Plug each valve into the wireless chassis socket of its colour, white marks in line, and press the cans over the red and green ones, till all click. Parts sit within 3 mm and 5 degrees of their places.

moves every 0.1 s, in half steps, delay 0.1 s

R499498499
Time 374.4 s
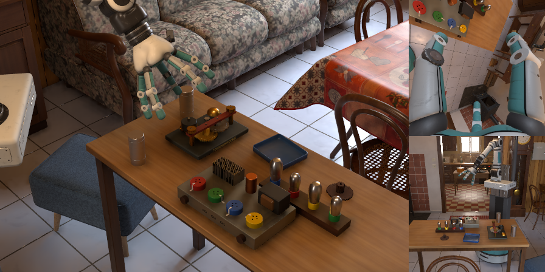C535 R480677544553580473511462408158t500410647i585472647m553573647r447573647l415472647e357580550

B502498502
B508492507
R501500496 B516483515
B524474522
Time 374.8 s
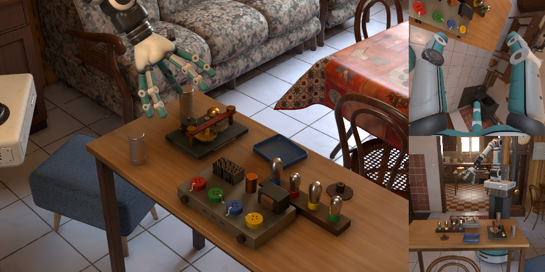C535 R481676545553580473512462408158t500410647i585472647m553573647r447573647l415472647e358580549

B531467528
B537462534
B542458538
B545455541
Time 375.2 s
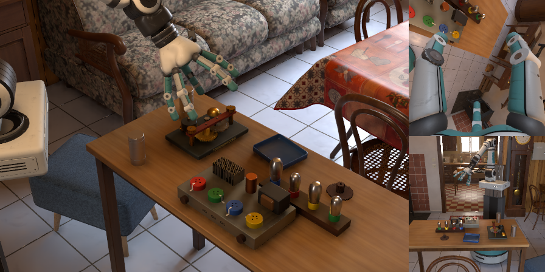C535 R498676544555580478520462410158t500410647i585472647m553573647r447573647l415472647e372580539

B546453542
B546453543
B545454541
B542457538
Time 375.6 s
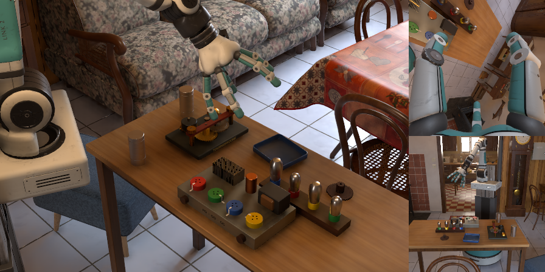C535 R520677546558580486531462413158t500410647i585472647m553573647r447573647l415472647e396580526

B538462535
B532468530
B525474524
B517481517
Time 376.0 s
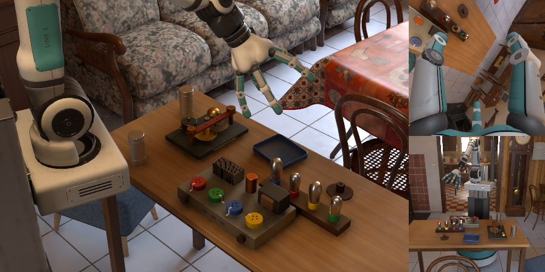C535 R538677551558581491540462417158t500410647i585472647m553573647r447573647l415472647e417580517

B510489509
hold
hold
hold
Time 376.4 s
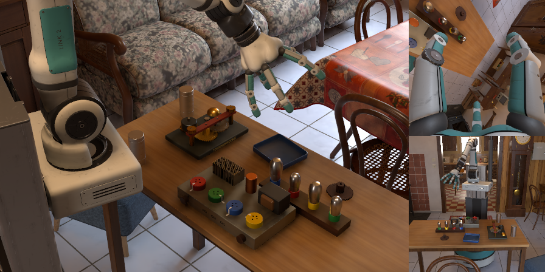C535 R541677552559581493542462418158t500410647i585472647m553573647r447573647l415472647e423580515

hold
hold
hold
hold
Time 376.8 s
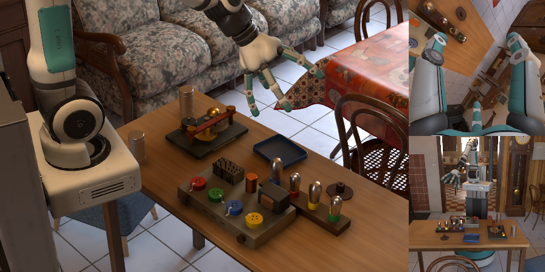C535 R541677552559580493542462418158t500410647i585472647m553573647r447573647l415472647e423580515

hold
R509514505499502504500t500501500i499501500m499499500r501499500l501501500
R520532514498506511500t500505500i495502500m497496500r503496500l505502500
R535556522496510519500t500508500i492502500m495494500r505494500l508502500
R543570530496512521500t500510500i491503500m494492500r506492500l509503500
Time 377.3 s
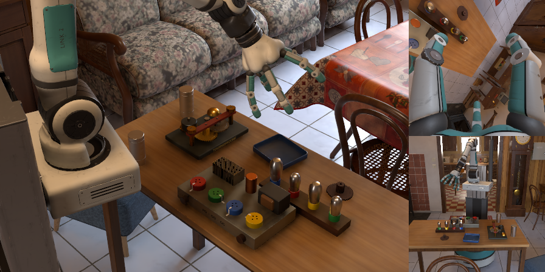C535 R543680553556583491542463417158t500412647i583473647m551571647r449571647l417473647e429580518

R548578534495512523500t500510500i491503500m494492500r506492500l509503500
R548580534494512524500t500507500i491503500m494492500r506492500l509503500
R549580532494514524500t500506500i490503500m494492500r506492500l510503500
R549580532494514524500t500505500i490503500m494491500r506491500l510503500
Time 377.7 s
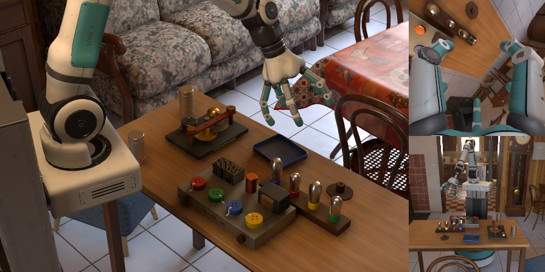C535 R552697560539590482540466415134t500425647i572477647m544561647r456561647l428477647e452585530

R545576531495512523500t500506500i490503500m494491500r506491500l510503500
R542572528496512521500t500507500i490503500m494491500r506491500l510503500
R536558523496510519500t500508500i490503500m494491500r506491500l510503500
R527546518498508514500t500508500i489504500m493491500r507491500l511504500
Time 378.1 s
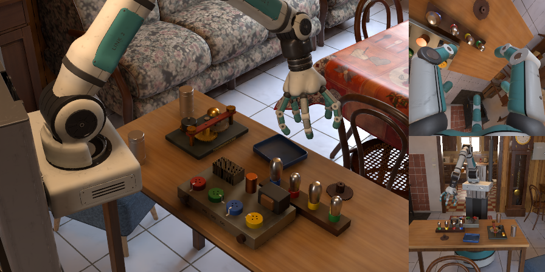C535 R562714568520595475537469412112t500432647i559481647m536550647r464550647l441481647e474600542

R516528509497504509500t500508500i489504500m493491500r507491500l511504500
R507514504499502504500t500508500i489504500m493491500r507491500l511504500
R504504501t500508500i489503500m493490500r507490500l511504500
R501500499t500509500i489503500m493490500r507490500l511503500
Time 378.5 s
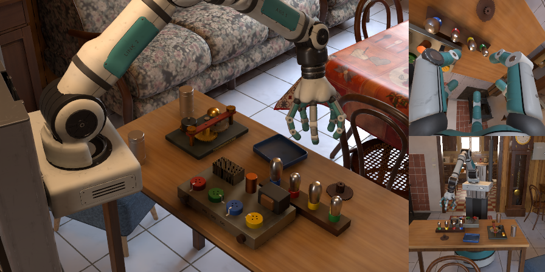C535 R566721571511595472536470412087t500442647i547485647m529540647r471540647l453485647e482609546

Rt500510500i489504500m493490500r507490500l511503500
Rt500511500i494502500m497495500r503495500l506502500
Rt500511499i494502499m497496499r503496499l506502499
Rt500511499
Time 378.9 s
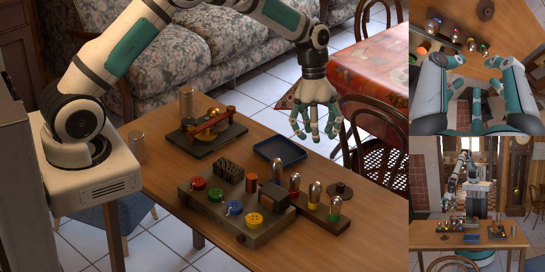C535 R567722571511595472536470411062t500455647i535489647m521529647r479529647l465489647e482609547

R498496496t500506500
Rt500505500i499500500
Rt500501499i497501499m498497499r502497499l503501499
Rt500506498i490503497m494492497r506492497l510503497
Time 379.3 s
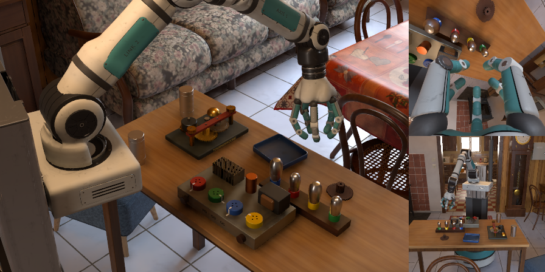C535 R567721571511595472536470411052t500465647i531490646m520527646r480527646l469490646e482609546

Rt500501500i499500500m500499500r500499500l501500500
Rt500505499i494502498m497495498r503495498l506502498
R498502496t500499501i505498502m503504502r497504502l495498502
R498512496e503516500
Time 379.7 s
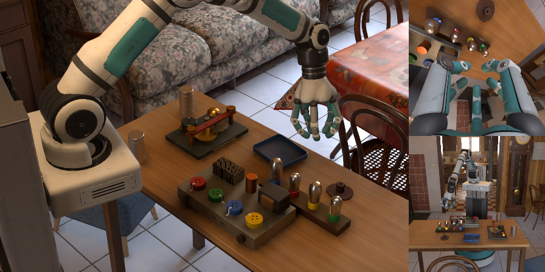C535 R567721571511595472536470411043t500468646i527491645m517523645r483523645l474491645e482609546

R499528499e501534501
R499542499e501546501
R499550499e504550501
R498552496i501500500l499500500e504550501
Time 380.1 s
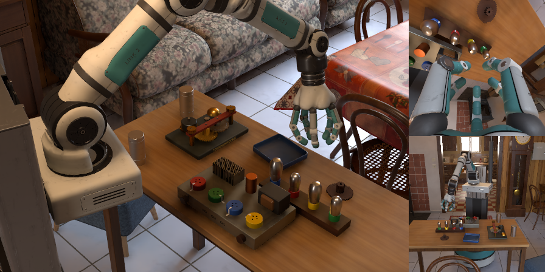C535 R567728571511595472536470411048t500468646i530490647m519526647r481526647l470490647e482615547

R500546497e504548501
R500540497e503544500
R499536499e501542501
R497538497e500542500
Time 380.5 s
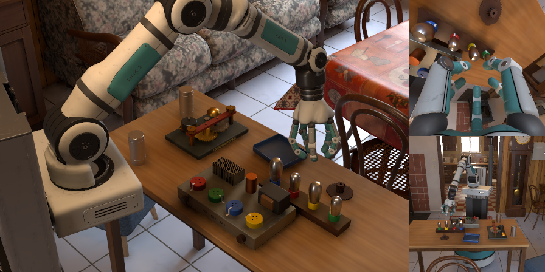C535 R567738571511595472536470411049t500467646i531490647m519526647r481526647l469490647e483625547

R499538499e500544500
R500532497e499542499
R500518497e499530499
hold
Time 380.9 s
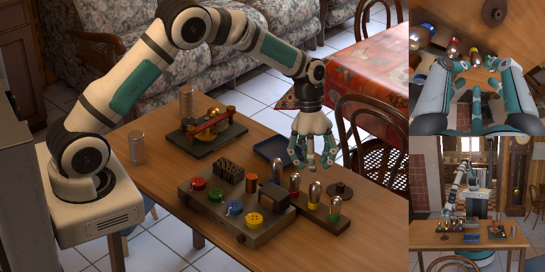C535 R567747571511595472536470411049t500467646i531490647m519526647r481526647l469490647e483633547

hold
hold
hold
hold
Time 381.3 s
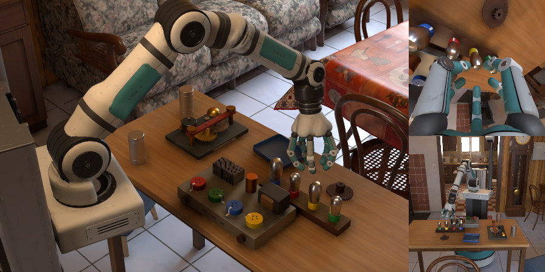C535 R567747571511595473536470411049t500467646i531490647m519526647r481526647l469490647e482635546

R502514489
R506532479
R508554474501500501500
R506568479
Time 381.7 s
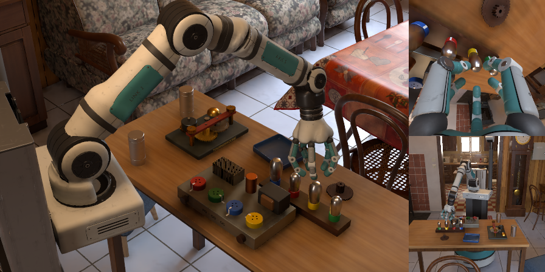C535 R568752568511596473536470411049t500467646i531490647m519526647r481526647l469490647e484636546

R504562487
R501546493t500501500i498501500m499499500r501499500l502501500
R497526497t500504500i495502500m497496500r503496500l505502500
R499512499
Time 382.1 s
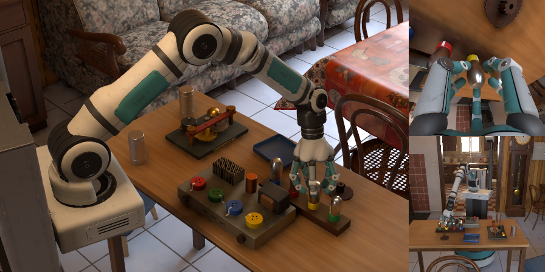C535 R568764566510596473536471411048t500468646i530490647m519526647r481526647l470490647e489642547

R499504499t500504500i495502500m497496500r503496500l505502500
Rt500504500i495502500m497496500r503496500l505502500
Rt500504500i495502500m497496500r503496500l505502500
Rt500504500i495502500m497496500r503496500l505502500
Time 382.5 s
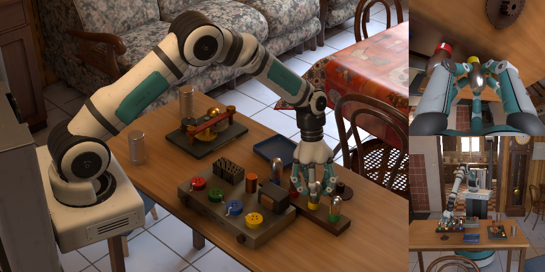C535 R568765566511596473536471411036t500473646i525492647m515521647r485521647l475492647e489643547

Rt500499500i498500499m499499499r501499499l502500499
Rt500505497i491503495m494492495r506493495l509503495
Rt500511495i483505491m490486491r510486491l517505491
Rt500515493i478507488m487482489r513483489l522507488
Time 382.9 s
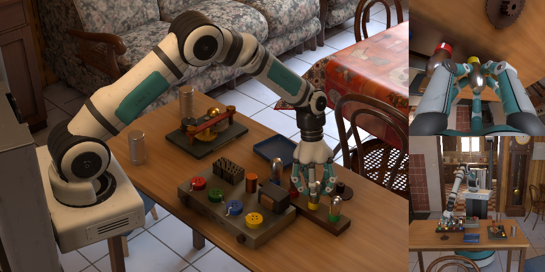C535 R568765566511596473536471411033t500474646i523492647m514519646r486519646l477493647e489643547

R499490499i479507488m488483489
R499482499r512484490
R499474499r511484490
R500468497
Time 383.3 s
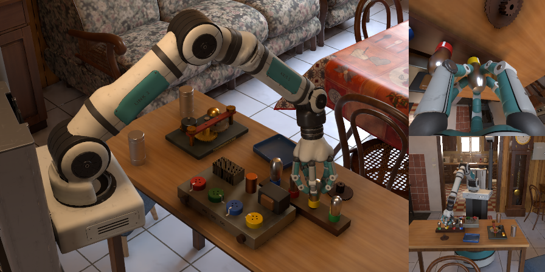C535 R568763566511596473536471411031t500475646i522492646m514519646r487518646l477493646e489642547

R500468497
R499474499
R499482499
hold
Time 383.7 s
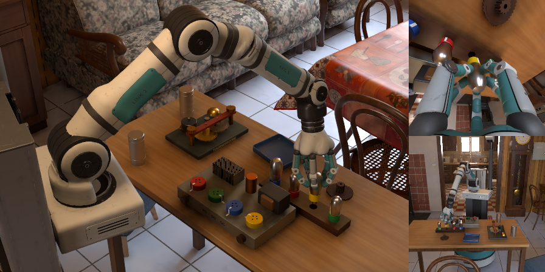C535 R568758566511596473536471411031t500475646i522492646m514519646r487518646l477493646e487639546

R500496497
hold
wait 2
R497476497500496500500
R496454496500490500500t500514493i480508488l521505488
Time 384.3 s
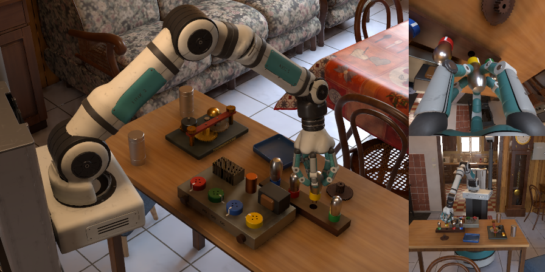C535 R568757566511596473536471411031t500475646i522492646m514519646r487518646l477493646e486639546

R491440495500480500500
R488440492500470500500
R486442492501464501500
R483448489501464501500
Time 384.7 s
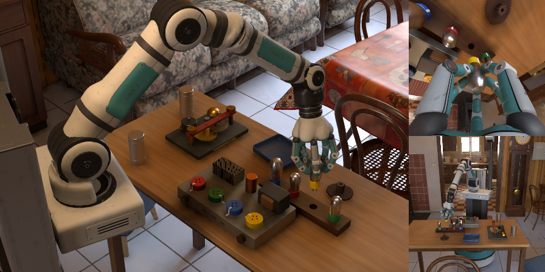C535 R567744565515596475551471419031t500475646i522493646m514519646r486518646l477493646e480631543

R480450486501464501500
R477452487500464500500
R474454484500464500500
R470456483501464501500m490483490
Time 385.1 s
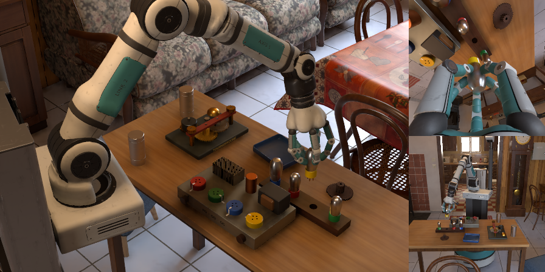C535 R562734563521596481571472436031t500475646i522493646m514519646r486518646l477493646e471623538

R467458480500464503500
R465462478499464501500
R463468479500464500500
R458472477501464501500
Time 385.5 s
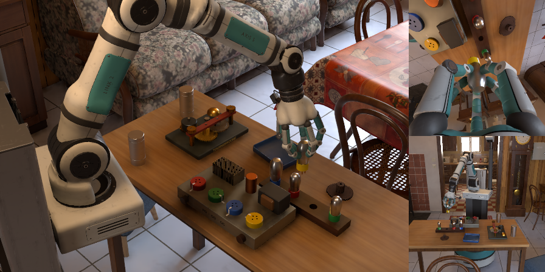C535 R556726559525596487586472458031t500475646i522493646m514518646r486518646l477493646e461615532

R457476476501462501500
R455480475501462501500
R454488473499464501500
R454494473499464501500r510485491
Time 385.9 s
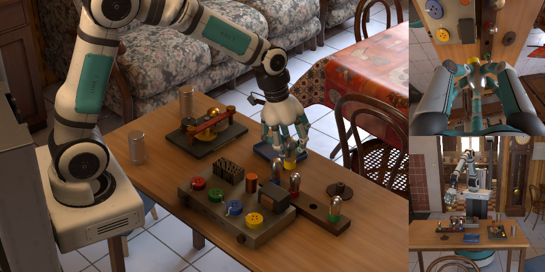C535 R546721554527596495595473483031t500475646i522493646m514518646r486518646l477493646e449610525

R454502473500464503500
R454508473501464501500
R455518475500464500500
R460526476499464501500
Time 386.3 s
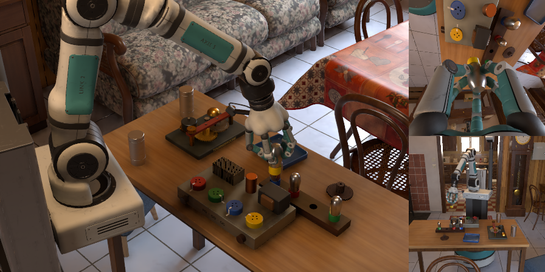C535 R536723549527596503596473510031t500475646i522493646m514518646r486518646l477493646e440607521

R465532478500462503500
R471538481501462501500
R475544485500464500500
R481548488499464501500
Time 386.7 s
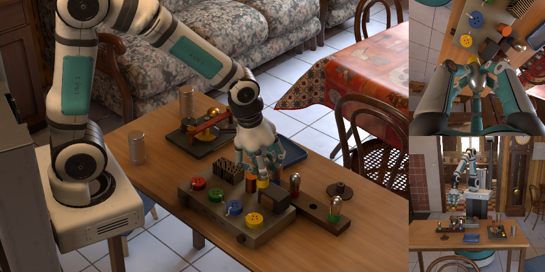C535 R529731545524597510590474536031t500475646i522493646m514518646r486518646l477493646e437607519

R486554489499464501500
R490556490500470500500
R491552495500480500500
R497542497500490500500
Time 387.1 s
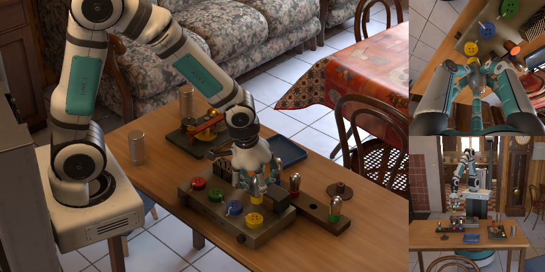C535 R526742544521597515579475556031t500475646i522493646m514518646r486518646l477493646e443608520

R499528499
R499514499
hold
R499500499
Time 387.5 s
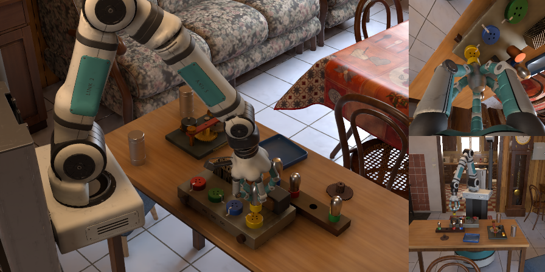C535 R526748544520597515578475558031t500475646i522493646m514518646r486518646l477493646e449609521

hold
hold
R497504497501498499500
R493512496501496499500
R493516496
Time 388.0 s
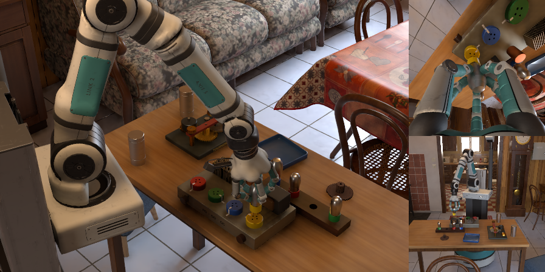C535 R526749544521597516577474559031t500475646i522493646m514518646r486518646l477493646e450610521

R496516499
R500514500
R500514500
R499514499
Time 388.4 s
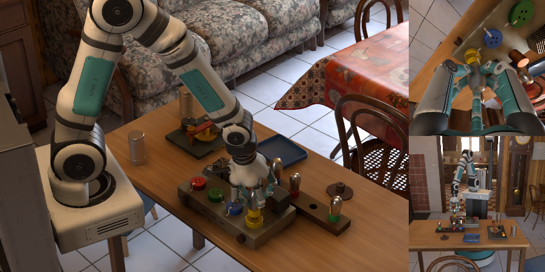C535 R525753544520597516576474559031t500475646i522493646m514518646r486518646l477493646e452610521

R497516497
R497522497
R499524499
R499526499
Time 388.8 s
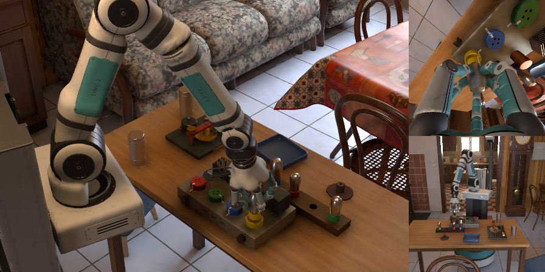C535 R526755544521596516576473559031t500476645i522493646m513519646r486518646l478493646e455611522

R499526499i480506489m488483489r512484489l520506489
R497524497
R496522499
R497512500
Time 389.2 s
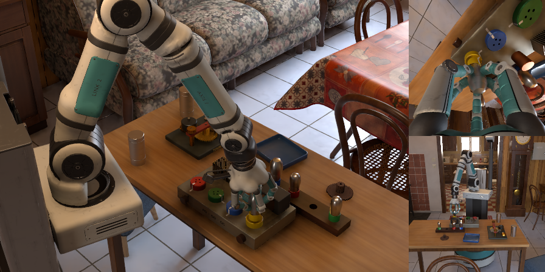C535 R526757544522596516576473559031t500477645i522494645m513520646r486519645l478494645e457612522

R499504499
R499504499
R497504497
hold
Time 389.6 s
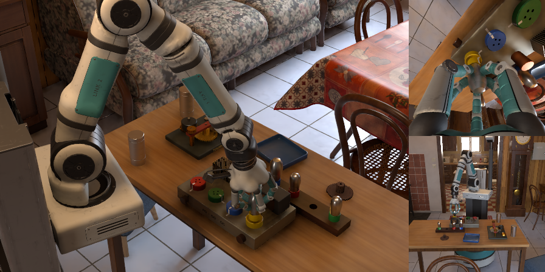C535 R526756544521596516576474559031t500477645i522494646m513520646r486519645l478494646e456612522

hold
R499502499t500506497i489503495m494491495r506491495l511503495
R499500499t500501500i499500500m500499500r500499500l501500500
Rt500499500i501500500m500501500r500501500l499500500
hold
Rt500499499i500500499m500500499r500500499
Ri501500500m501500500r500500499l500500499
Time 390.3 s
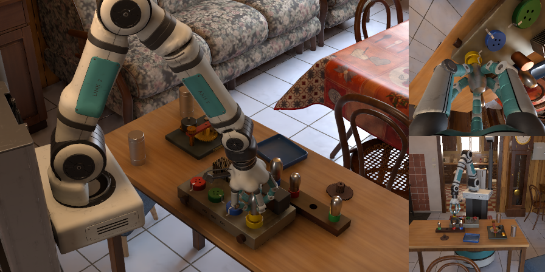C535 R526756544521597516576474559035t500475645i524493646m514522646r485521646l475494646e456612522

Rt500496500i504499500m503503500r498503500l497499500
Rl496498500
Rt500498500i502499500l497499500
Rt500499501i503498500m502502500r499502500l497498500
R499486499t500498501
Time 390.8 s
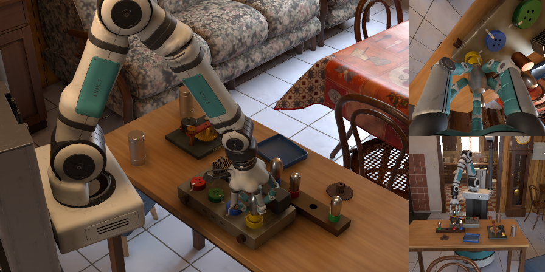C535 R525757544520597516576474559042t500471645i527493646m516525646r483524646l472492646e456612522

R499464499r499501500
R499436499500496500500t500496501i503498501m503502500r497503501l497498501
R500410500500490500500
R501408501499482499500
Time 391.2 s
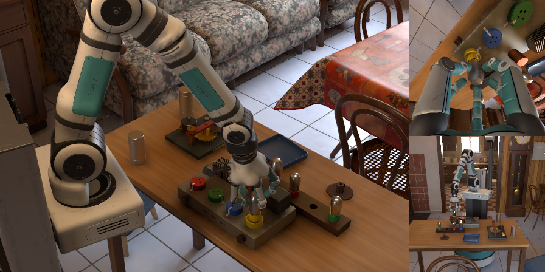C535 R525749544520597516576474560046t500469646i530491646m518526646r482525646l470491646e450610521

R503428506497472500500
R505446510496464502500t500499500i501500500l499500500
R507456512496460499500
R509460514496460499500
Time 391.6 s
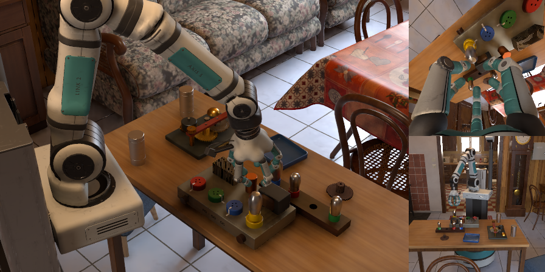C535 R526733545517597518563475574051t500467647i532490647m520527646r480527646l468490647e439607518

R509462517497462500500
R511464521497462500500
R512466522496462499500
R514468526497462497500
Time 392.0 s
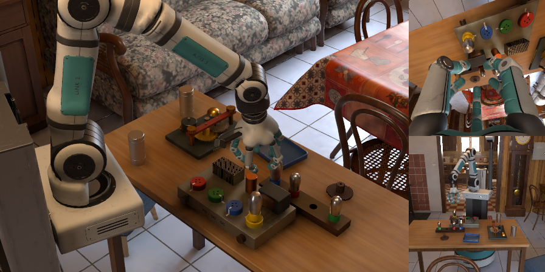C535 R528725549512597519538477590052t500466647i532490647m520527646r480527646l468490647e438607519

R515472531499462499500
R515478531497462500500
R517482532497462497500
R518486536497462497500
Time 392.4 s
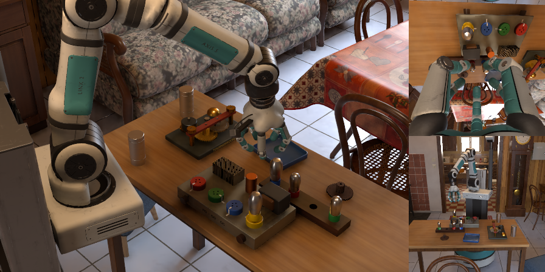C535 R531719556508598520511480597052t500466647i532490647m520527646r480527647l468490647e441607520

R518488536499462499500
R517494538499462499500
R517500538497462497500
R517504538497462497500
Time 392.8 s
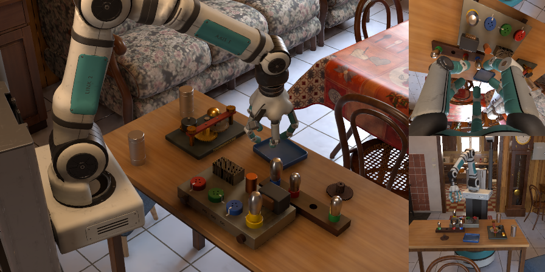C535 R535717564503598519482482597052t500466647i532490647m520527646r480527647l468490647e447609523

R518508536499462499500
R517514535500462497500
R515518533500462497500
R514520532498462496500
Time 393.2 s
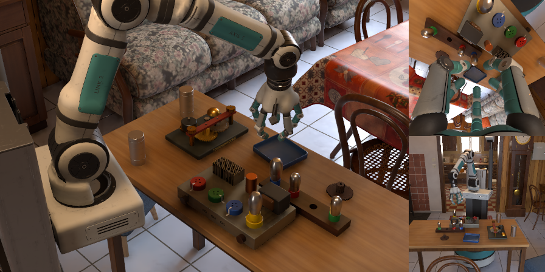C535 R539719573500598518455484588052t500466647i532490647m520527646r480527647l468490647e455612528

R514522529498462496500
R511526527500462497500
R509530525499462499500
R509532525498462496500
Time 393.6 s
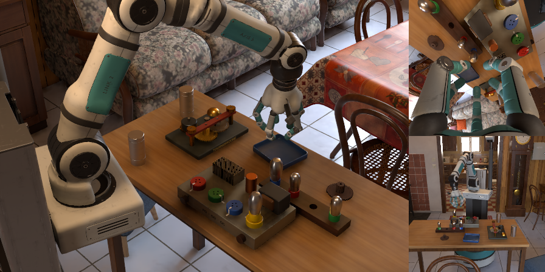C535 R542724580497599516431486571052t500466647i532490647m520527646r480527647l468490647e461616532

R508534521498462496500
R508534518500462497500
R505538515500462497500
R505538513500462497500
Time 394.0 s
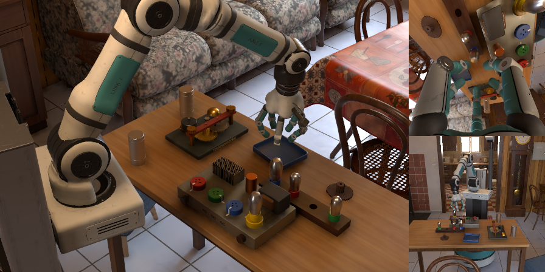C535 R544732585494599513413488548052t500466647i532490647m520527646r480527647l468490647e468620537

R503540511500462497500
R502542510500466497500
R500546506500474497500
R499542504500482497500
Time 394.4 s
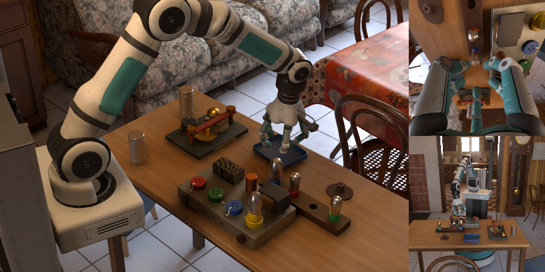C535 R545741588493599511403490522052t500466647i532490647m520527646r480527647l468490647e473625541

R499530501
R499516499500498500500
hold
hold
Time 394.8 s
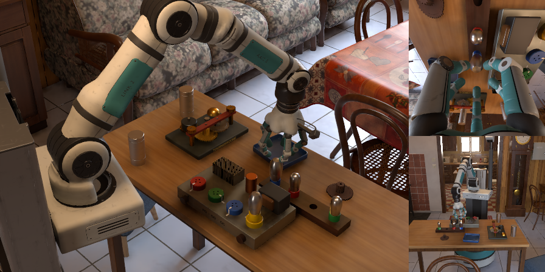C535 R545748589492599510401491514052t500466647i532490647m520527646r480527647l468490647e476628543

hold
R494514500
R490532505
R492550506
R494558503
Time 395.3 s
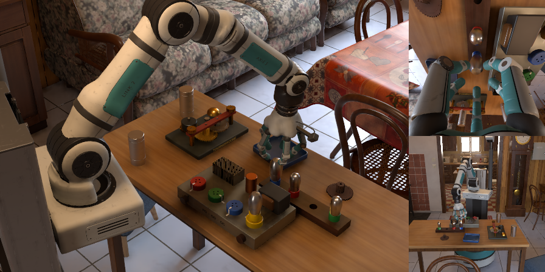C535 R544752589492599510401491514052t500466647i532490647m520527646r480527647l468490647e477629544

R497554500
R499542499t500502500i498501500m499499500r501499500l502501500
R499524499t500505500i495502500m497497500r503496500l505502500
R497510497t500505500
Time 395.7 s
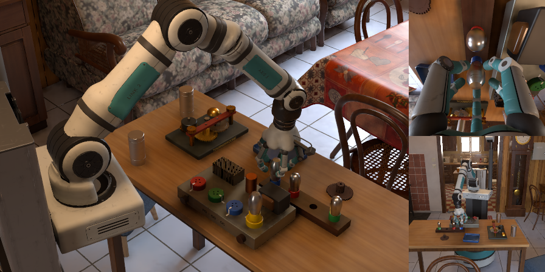C535 R544763590492599510401491514051t500466647i532490647m520527646r480527647l468490647e481634547

Rt500505500i495502500m497496500r503496500l505501500
R500498497t500505500i495501500m498496500r503496500l505501500
Rt500505500i495501500m498496500r503496500l505502500
Rt500505500i494501500m497496500r503496500l506502500
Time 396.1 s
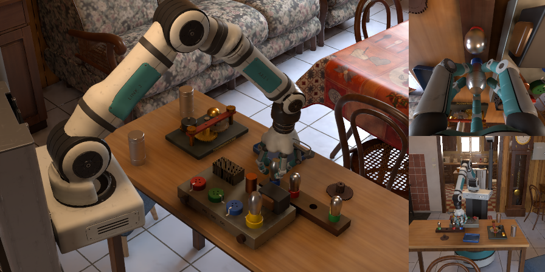C535 R543765590492599510401491514040t500473647i526492647m517523646r484522647l474491647e482634547

Rt500500499i499500499m497496500r500500499l501500499
Rt500502499i497501499m499499500r501498499l503501499
Rt500508497i489503495m495493496r506491496l511503495
Rt500514494i482506491m491487492r511485492l519506491
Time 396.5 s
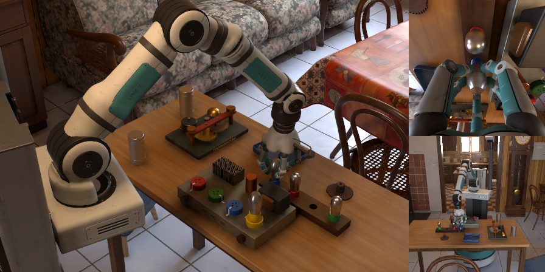C535 R543765590492599510401491514036t500474647i525492647m515521647r484522647l475492647e482634547

R499492499t500516492i477507487m487483488r514481488l523508487
R499484499
R500472497i478506488
R500468497
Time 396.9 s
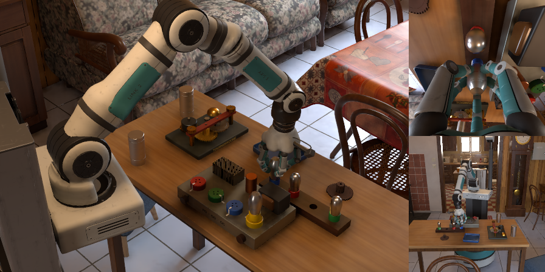C535 R543764590493599510401491514033t500477646i523493647m515520646r486521646l477493647e481634547

R500468497l521507488
R499474499
R499482499
R500490497
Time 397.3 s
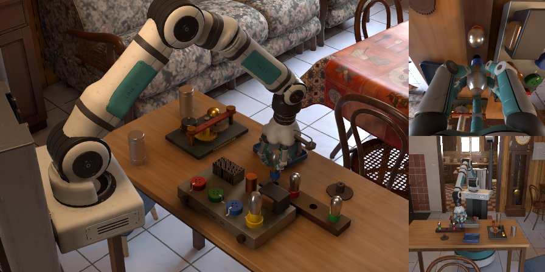C535 R543758590493599510401491515032t500476646i523493647m515520646r486521646l477493647e479631545

R500494497
hold
hold
Rr512481488
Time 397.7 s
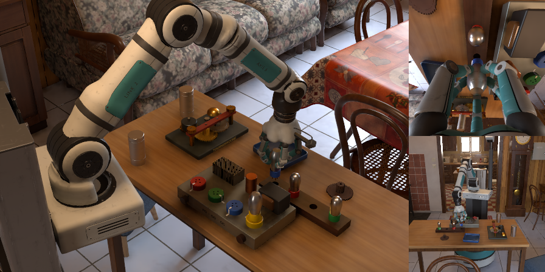C535 R543756590492599510401491514032t500476646i523493647m515520646r486521646l477493647e478630545

R500496497
R498478496500504500500
R498458496500512500500
R494450495497522500500
R493452493496530502500
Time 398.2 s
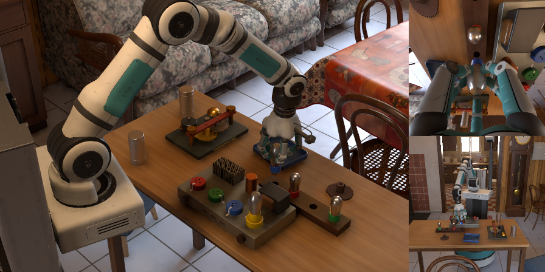C535 R543751590493599510403491521032t500476646i523493647m514520646r486520646l477493647e476628544

R493456493496536502500
R493460490494538500500
R491462489494536500500
R490464488497536500500
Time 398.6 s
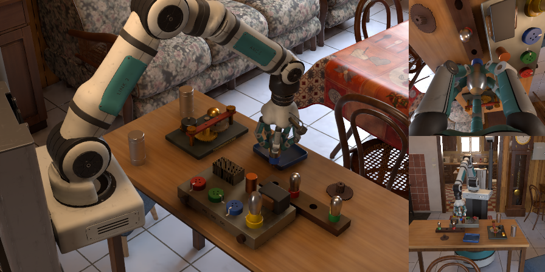C535 R542742588495600508412492546032t500476646i523493647m514520646r486520646l477493647e471624542

R488464486497536500500
R487464485497536500500
R487466485497536500500
R485468483497538500500
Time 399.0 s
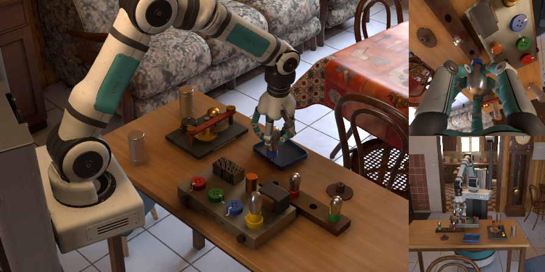C535 R540735586498600507427494568032t500476646i523493647m514520646r486520646l477493647e466620539

R484468482497538500500i478505488m489484489r511481489l521508488
R482470481497536500500
R481472479497536500500
R479472478497536500500
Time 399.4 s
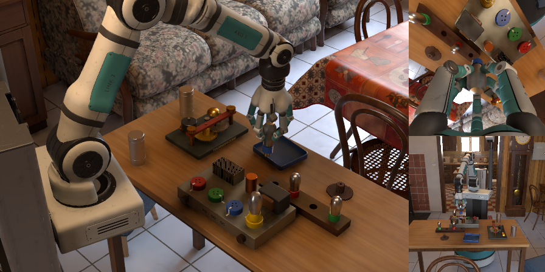C535 R536728582499600505449495586032t500476646i523493647m515519646r486520646l477493647e460616536

R479476475497536500500
R479478475499536499500
R478480474499536499500
R475482474499536499500
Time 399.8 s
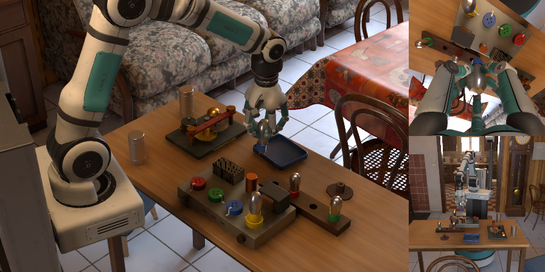C535 R532724578501600504474497597032t500476646i523493647m515519645r486520646l477493647e454612532

R474486473499538499500
R475488471499538499500
R475492471499536499500
R474496470499536499500
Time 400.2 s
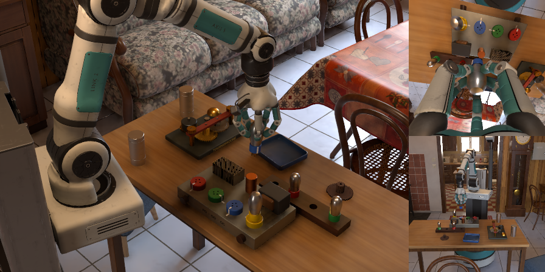C535 R527721572503600502503498600032t500476646i523493647m515519645r486520646l477493647e447610528

R474500470499536499500
R475504471500536497500
R474510473500536497500
R474514473500538497500
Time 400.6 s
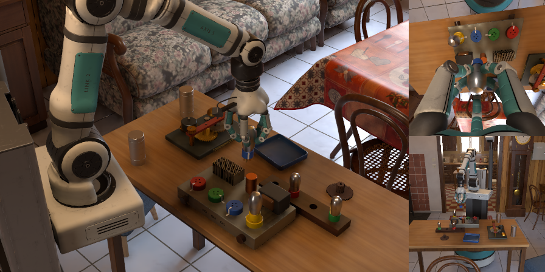C535 R521722566505600500529498596032t500476646i523493647m515519645r486520646l477493647e441608525

R478518474500538497500
R481520477500536497500
R482524481500536497500
R482526481500536497500
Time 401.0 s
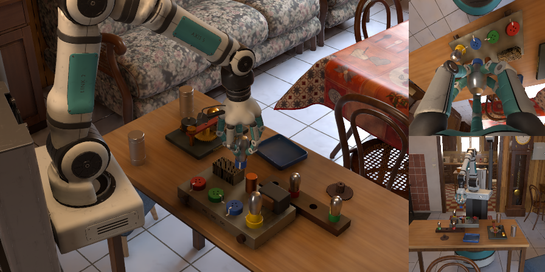C535 R517726561508600498555497584032t500476646i523493647m515519645r486520646l477493647e438607523

R485530483501536496500
R488532486501536496500
R490534488503536497500
R491534489503536497500
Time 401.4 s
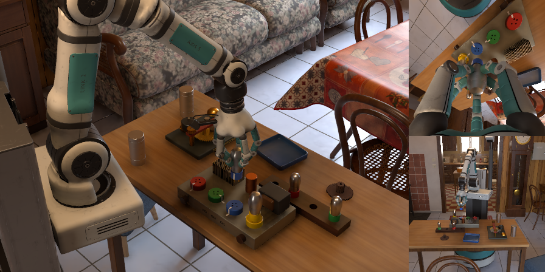C535 R514733558509599497575495566032t500476646i523493647m515519645r486520646l477493647e438607523

R493538490501534496500
R493544493501532496500
R496544496503522497500i478504488m489484490r510480489l521509488
R498540496501512499500
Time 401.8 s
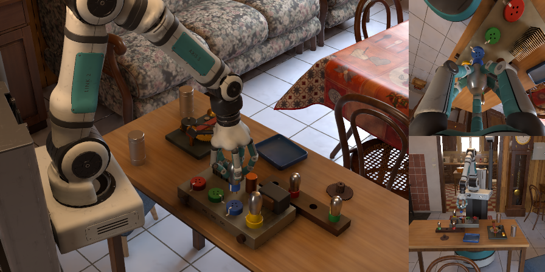C535 R513742557511599495589492545032t500476646i523493646m515519645r486520646l477493647e442608525

R498528496
R499516499
R499506499
hold
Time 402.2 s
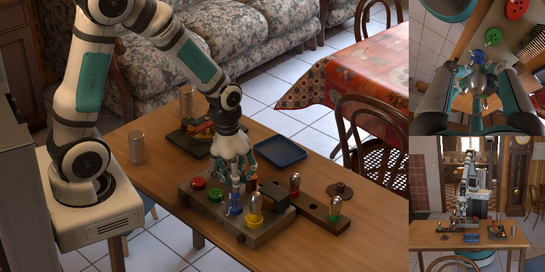C535 R512748557511599495590492542032t500476646i523492646m515519646r485520646l477493647e446609527

hold
hold
R500504497500502500500
R501512499
R501516499
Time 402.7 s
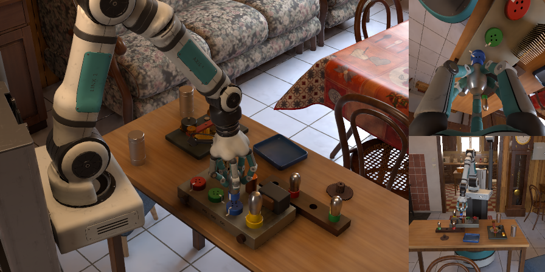C535 R512749557511599495591492541032t500476646i523492646m515519646r485520646l477493647e447609528

R501514499
R500512497
R499512499
R499514499
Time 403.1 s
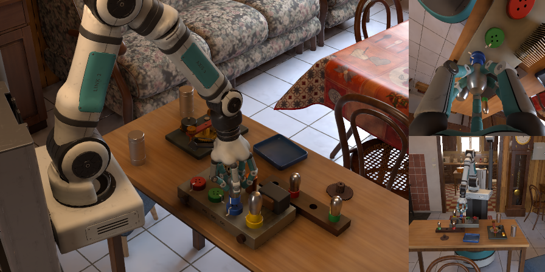C535 R513752557511599495591492541032t500476646i523492646m515519645r485520646l477493647e450611529

R497518497
R498522496
R498522496
R497526497
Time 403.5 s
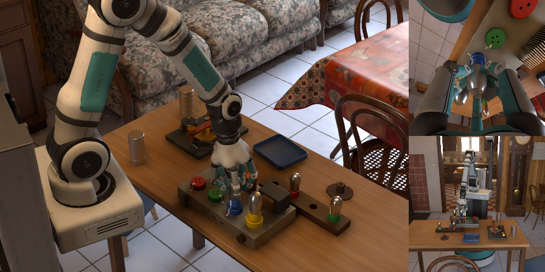C535 R513755557512599495591491542032t500477646i523493646m514519645r485520646l477493647e452611530

R499526499i479507489m488484490r513482489l522506488
R497522497
R500508497t500512494i484510491r513481488
R500496497
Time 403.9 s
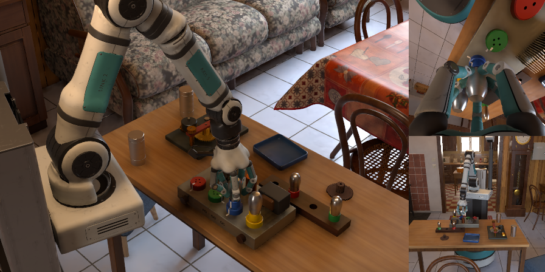C535 R513759557511599495591492542029t500479645i518491645m514518645r486520646l479493646e455613532

R500488497
R500486497i485511491m488485490l520507489
hold
hold
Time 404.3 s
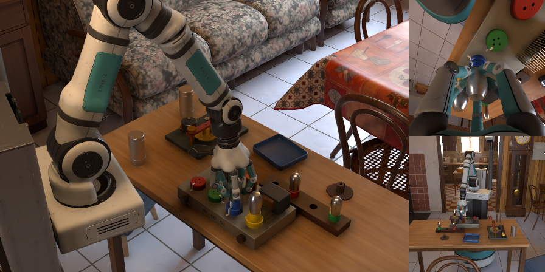C535 R513758557511599495591492542030t500479645i519491645m514519645r487520646l479493646e454612532

Ri484512490r511480488l519508489
hold
R499482499i485513490
R499470499
R500466497
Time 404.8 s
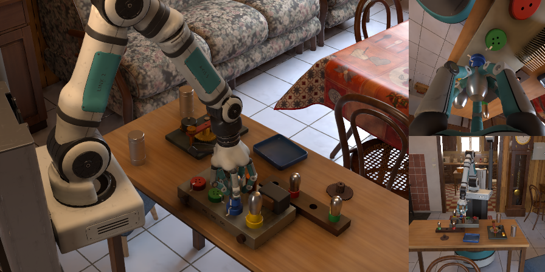C535 R513756557511599495591492542030t500479645i519492645m514519645r486520646l479493646e453612531

R500472497
R500474497
R499474499i485513491r511481488l519509489
R497482497
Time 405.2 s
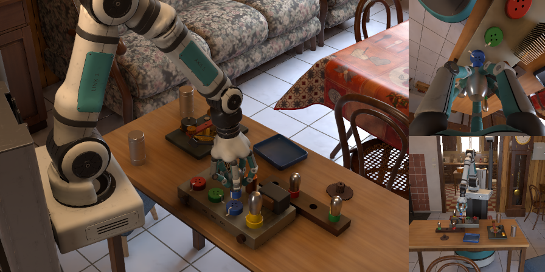C535 R513749557511599495591492541030t500480645i519493645m513519645r485520646l479493646e448610528

R499490499m489483489l519510489
hold
hold
Rt500510495i486513490m490482489
hold
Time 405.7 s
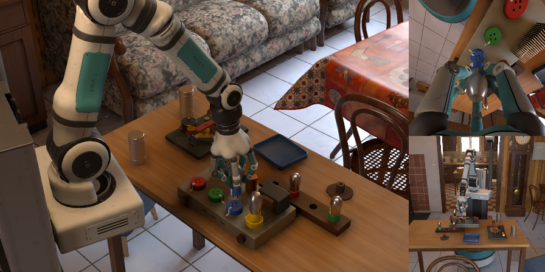C535 R513748557511599495591492541030t500480645i519493645m513520645r485520646l479493646e446609527

hold
R497502497500500503500r512480487l518511488
R497506497502500504500
R497522497
R500534497
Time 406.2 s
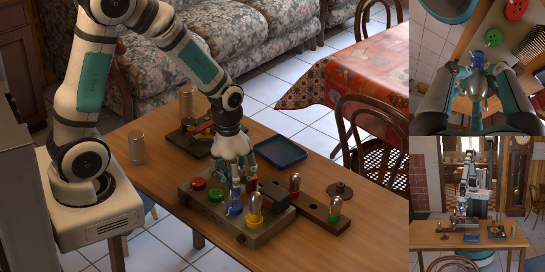C535 R512749557510599496591493541030t500480645i519493645m513520645r485520646l478493646e447610528

R500532497
R500520497
R497514497t500509496m491482489l518512489
R499514499
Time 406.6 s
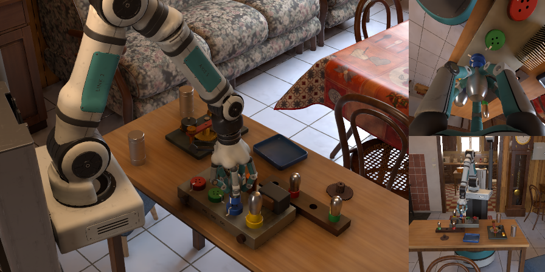C535 R512755557509599496591493541030t500480645i519493645m513520645r485520646l478494646e452611530

R499520499i487514491
R498526496
R500526497
R497524497
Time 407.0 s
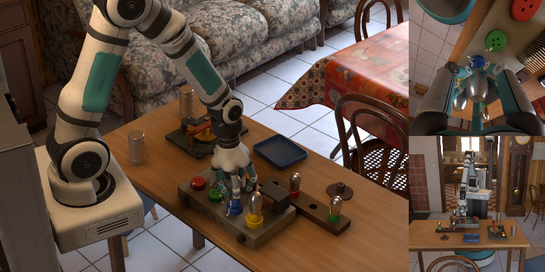C535 R512758557510599496591493542030t500480645i519493645m514519645r486521646l478495646e454612532

R499520499t500511494i483506490m489484490r512481489l520504489
hold
R499506499
R497498497
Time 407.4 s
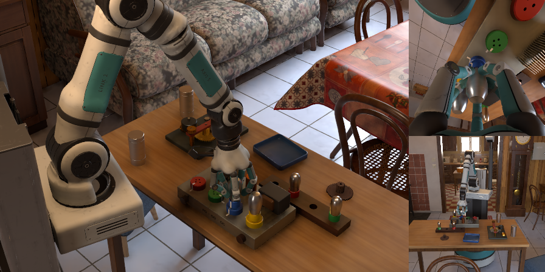C535 R512759557510599496591493542029t500480645i518492644m513519644r486521646l479494646e456613532

R497498497
R499498499
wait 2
R499496499t500506497i491504496m494492496r506490495l510503495
R499494499t500501500i499500500m500499500r500499500l501500500
R499494499t500499500i501500500m500501500r500501500l499500500
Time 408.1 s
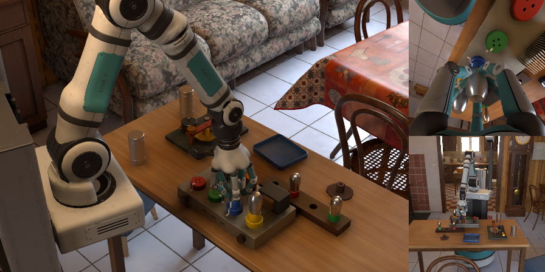C535 R512759557509599496591493542030t500480645i519492645m514519645r486521646l478494646e455613532

hold
Rt500500499i500500499m500500499r500500499l500500499
Rt500499499i501500499m501500499r500500499l500500499
Rt500495499i505499499m503503499r497503499l496498499
Rt500490501i509498501m506507501r495505500l493497500
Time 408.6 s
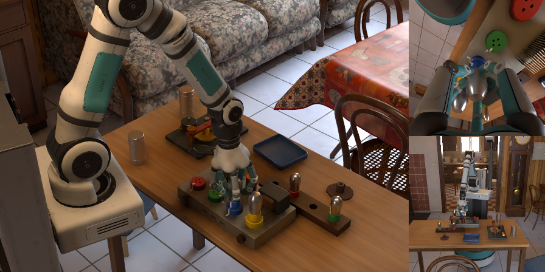C535 R512758557509599496591493541035t500477645i521491645m515521645r485523646l476493646e455613532

Rl493497500
Ri506500502m502504502r498502501l496498501
Rm500501501
Rm499499500r500499500
Rm499499500
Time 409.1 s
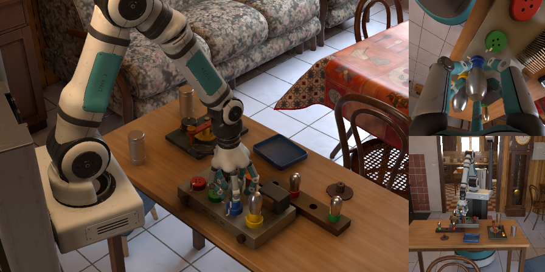C535 R512758557510599496591493541050t500468646i530490646m520527646r481527647l469490647e455613532

hold
R498490496
R498470496
R500446497t500502500i499500500m499498500r501498500l502501500
R504422498t500503499i495502498m497496498r503495498l505502498
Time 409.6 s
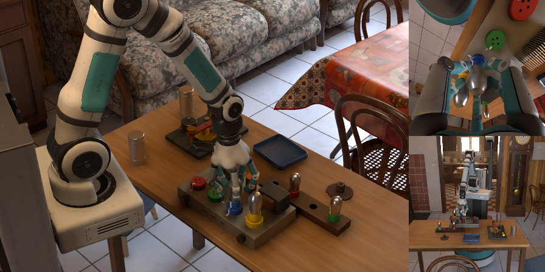C535 R512754557509599496591493541049t500468646i530490647m519526646r481527647l469490647e452612530

R523416499499506501500t500500501i499500500m500499500r500499500l501500500
R554430501496512499500t500502499i497501499m498498499r502498499l503501499
R582450503494518497500t500507497i490503496m494492496r506492496l510503496
R595470504493522499500t500501500i500500501m500500501r500501500l500500501
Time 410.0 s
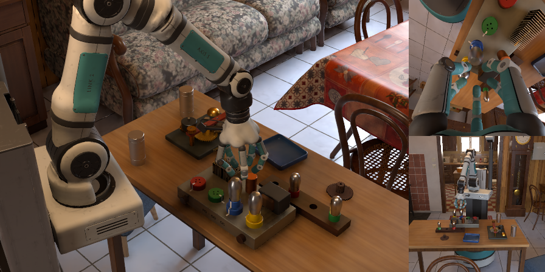C535 R520738557510599493593493536043t500470646i527491646m517524645r483524646l472491646e445609526

R599486503491522497500t500504499i495502498m497496498r503496498l505502498
R602496502491522495500t500496502i506498503m503505503r497505503l494498503
R602500502493522493500i505498502
R600506501493522493500m503504502l495498502
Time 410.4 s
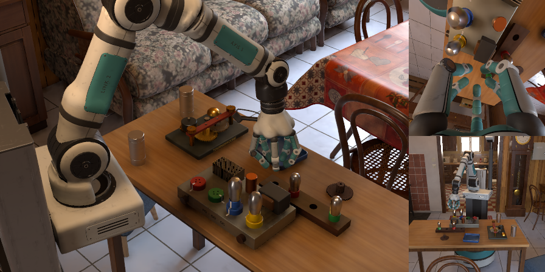C535 R542735558510598486598493520039t500472646i525492646m516522645r484522645l474492646e458614531

R598514501493522493500
R598520501493522493500i501500500
R593528500494522492500
R588536497494522492500
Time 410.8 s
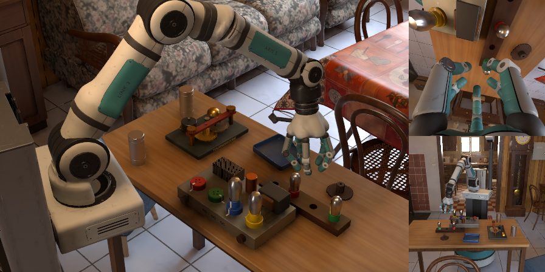C535 R564739559511597478599490504045t500470646i529491647m518525647r482525647l471490647e474624537

R572540496494518492500
R551542496497512494500
R530536495498506496500
R513526495
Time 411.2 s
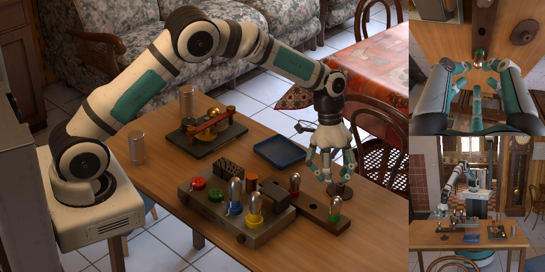C535 R578748558511596474599486492045t500470646i529491647m518525647r482525647l471490647e487637541

R503514497
hold
hold
hold
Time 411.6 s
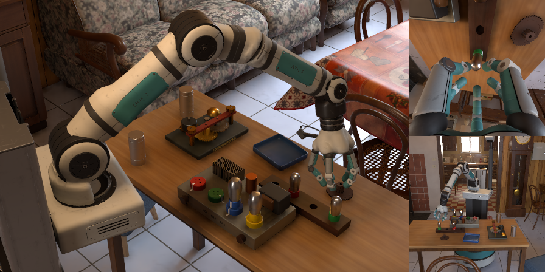C535 R579751558512596473599485492045t500470646i529491647m518525647r482525647l471490647e489640541

R502510489500504500500
R506524481500506503500
R506544479500508503500
R505554483499510501500
R501550490
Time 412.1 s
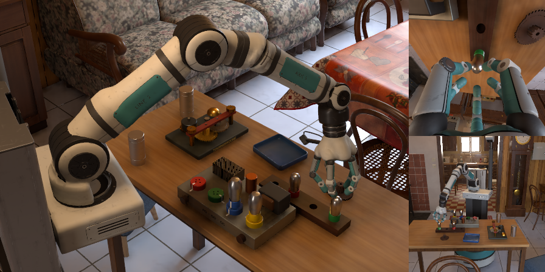C535 R580756555510596473598486488045t500470646i529491647m518525647r482525647l471490647e492643541

R498538496500502500500t500502500i498501500m499498500r501498500l502501500
R499522499t500505500i495502500m497496500r503496500l505502500
R499512499r503495500l505502500
Rt500505500i495501500m497496500r503495500l505502500
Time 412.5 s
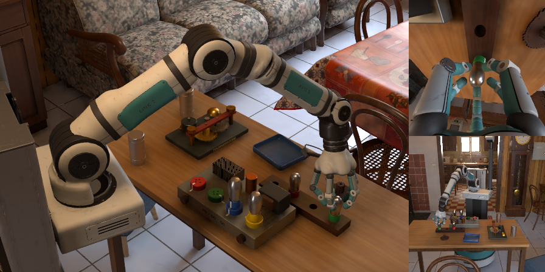C535 R581765554509596472598487485041t500472647i527491647m517523647r483523647l473491647e496648542

Rt500505500i495501500m497496500r503495500l506502500
Rt500505500i495501500m497496500r503495500l506502500
Rt500501500i495502500m497496500r502497500l506502500
Rt500501500i498501499m499499500r502498499l503501499
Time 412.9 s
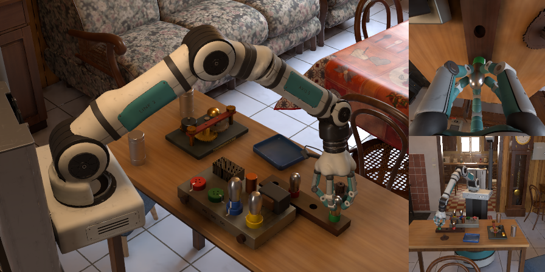C535 R581766554509596472598487485030t500477647i522493647m514519647r486519648l478493648e496649542

Rt500507496i490503494m495492495r507491494l510503494
Rt500513494i483505490m490486491r511485490l518506490
R499498499t500516492i478507487m487482488r513481487l522507487
R499490499m487483488
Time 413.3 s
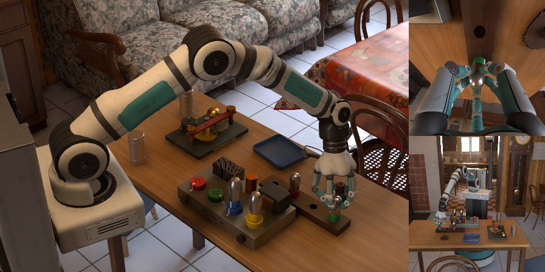C535 R581766554509596472598487485027t500478646i521493647m513517647r488518647l480493647e496649542

R499482499
R499474499
R499468499
R499468499
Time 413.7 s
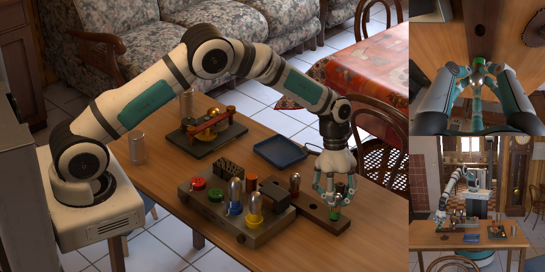C535 R581763554509596472598487485026t500479646i521494647m512517646r488517647l480493647e495647541

R499474499
R499482499
R499490499
hold
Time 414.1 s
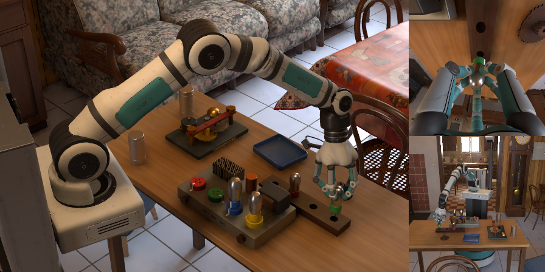C535 R581758554509596472598487485026t500479646i521494647m512517646r488517647l480493647e493645541

hold
hold
R494476497500504500500
R487454499500508500500
R475438504500520500500i478505488m488483488
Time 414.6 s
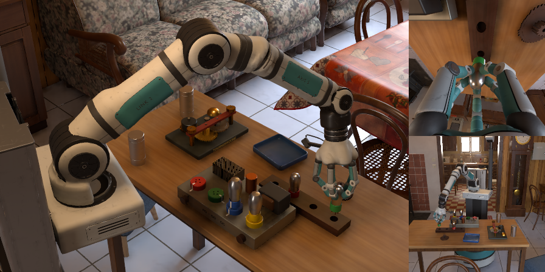C535 R580756554508596472598487484026t500479646i521494647m512517646r488517647l480493647e493644541

R463436507500532500500
R459442508500536500500
R456452506501538501500
R453460506501538501500
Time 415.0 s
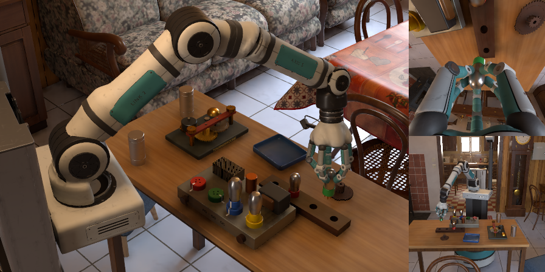C535 R573743555503596471593486465026t500479646i521493647m513517646r488517647l480493647e487637540

R452462507500538500500
R448464509500538500500
R448466509500538500500
R446472507500538500500
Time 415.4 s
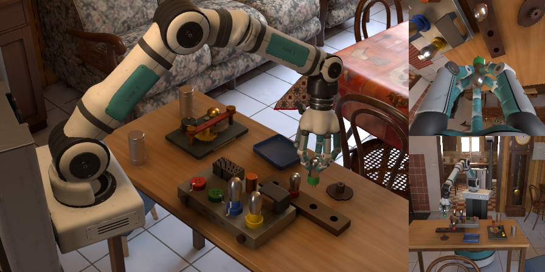C535 R563735557495596472579487440026t500479646i521493647m513517646r488517647l480493647e481631539

R445474509501538501500
R445476509501538501500
R444478510500538500500
R442480509500538500500
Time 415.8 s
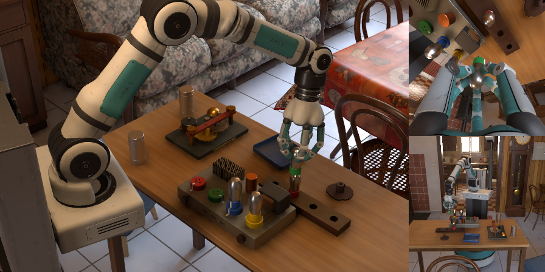C535 R551730560487596475559487420026t500479646i521493647m513517646r488517647l480493647e475625538

R441482508500538500500
R441484508500538500500
R442486509500538500500
R441490510501538501500
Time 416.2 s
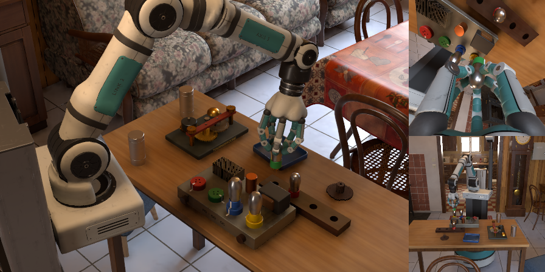C535 R538726562481596479534486407026t500479646i521493647m513517646r488517647l480493647e468620536

R439494509503538500500
R439498509501538499500t500515492r511482489
R439500509500538500500
R439504509500538500500
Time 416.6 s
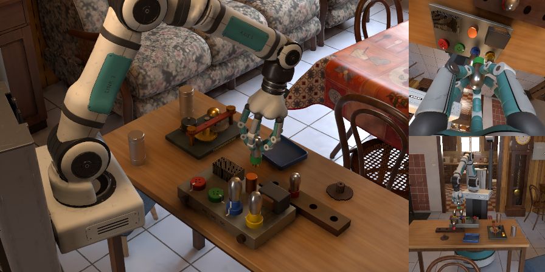C535 R525725565477596486506487401026t500479646i521493647m513517646r488517647l480493647e460615533

R441510508500538500500
R442516506500538500500
R446522507501538501500
R451530506501538501500
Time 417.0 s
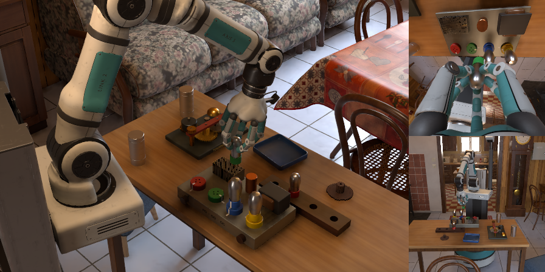C535 R512728567474596493477486404026t500479646i521493647m512517646r487517647l480493647e453612531

R455540504500538500500
R461552504500534500500
R469562504500530500500
R483558501500520500500
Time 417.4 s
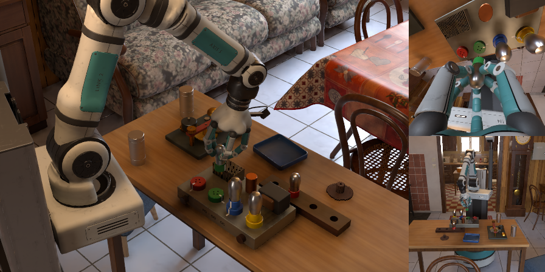C535 R503737569473596500452486413026t500479646i521493647m512517646r487517647l480493647e451611531

R493546499501510499500
R497530497
R498516496
hold
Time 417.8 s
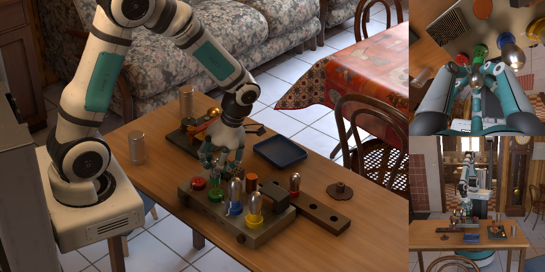C535 R500747570473596503443487419026t500479646i521493647m512517646r487517647l480493647e456613533

R499500499
hold
hold
R503500497500506500500
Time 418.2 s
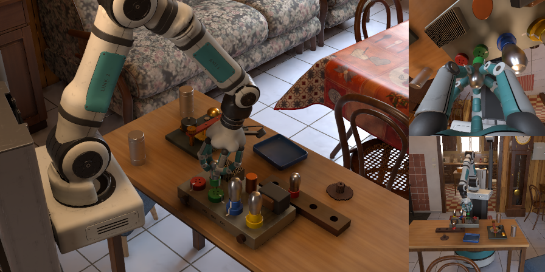C535 R500748570473596503443487419026t500479646i521493647m512517646r487517647l480493647e456614533

R504506496501510499500i478504488
R503512497
R500518497
R500518497
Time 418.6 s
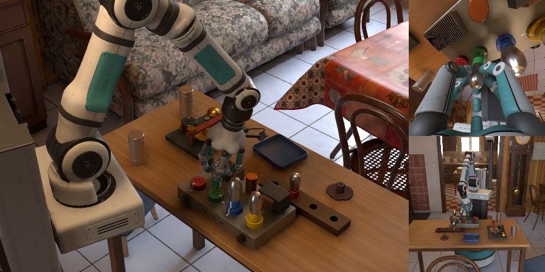C535 R501750570474596505440488421026t500478646i521493647m513517646r488517647l480493647e457614534

R500514497
R497512497
R497516497
R500520497
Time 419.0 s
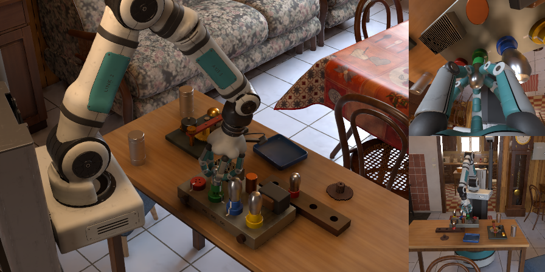C535 R501754570474596505440487421026t500478646i521493646m512517646r487517647l480493647e460615535

R500522497
R499522499500500500500m489484489l521508487
R497526497
R500520497i479507488r514482488l521507487
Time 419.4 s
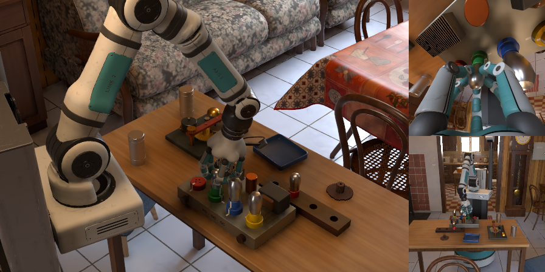C535 R501757570474596505440487421026t500479646i520494646m512517646r487517646l480493647e462617536

R499518499
R499508499
R499500499
R499500499
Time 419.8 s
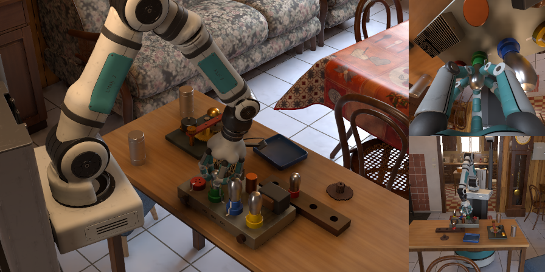C535 R501757570474596505440488421026t500479646i520495646m512518646r487518647l480494646e462617536

R500500497
hold
hold
R499496499t500507497i489503495m494491495r507490495l511504495
R499494499t500500499i499500500m500499500r500499500l501500500
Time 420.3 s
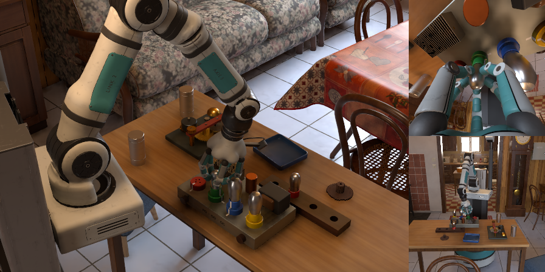C535 R501757570474596505440487421027t500479646i521494646m512518646r487518647l480494646e462617536

R500494497t500499500i500500499m500501500r500501500l499500500
Ri500500499r500500499
Ri500500499m500500499r500500499l500500499
Rt500499499m500500499r500500499l500500499
Rt500495499i504498499m503504499r497504499l495499499
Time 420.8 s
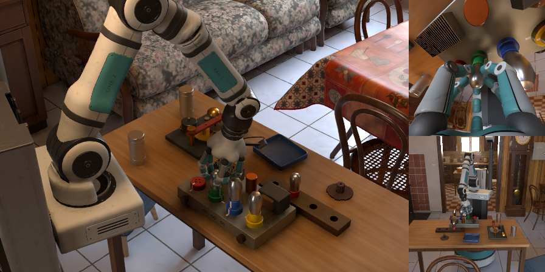C535 R501756570474596505440487421031t500477646i523494647m513519646r486519647l478493647e461616536

Rt500493500i506497500m504505500r496505500l493498500
R499498499t500496501i505498500m503503501r497504500l495498500
Ri502499501
hold
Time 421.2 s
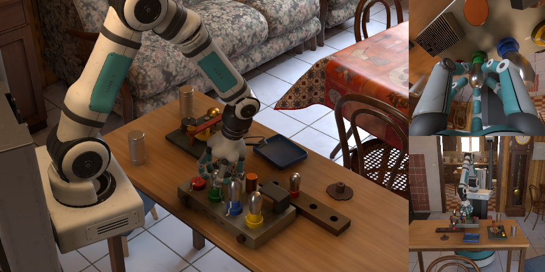C535 R501756570474596505440487421041t500471646i527492646m516523646r483523647l473492646e461616536

hold
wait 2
R500476497
R500448497t500498500i501499500m501501500l499500501
R501418499500496500500
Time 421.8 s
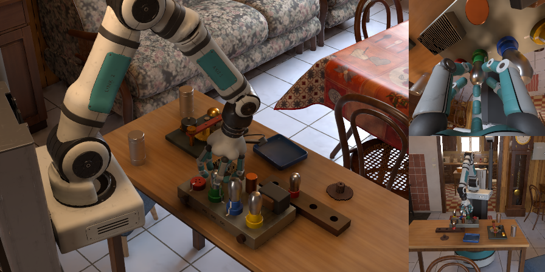C535 R501753570474596505440487421042t500471647i528491647m517523647r483524647l472491646e460616535

R506402500499488501500l499500500
R516406504496476502500r500501500
R527420509493468502500
R540434513492464500500
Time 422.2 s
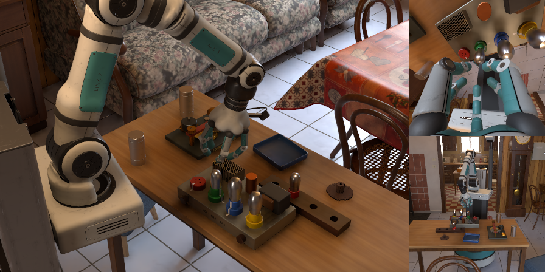C535 R503733570473596499450486415044t500470647i529491647m517524647r483524647l471491646e450611530

R551446515493462499500
R561462519493460499500
R569476520493462499500
R571490520493462496500
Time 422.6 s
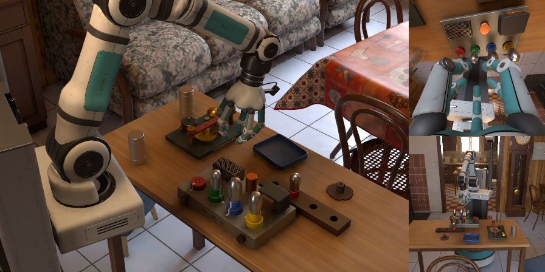C535 R515723574476596487476481405044t500470647i529491647m517524647r483525647l471491646e454613534

R573502519494462495500
R568512518494462495500
R567520516497462494500
R567530516498462493500
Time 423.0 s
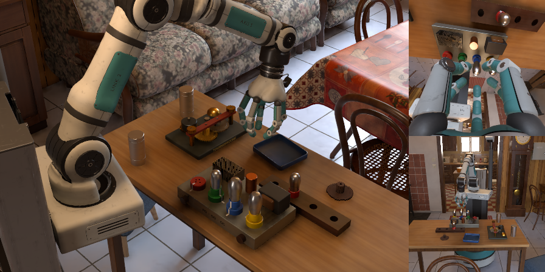C535 R531724579484596476503476403044t500470647i529491647m518524647r483525647l471491646e463619541

R564536514497464492500
R558542511497464492500
R554548510500462492500
R547556506501462490500
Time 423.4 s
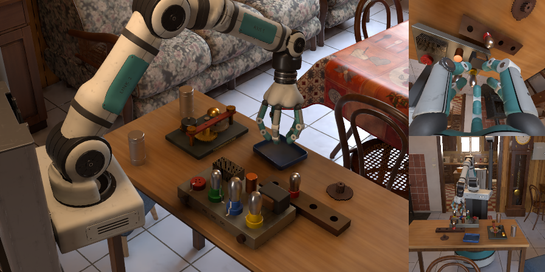C535 R545733582496596472528474408044t500470647i529491647m518524647r483525647l471491646e471626547

R538560503501464490500
R528560499501470493500
R520556497501480496500
R510540495501490499500
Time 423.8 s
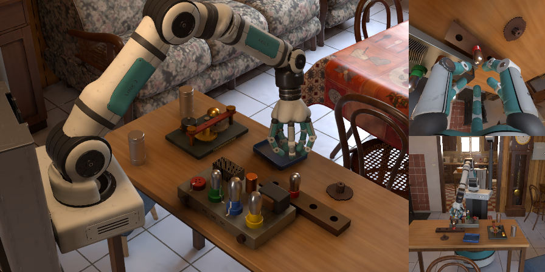C535 R554746583508596472548472417044t500470647i529491647m518524647r483525647l471491646e476632551

R503524494501496499500
R500510494
hold
hold
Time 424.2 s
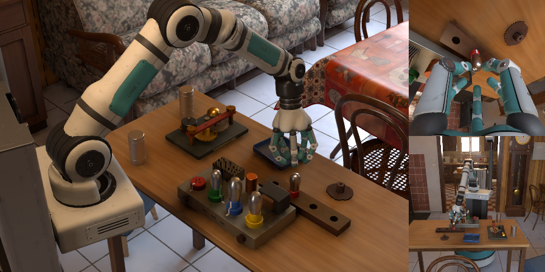C535 R555751582509596473551472418044t500470647i529491647m518524647r483525647l471491646e478634552

R502510489
R505526480
R506544476
R505556480
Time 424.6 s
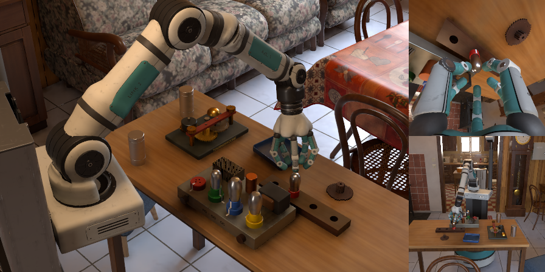C535 R556755580509596473551472418044t500470647i529491647m518524647r483525647l471491646e480635552

R502554489
R501540496t500502500i498501500m499498500r501498500l501500500
R500522497t500505500i495502500m497496500r503496500l504501500
R500510497t500505500i495502500m497496500r503496500
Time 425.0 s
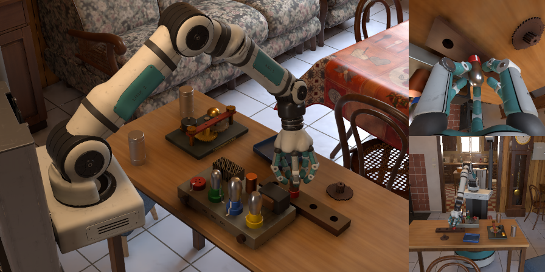C535 R556766578509596473551472418042t500471647i528491647m517523647r483524647l472491646e484640553

Rt500505500i494502500m497496500r503495500l504501500
Rt500505500i494502500m497496500r503495500l504501500
R499498499t500505500i494502500m497496500r503495500l504501500
Rt500500499i494502500m497495500r502497500l504502500
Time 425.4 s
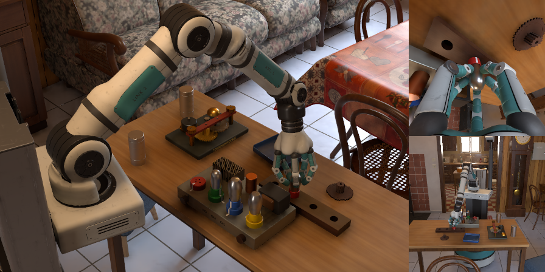C535 R556767578509596473551472418031t500477647i521493647m514519647r486519647l477492647e484641553

Rt500499499i499500499m500499499r500499499l505502500
Rt500507497i491503495m495493495r506492495l507502496
Rt500513495i483506490m490487491r511486491l515505492
Rt500517492i477508486m486482487r514481487l521507487
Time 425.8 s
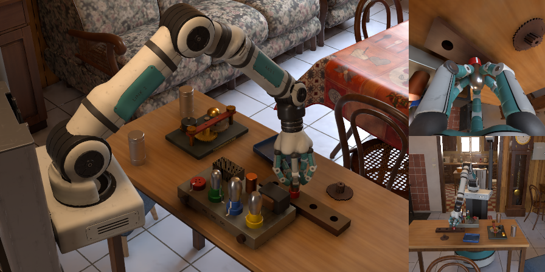C535 R556767578509596473551472418028t500478646i520493647m513517646r487518647l478493647e484641553

R498490496
R498482496m487483488l520506488
R500472497i479507487
R500468497
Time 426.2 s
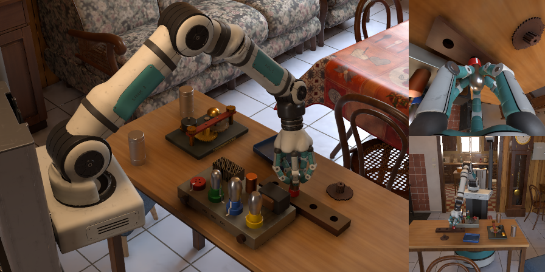C535 R556764578509596473551472418026t500479646i519494647m512517646r487517647l479493646e484640553

R501468499
R499474499
R499482499
hold
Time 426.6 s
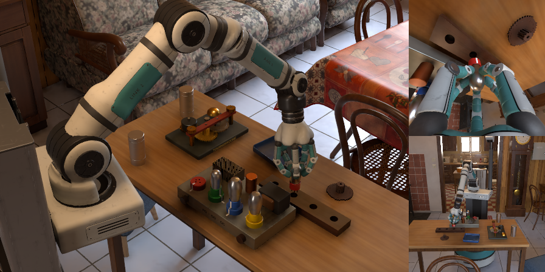C535 R556759578509596473551472418026t500479646i519494647m512517646r487517646l479493646e482637552

R500496497
hold
hold
R497476497500496500500
R496452499501492501500
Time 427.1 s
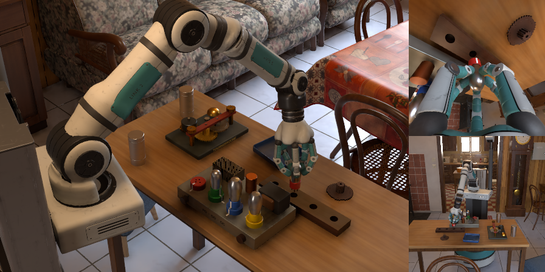C535 R556758578509596473551472419026t500479646i519494647m512517646r487517646l479493646e481636551

R493436499503482506500
R490432496502472510500
R489438498503466511500
R486446498505464510500
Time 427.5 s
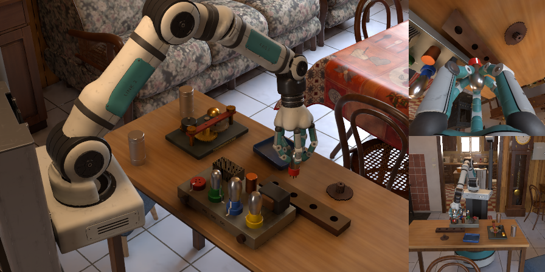C535 R555745578509597476565476428026t500479646i519494647m512517646r487517646l479493646e476630548

R484452496505464510500
R481454496505464510500
R480454498503464508500
R477454498504464507500r514482487l519506489
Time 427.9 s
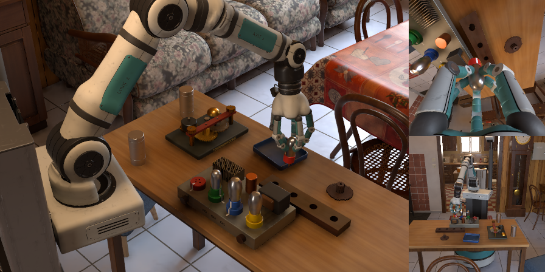C535 R551735578508598482583483447026t500479646i519494647m512517646r487517646l479493646e471624544

R473456499504464507500
R472458498504464507500
R470462500504464507500
R469462498504464507500
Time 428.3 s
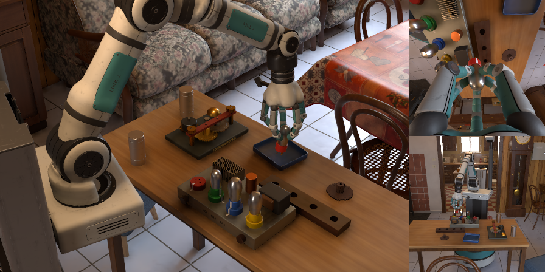C535 R545726579508599487595489472026t500479646i519494647m512517646r487517646l479493646e464619540

R466464498504464507500
R463466498504464504500
R460470498504464504500
R459472500504464504500
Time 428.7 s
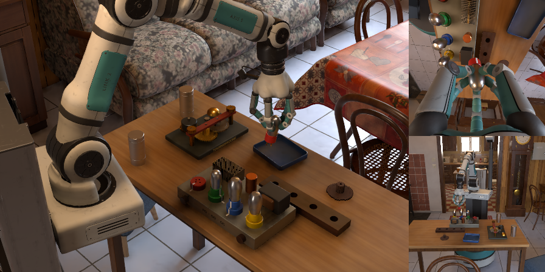C535 R538718579507599492600493499026t500479646i519494647m512517646r487517646l479493646e456614535

R459474500504464504500
R456476500504464504500t500516492m487484489
R455480499506464503500
R452484499506464503500
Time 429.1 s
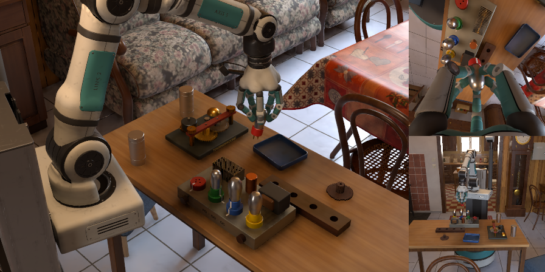C535 R529713580506600497597495526026t500479646i519494647m512517646r487518646l479494646e448610531

R452488499506464503500
R453492500506462503500
R453496500504462501500
R452498499506464500500
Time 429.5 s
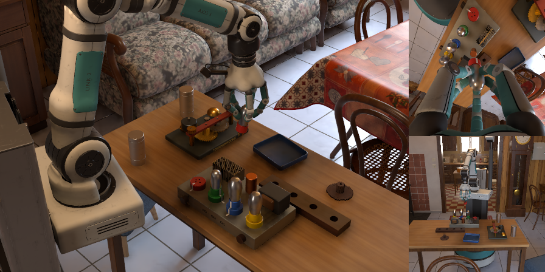C535 R519712581504600503586495551026t500479646i519494647m512517646r487518646l479494646e440608526

R452502499507464501500
R452506499506464500500
R453512500506464500500
R455516499507464498500
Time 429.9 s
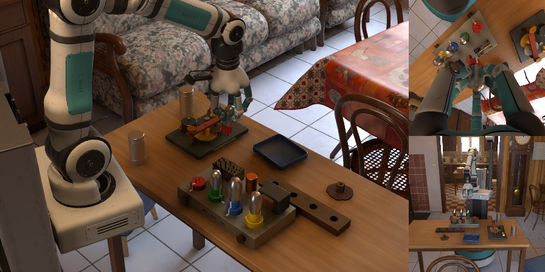C535 R508713581503600508569492572026t500479646i519494647m512517646r487518646l479494646e433606522

R458520499507464498500
R460524498506464497500t500516491l518506490
R463530498506464497500
R466532498506464497500
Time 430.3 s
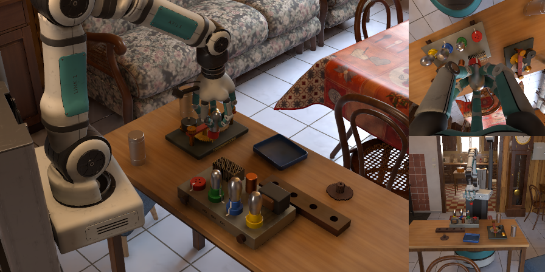C535 R499718582503599513546487588026t500479646i519494647m512517646r487518646l479494646e428606519

R470534500507464496500
R473538499507464496500
R476540497507464496500
R479542496507464496500
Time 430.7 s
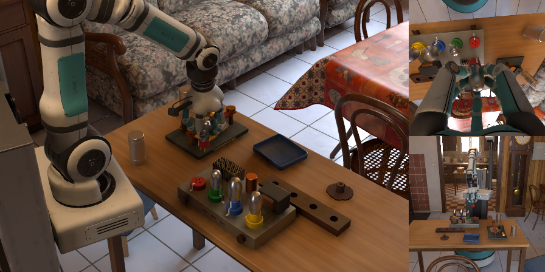C535 R493726582501598518520482596026t500479646i519494647m512517646r487518646l479494646e427606518

R483544498508464494500
R487548499507464493500
R489556498507466493500
R489562498505470494500
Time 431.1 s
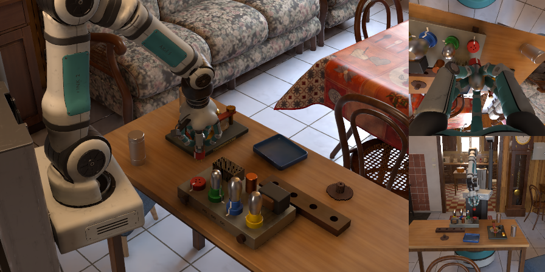C535 R489737582500597523493477597026t500479646i519494647m512517646r487518646l479494646e430606520

R493558496504482496500
R497546497503492497500
R500528497
R500516497500498500500
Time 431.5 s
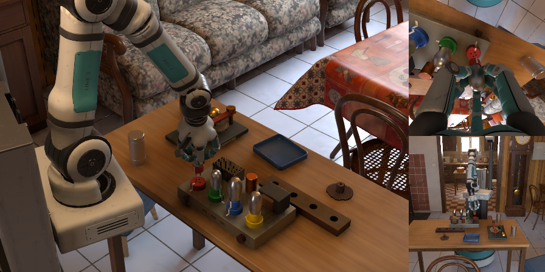C535 R488748582500597526481475595026t500479646i519494647m512517646r487518646l479494646e438607526

Rt499517491i479507488m486484489r515482488
hold
hold
R497502494501504499500
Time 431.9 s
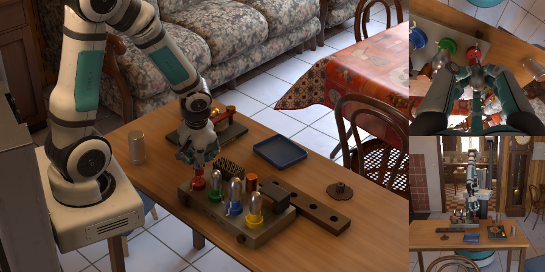C535 R488750582500597526480475595027t500479646i519495647m512517646r487518647l479494646e440608528

R496506493
R496510493501502499500
R498514496
R500514497
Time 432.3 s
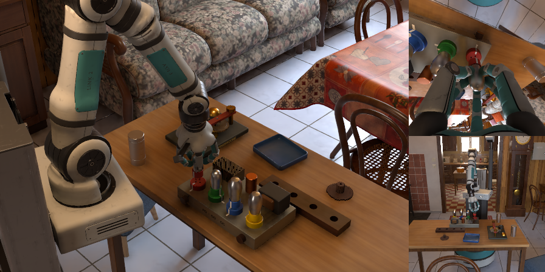C535 R487752581501596526482474595027t500480646i519495647m512517646r487518647l479494646e440608528

R501514499
R500514497
R498516496
R498520496
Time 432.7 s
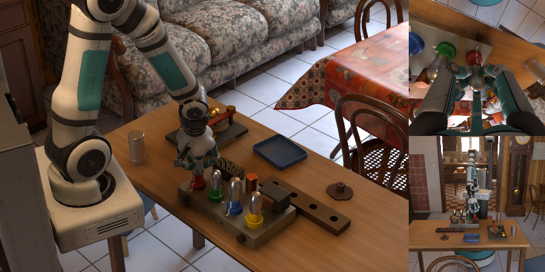C535 R487755582501596527482474595027t500480646i519495647m512518646r487518647l479494646e443609530

R500522497
R498524496
R497526497t500514493i479506487m488482488r514481487l520505489
R498522496
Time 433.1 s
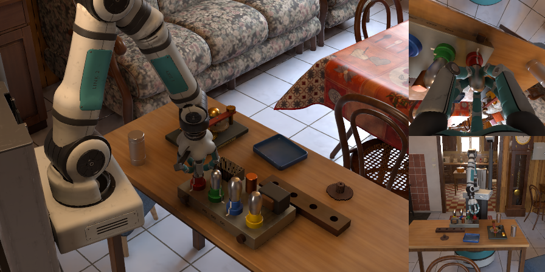C535 R488757582501596527482473595027t500481645i518496646m512518646r487519647l478495646e446610532

R497520497
R497510497
R497502497
R497502497
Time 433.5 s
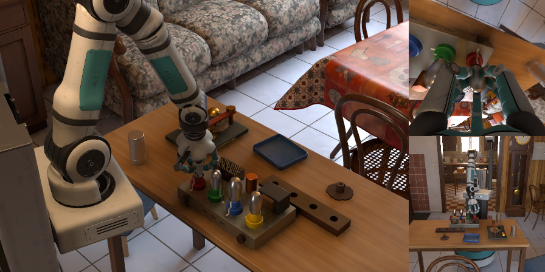C535 R488757582502596527482474595027t500481645i518496646m512518646r486519647l478495646e446610532

hold
R498502496
hold
Rt500510495i484504491m491486492r511485491l515503492
R498498496t500503499i494501498m497495498r504495498l505501498
R498494496t500499500i501500500m500501500r500500501l499500500
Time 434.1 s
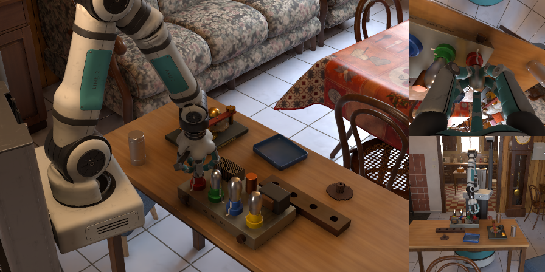C535 R488757582501596527482474595027t500481646i518496646m512518646r486519647l478495646e445610532

Rr500501500
Rt500500499i500500499m500500499r500500499
R499496499t500499499i500500499m500500499r500500498l500500499
Rt500497500i502499500m502502500r499502499l498499500
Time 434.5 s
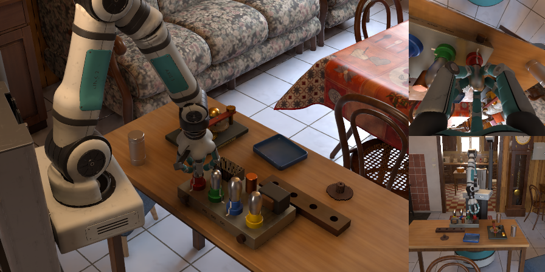C535 R487757581501596527482474595031t500479646i520495647m513520647r485521648l476495647e445610532

Rt500493500i508497500m504505500r497504499l495497499
Rt500494501i507497500m504503500l495497500
Ri505497500m502502500r499501500l497498500
Rl500499500
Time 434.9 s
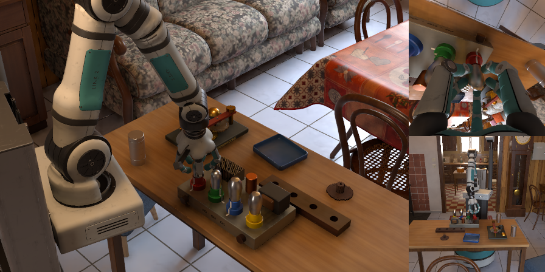C535 R487757582501596526482474595040t500473646i525493646m516523646r483524646l472492646e445610531

Rl501499500
hold
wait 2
R500478497
R500454497t500498500i502499500m502501500r499501500l499500500
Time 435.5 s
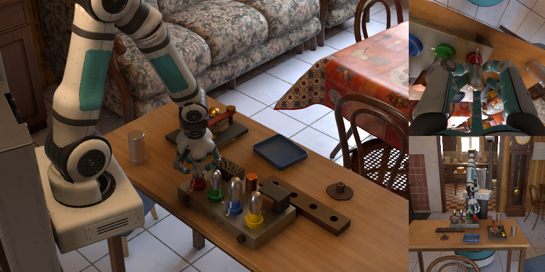C535 R487757582501596526482474595041t500472647i527491646m516523646r483524647l472491646e445610531

R496428499t500494500i505498500m504504500r497504500l495499500
R489412506500502500500t500491500i508497500m505507500r495507500l492497500
R470414521500506497500t500492500i508497500m505507500r495507500l492497500
R449428537498508496500
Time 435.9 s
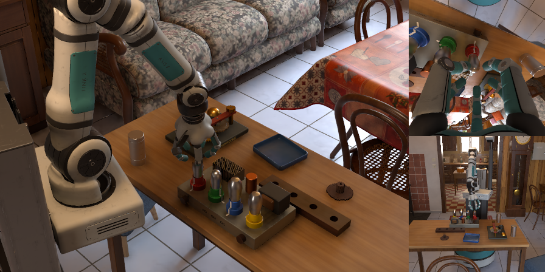C535 R486743582502596527483474595051t500466647i532490646m520527646r480527647l468490646e433606522

R432450552498508496500
R425470559498508496500
R421488563498508496500
R420500565498510496500
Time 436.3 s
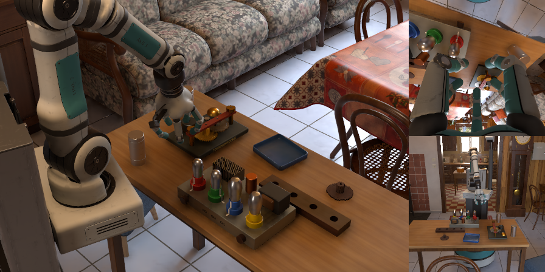C535 R473731593507597525487476596062t500461647i537488646m523531646r477531647l463488646e423606513

R420512565499510499500
R421520563499510499500
R424528563497508497500
R426536562497508497500
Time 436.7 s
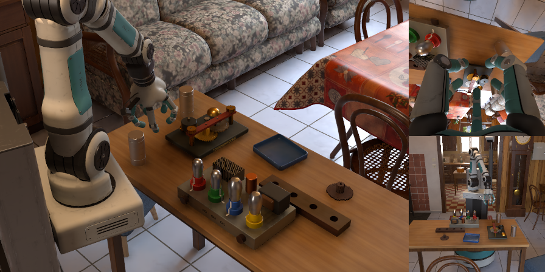C535 R456733607512597522493479597062t500461647i537488646m523532646r477532647l463488646e426606519

R431544559497510497500
R439550553499508499500
R456552538500506500500
R474546522500504500500
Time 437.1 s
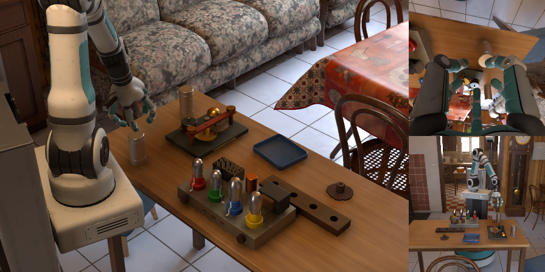C535 R441742620516597518498482598062t500461647i537488646m523532646r477532647l463488646e426608537

R489534512
R497520503
R500508500
hold
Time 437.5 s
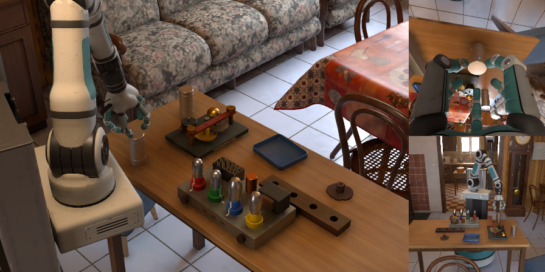C535 R438750624517597518500482598062t500461647i537488646m523532646r477532647l463488646e425611547

hold
hold
hold
R501500499
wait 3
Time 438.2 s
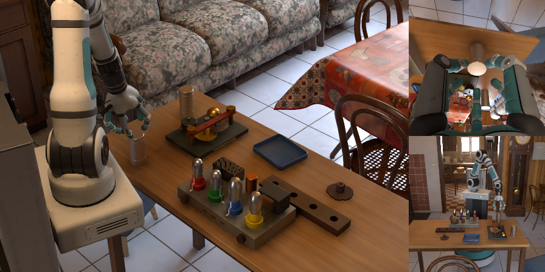C535 R438751624517597518500482598062t500461647i537488646m523532646r477532647l463488646e425612547

R506510503
R509524508
R507540510
R506550508
R504546501500498500500
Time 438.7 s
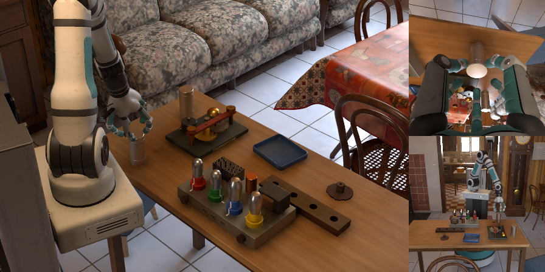C535 R439756626517597518500482598062t500461647i537488646m523532646r477532647l463488646e426614552

R501534499t500502500i499501500m499499500r501498500l501500500
R500520497t500505500i496502500m497496500r503496500l504501500
R500510497t500505500r503496500
Rt500505500i495501500m497496500r503496500l504502500
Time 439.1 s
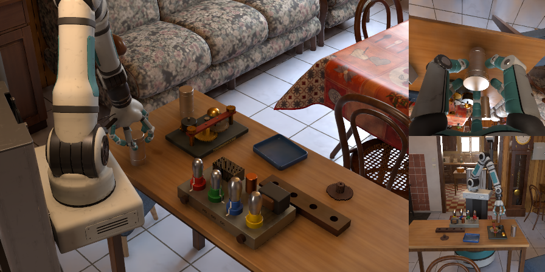C535 R439764626517597518499482598058t500463647i536489646m522530646r478530647l464488646e426617559

Rt500505500i495501500m497496500r503496500l504502500
Rt500505500i495501500m497496500r503496500l504501500
Rt500500499i495502500m497496500r500499500l504501500
Rt500499499i498501500m500499500r500500499l504501500
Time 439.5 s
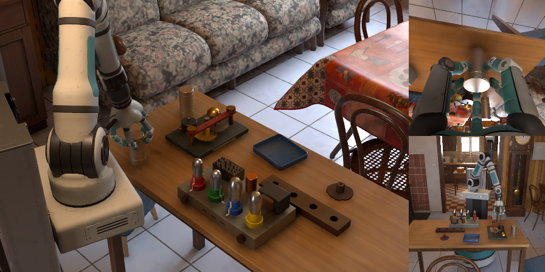C535 R439764626517597518499482598048t500469647i530490647m519526647r481527647l469490646e427618560

Rt500505498i496502498m497496498r504494497l504501498
Rt500512496i488504494m492489494r510487494l512504495
Rt500516494i480507490m488483490r514481490l519506491
R501492499t500516494i479507490m487482490r514481490l520507491
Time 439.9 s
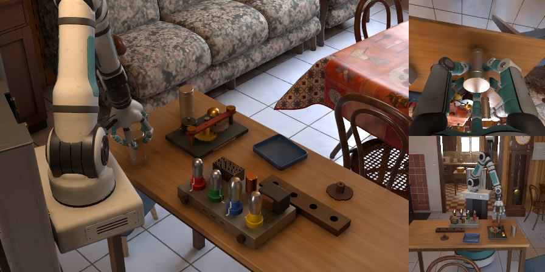C535 R439764626517597518499482598045t500470646i529491646m518524646r481525646l471490646e427618560

R501484499
R500474497
R500468497t500516493
R500470497
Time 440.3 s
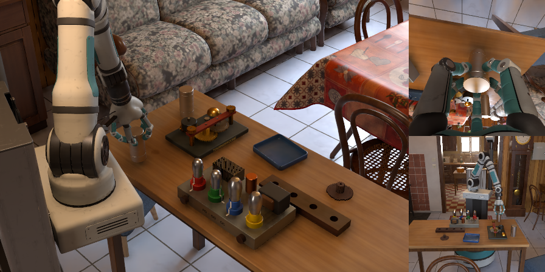C535 R439761626517597518499482598044t500470646i528491646m518524646r482525646l471490646e426616557

R499474499
R499482499
R501490499
R501496499
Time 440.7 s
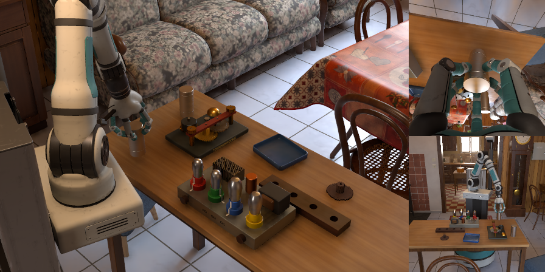C535 R439756626517597518499482598044t500470646i528491646m518524646r482525646l471490646e426614553

hold
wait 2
R503476494
R509452487
R526430472
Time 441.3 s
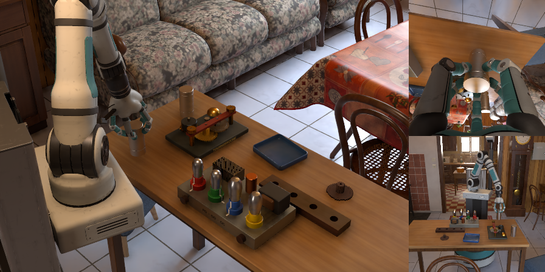C535 R440754626517597518499482598044t500470646i528491646m518524646r482525646l471490646e426613551

R541420459499500501500
R556422449499498501500
R565432440497498500500
R570442434
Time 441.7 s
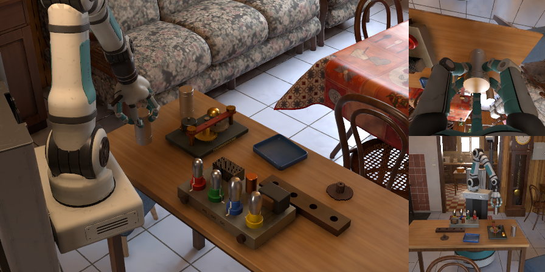C535 R448739618516597518499482598044t500470646i528491646m518524646r482525646l471490646e427608534

R573450431499498499500
R576456428
R578460428497498500500
R578466428
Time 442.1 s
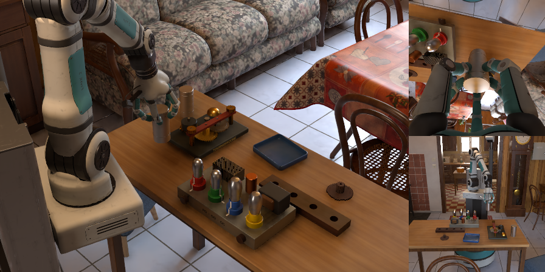C535 R463728604515597517497483598044t500470646i528491646m518524646r482525646l471490646e425606516

R580470427
R582476424497500497500
R584484422496498499500
R582492424
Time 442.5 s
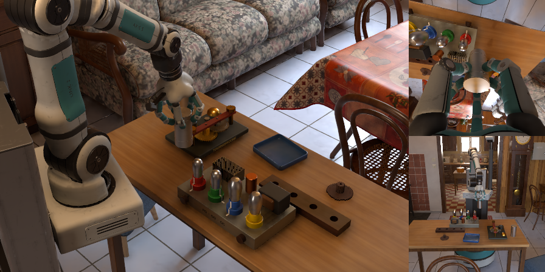C535 R480721588515597517496484599044t500470646i528491646m518524646r482525646l471490646e419606509

R581502425
R570522434499500499500
R555542447
R533554471t500517492i481507491m488484491l518507491
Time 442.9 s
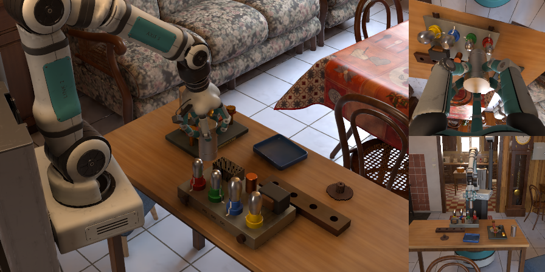C535 R497722573514598516495484599044t500470646i528491646m518524646r482525646l471490646e419606512

R514558488
R503558497499500499500
R500556497
R499552499
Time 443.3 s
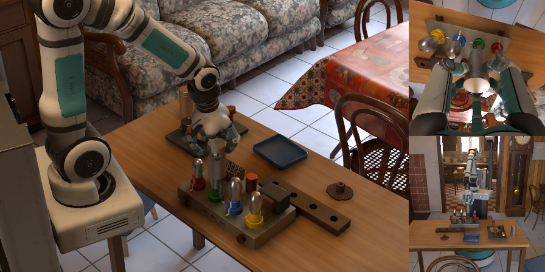C535 R501734570515598515495485599044t500471646i528491646m518524646r482525646l471491646e428606518

R499544499
R500528497
R500514497
R500506497
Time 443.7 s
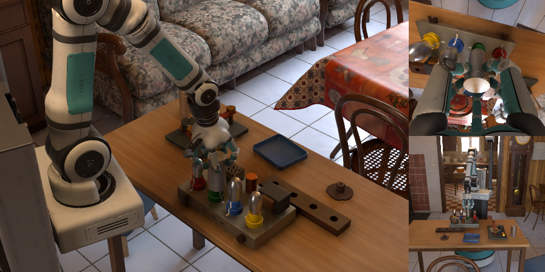C535 R501744570515598515495485599044t500471646i528491646m518524646r482525646l471491646e435607522

hold
R500498497
hold
hold
R498502496
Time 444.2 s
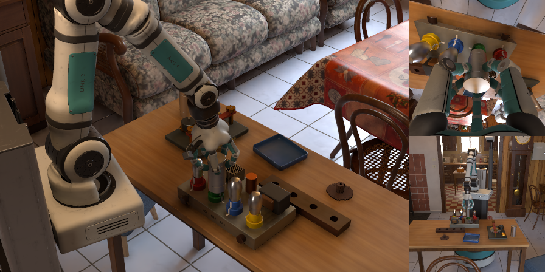C535 R501745570515598515495485599044t500471646i528491646m518524646r482525646l471491646e436607523

R494506495
R496512496
R498516496
R500518497
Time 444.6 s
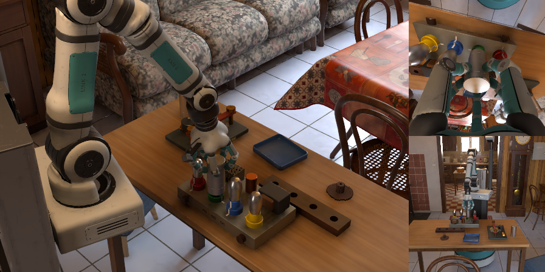C535 R500747569515598515495485599044t500471646i528491646m518524646r482525646l471491646e436607523

R500518497
R499520499
R499522499
R500522497
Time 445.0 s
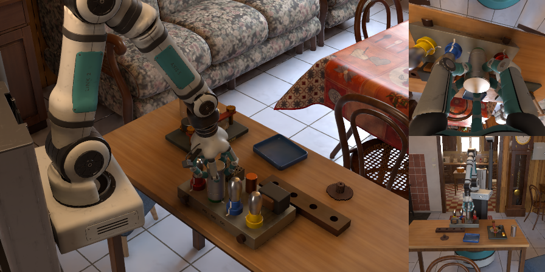C535 R500751569515598515495485599044t500471646i528491646m518524646r482525646l471491646e440608526

R500522497
R500520497
R500528497t500515494i480506491m488482491
R499530499
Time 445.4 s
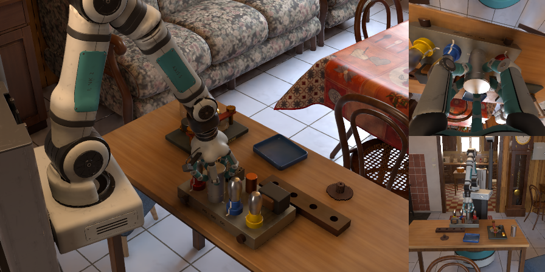C535 R500754569515598516495485599044t500472645i528492645m517525646r482526646l471492645e443608528

R499524499
R499512499
R500498500
R500498500
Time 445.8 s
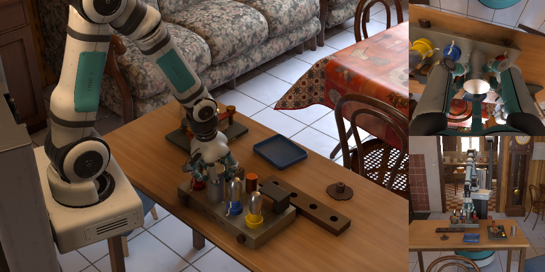C535 R500754569515598515495485599045t500472646i528492645m517525646r481526647l471492645e443609528

hold
hold
R500494497
R500488497
hold
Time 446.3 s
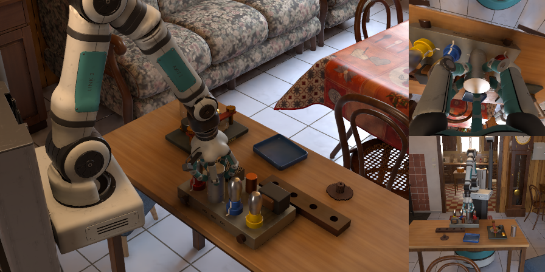C535 R500753569514598515495486599045t500471646i528492646m518525646r482526647l471491645e443609527

hold
R500492497t500512495i485505493m490487493r510486493l514505494
R500494497t500504498i495502498m496495498r504495498l505502498
Rt500499500i501500500m500501500r500501500l499500500
hold
Rm500500499r499500500l499500500
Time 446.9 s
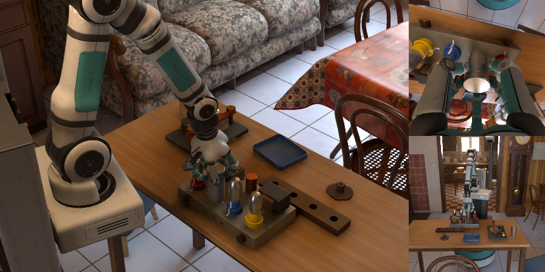C535 R500753569515598515495486599047t500470647i530491647m518526647r481526647l470491646e442608527

Rt500499500i500500499m500500499r499500500
Rt500497500i502499500m501502500r498502500l497499500
Rt500493500i505498500m503504500r497505499l495498500
Rt500495500i505498500m503504500r498503499l495498500
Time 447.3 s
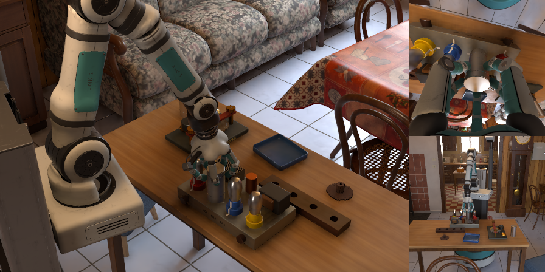C535 R500753569515598515495485599052t500467647i532490646m520527647r480528647l468490646e442608527

Rm502502500
R499500499i501499500l499500501
hold
hold
hold
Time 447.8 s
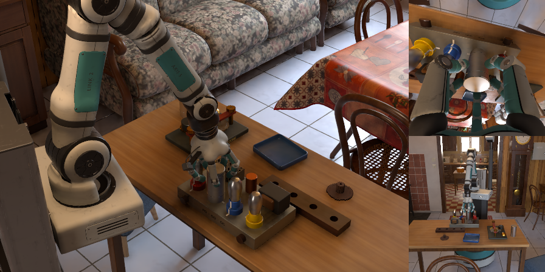C535 R500753569515598515495485599059t500463647i536488646m522530647r478530647l464489647e442608527

R498478496
R497454500t500498500i501500500m501501500r499501500l499499500
R493430516
R490422537
R484434564503500500500i501500500
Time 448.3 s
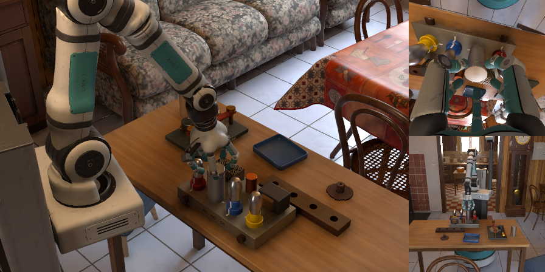C535 R500744571515598515495485599061t500461647i536488647m522531647r478531647l464488647e435607523

R479456587
R473472598503500500500
R472480603504500498500
R472484603
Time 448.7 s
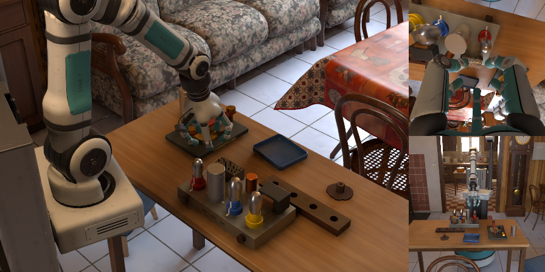C535 R495733588516597516495484599062t500461647i537488647m523531647r477531647l463488647e431606522

R473488601506498500500
R475492603507498498500
R475494603507500498500
R472496603506500500500
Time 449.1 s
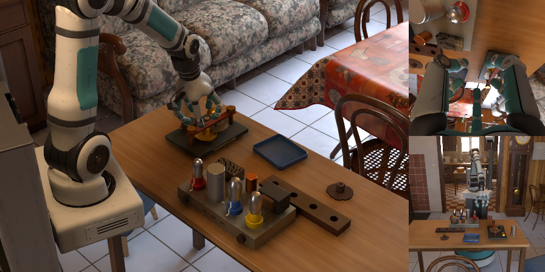C535 R489731611517597519495482598062t500461647i537488647m523531647r477531647l463488647e435608531

R472498603506500500500
R473502601
R475504603506500497500
R475508603507500498500
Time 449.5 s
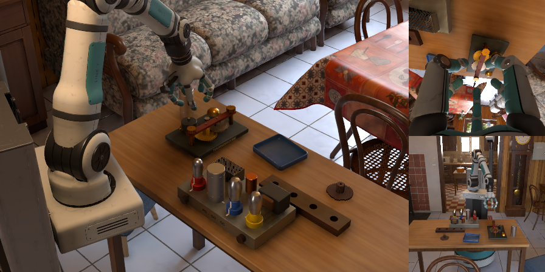C535 R484731634518596521495479598062t500461647i537488647m523531647r477531647l463488647e438612545

R473510601506498500500
R475512600506498500500
R475516600507500498500
R476522598
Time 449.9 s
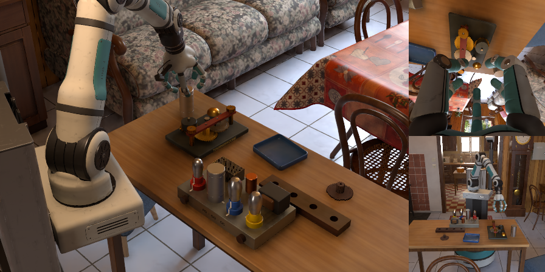C535 R478733657518595525494476597062t500461647i537488647m523531647r477531647l463488647e439619560

R478528597506500500500
R482538593507500498500
R484544584
R489546564
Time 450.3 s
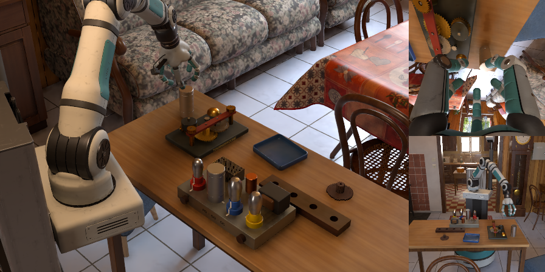C535 R473740679519594527495473596062t500461647i537488647m523531647r477531647l463488647e440630575

R494544541503498500500
R499534518
R500520506
R501508501
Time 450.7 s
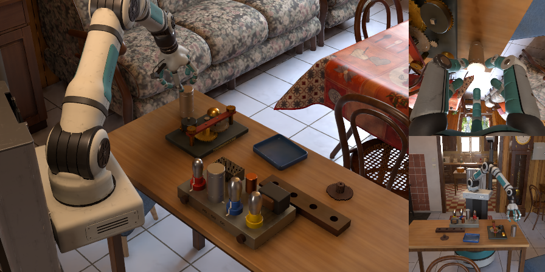C535 R472750689519594528494472596062t500461647i537488647m523531647r477531647l463488647e440641584

hold
hold
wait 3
R498494496
hold
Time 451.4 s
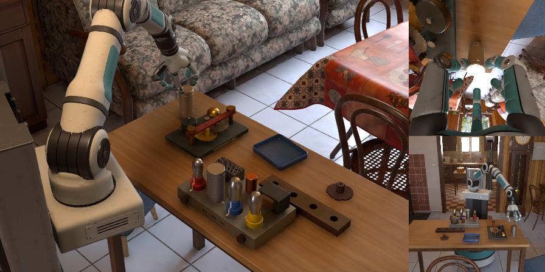C535 R472751690519594529494472596062t500461647i537488647m523531647r477531647l463488647e440642585

R500496497
hold
hold
R506506505
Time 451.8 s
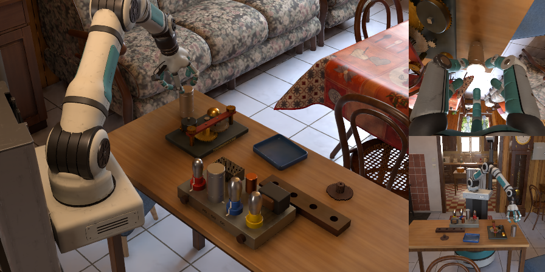C535 R472751690519594529494472596062t500461647i537488647m523531647r477531647l463488647e440641585

R512518514
R513538515
R512548514
R507544507
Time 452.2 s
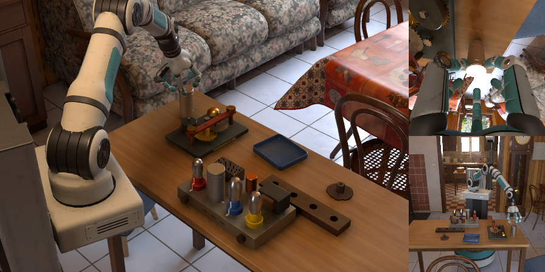C535 R474756693519594529494472596062t500461647i537488647m523531647r477531647l463488647e442646588

R501534501t500502500i498500500m499498500r501499500l503501500
R499520499t500505500i495501500m497496500r503496500l506502500
R497510497t500505500m497496500
Rt500505500i495502500m497496500r503496500l506502500
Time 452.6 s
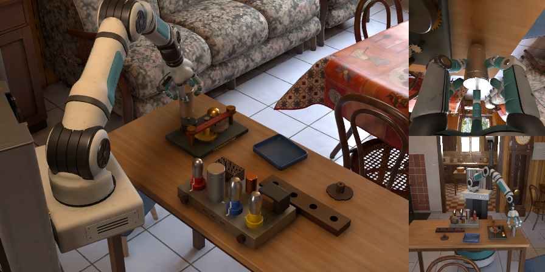C535 R475764694519594529494472596058t500463647i535488647m522530647r478530647l466489647e443651591

Rt500505500i495502500m497496500r503496500l506502500
Rt500505500i495502500m497496500r503496500l506502500
Rt500500499i500500499m497496500r500500499l501500499
Rt500506498i492502497m495493497r505493497l509503496
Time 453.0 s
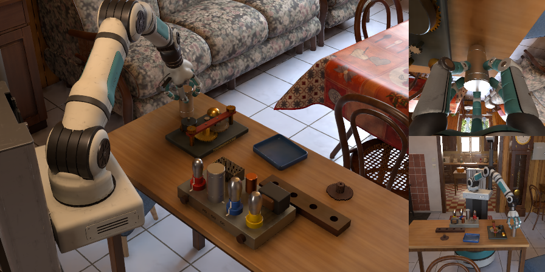C535 R475764694519594529494472596049t500468647i531490647m519526647r481527647l470490648e443651591

R500498497t500512495i484505493m490487493r510486493l517506492
Rt500517493i478507490m487482489r513481490l523508488
R500496497
R500490497
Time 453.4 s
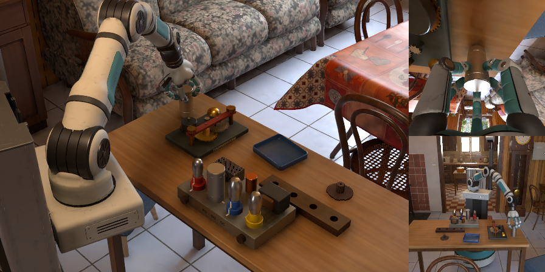C535 R475764694519594529494472596046t500469646i530490646m518524647r482526646l472491647e443651591

R500482497r512483491
R500472497l521507489
R500466497
R499466499
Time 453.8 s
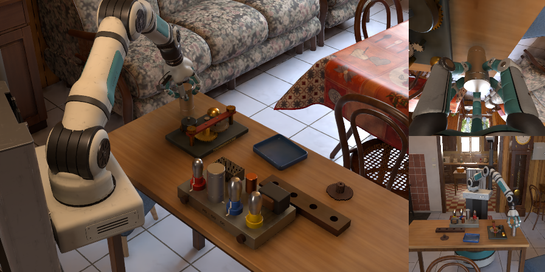C535 R475761694519594529494472596045t500469646i529490646m518524646r482525646l472491646e443650590

R497472497
R499482499
R500490497
hold
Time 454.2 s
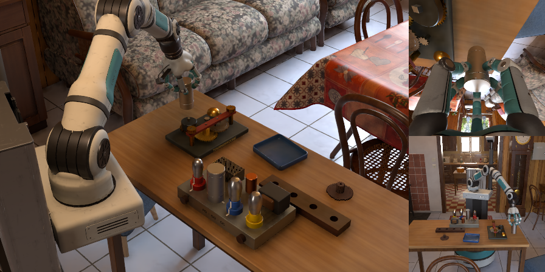C535 R475756694519594529494472596045t500469646i529490646m518524646r482525646l472491646e442647589

hold
hold
R500474492501502499500
R501450482501504499500
R503430456500510500500
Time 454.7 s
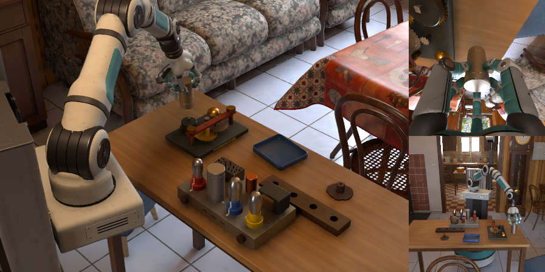C535 R475754693520594529494471596045t500469646i529490646m518524646r482525646l472491646e442646588

R506426432499518501500
R507428413499526501500
R508440404499528501500
R511448398499528501500
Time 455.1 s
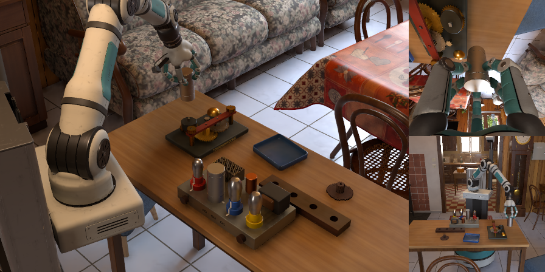C535 R477740681523594527506471596045t500469646i529490646m518524646r482525646l472491646e440632577

R511454395499530501500
R511460392499530501500
R511464392499530501500
R511466392499530501500
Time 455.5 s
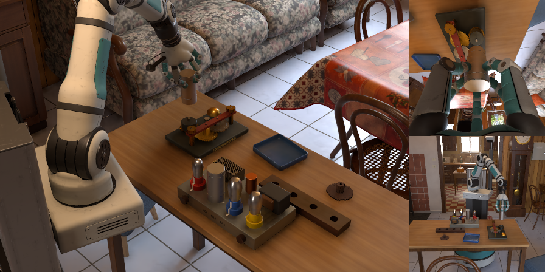C535 R479730658527594521527471592045t500469646i529490646m518524646r482525646l472491646e438619560

R511470389499530501500
R512474388497530503500
R512476388497530503500
R512480388499528501500
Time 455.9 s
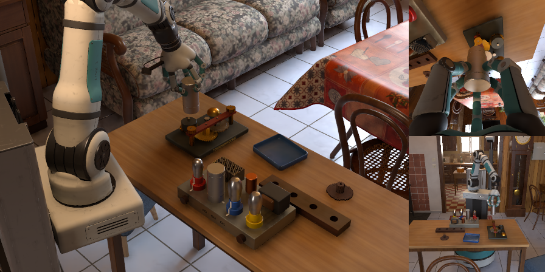C535 R482724635530594515547472584045t500469646i529490646m518524646r482525646l472491646e434611544

R512484388499528501500
R512486388499530501500
R512490388499530501500
R511498386499528501500
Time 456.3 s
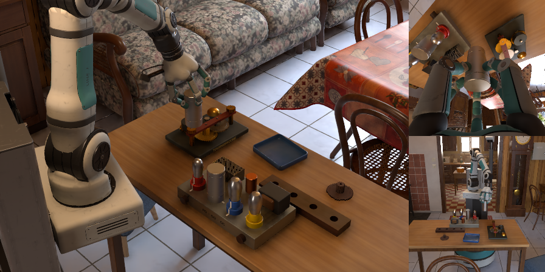C535 R485720611531595508564473572045t500469646i529490646m518524646r482525646l472491646e430607527

R511506389499526501500
R511522401497522500500
R509536420497514500500
R507548455i479506490m487482489r511483492l521507490
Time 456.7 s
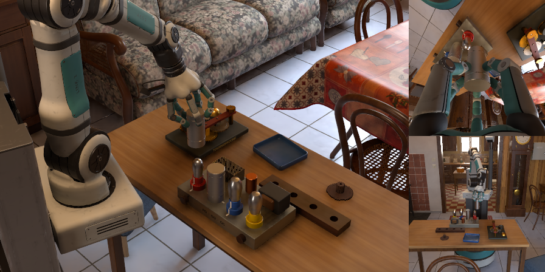C535 R487722588531595502577474559045t500469646i529490646m518524646r482525646l472491646e424606514

R502556483500502500500
R500560497
R500558497
R501550499
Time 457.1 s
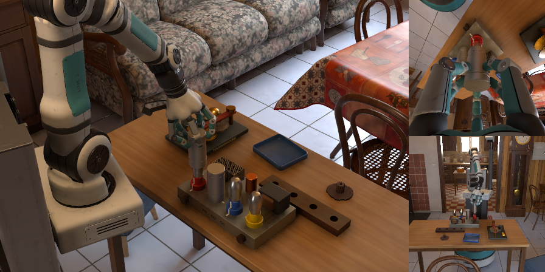C535 R488734582531595501578474556045t500469646i529490646m518524646r482525646l472490646e427606519

R500542497
R500528497
R499516499
hold
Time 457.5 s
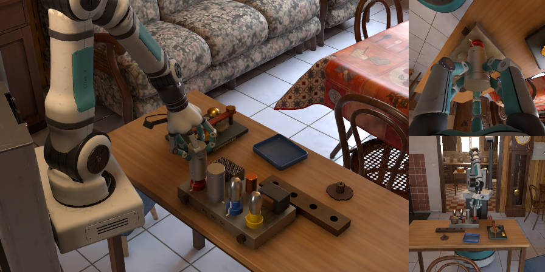C535 R488744582531595501578474556045t500469646i529490646m518524646r482525646l472490646e432607526

R500500497
hold
hold
hold
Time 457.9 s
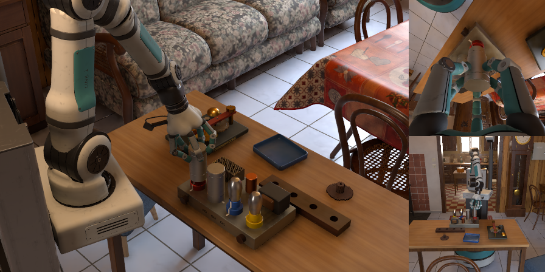C535 R488744582531595501578474557045t500469646i529490646m518524646r482525646l472490646e432607527

hold
hold
R500500500
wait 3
R499502499
R499506501499500499500
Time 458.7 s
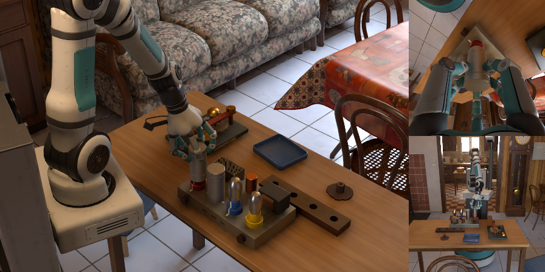C535 R488745582531595501578474557045t500469646i529490646m518524646r482525646l472490646e432607527

R499512501
R500516500
R500518497
R498518496
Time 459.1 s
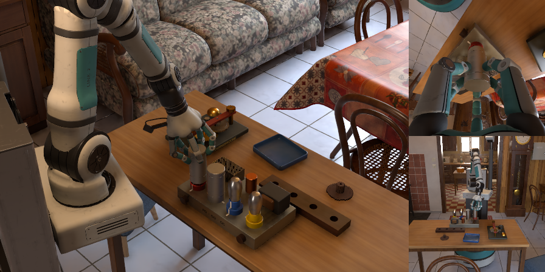C535 R487747583531595500578474557045t500469646i529490646m518524646r482525646l472490646e434607530

R500520497
R500522497
R501520499i479505490r511484492l520508490
R500520497501500501500
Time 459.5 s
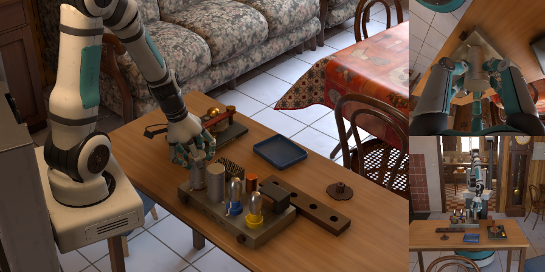C535 R487752583531595500578474557045t500469646i529490646m518524646r482525646l472490646e436609534

R500522497
R500528497i480507490m488483490r513483490l522507489
R501526499
hold
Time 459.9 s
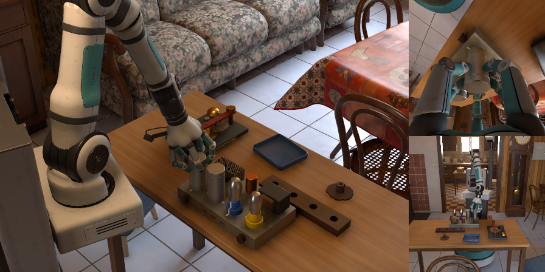C535 R487754583531595500578474557045t500471645i528492645m517525646r481526646l471492646e438609536

R504508498i482504493
R504494498
R503494500
R503496500i481505492r513482491l522506490
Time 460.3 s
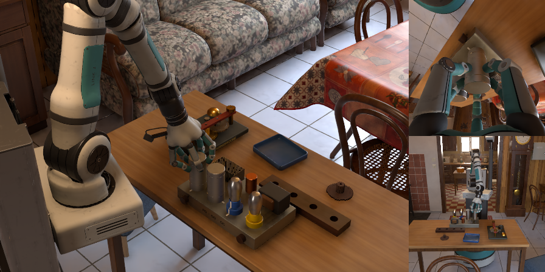C535 R487754582530595500578475557046t500471645i528492645m517525646r481526646l471492646e438609536

hold
hold
R503492500
R503488500
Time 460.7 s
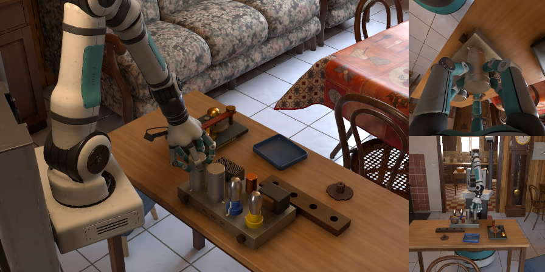C535 R487754582530595500579475557045t500470646i528492645m517525646r481526647l471491646e438609536

Ri480506491m488484491l522508489
hold
R500490500
hold
R500490500500500497500t500512495i484505493m490488493r509488493l516506492
R500492500t500504499i495502498m497496498r503496498l506502498
R500494500t500499500i500500501m501500500r500501500l499500500
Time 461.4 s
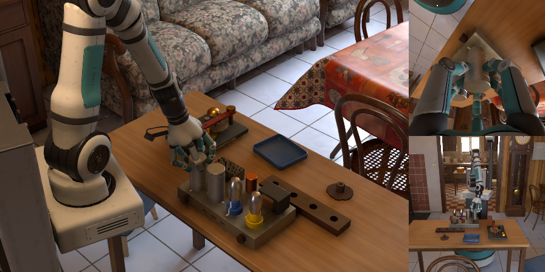C535 R487754582530595500579476557046t500470646i529491645m518525646r481526647l471491647e438609535

Ri501500500
Rm500501500r500501500
Rt500500499i501500499m500501499l500500499
R501496499t500498499i502500499m501503499r498502499l498500499
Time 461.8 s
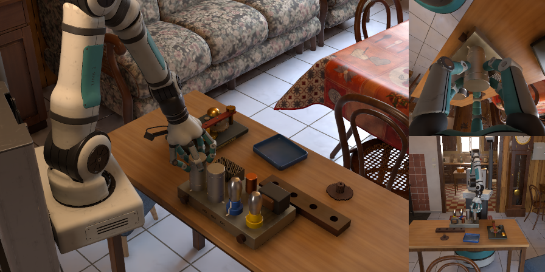C535 R487753583531595500578475557050t500467647i531490646m519526646r480527647l469490647e437609535

R500478497t500496499i505498500m503504500r497504499l495498499
R497454497t500495500r498503500l494498500
R490428496t500497501i503499501l497499500
R483408498t500499501m501501501
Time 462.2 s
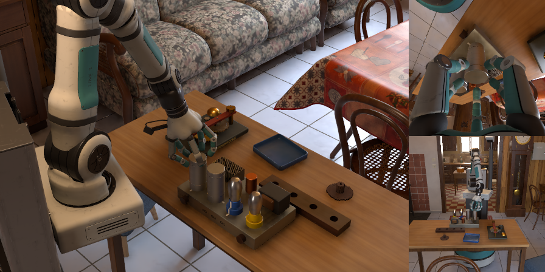C535 R487747583531595500578475557058t500462646i535489646m521529646r478530647l464488647e434608531

R477400498
R474402498t500501500
R477420498
R483442498
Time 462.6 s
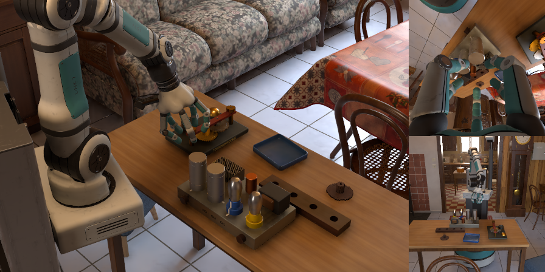C535 R482726583531595500578474557059t500462647i536489646m522530647r478531647l464488647e423606513

R492470500
R499490499
hold
hold
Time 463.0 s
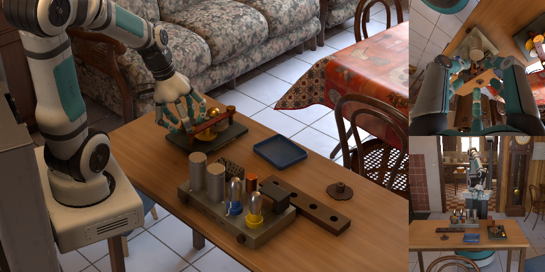C535 R480720583531595500578475557059t500463647i536489646m522530647r478531647l464488647e420606507

hold
hold
hold
hold
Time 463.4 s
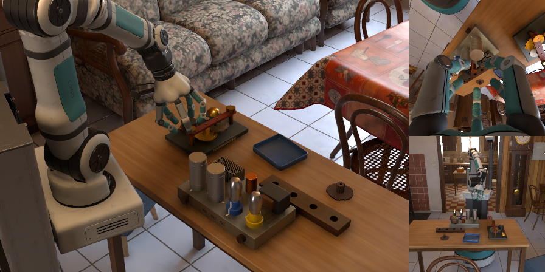C535 R480720583531595500578475557059t500463647i536489646m522530647r478531647l464488647e420606507

hold
hold
hold
hold
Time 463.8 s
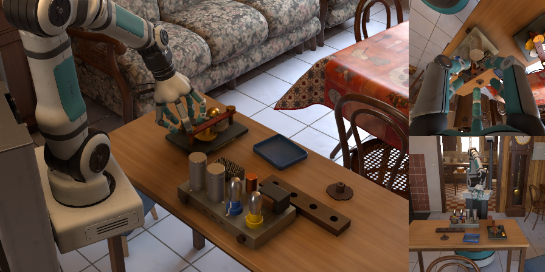C535 R480720583531595500578475557059t500463647i536489646m522530647r478531647l464488647e420606507

done
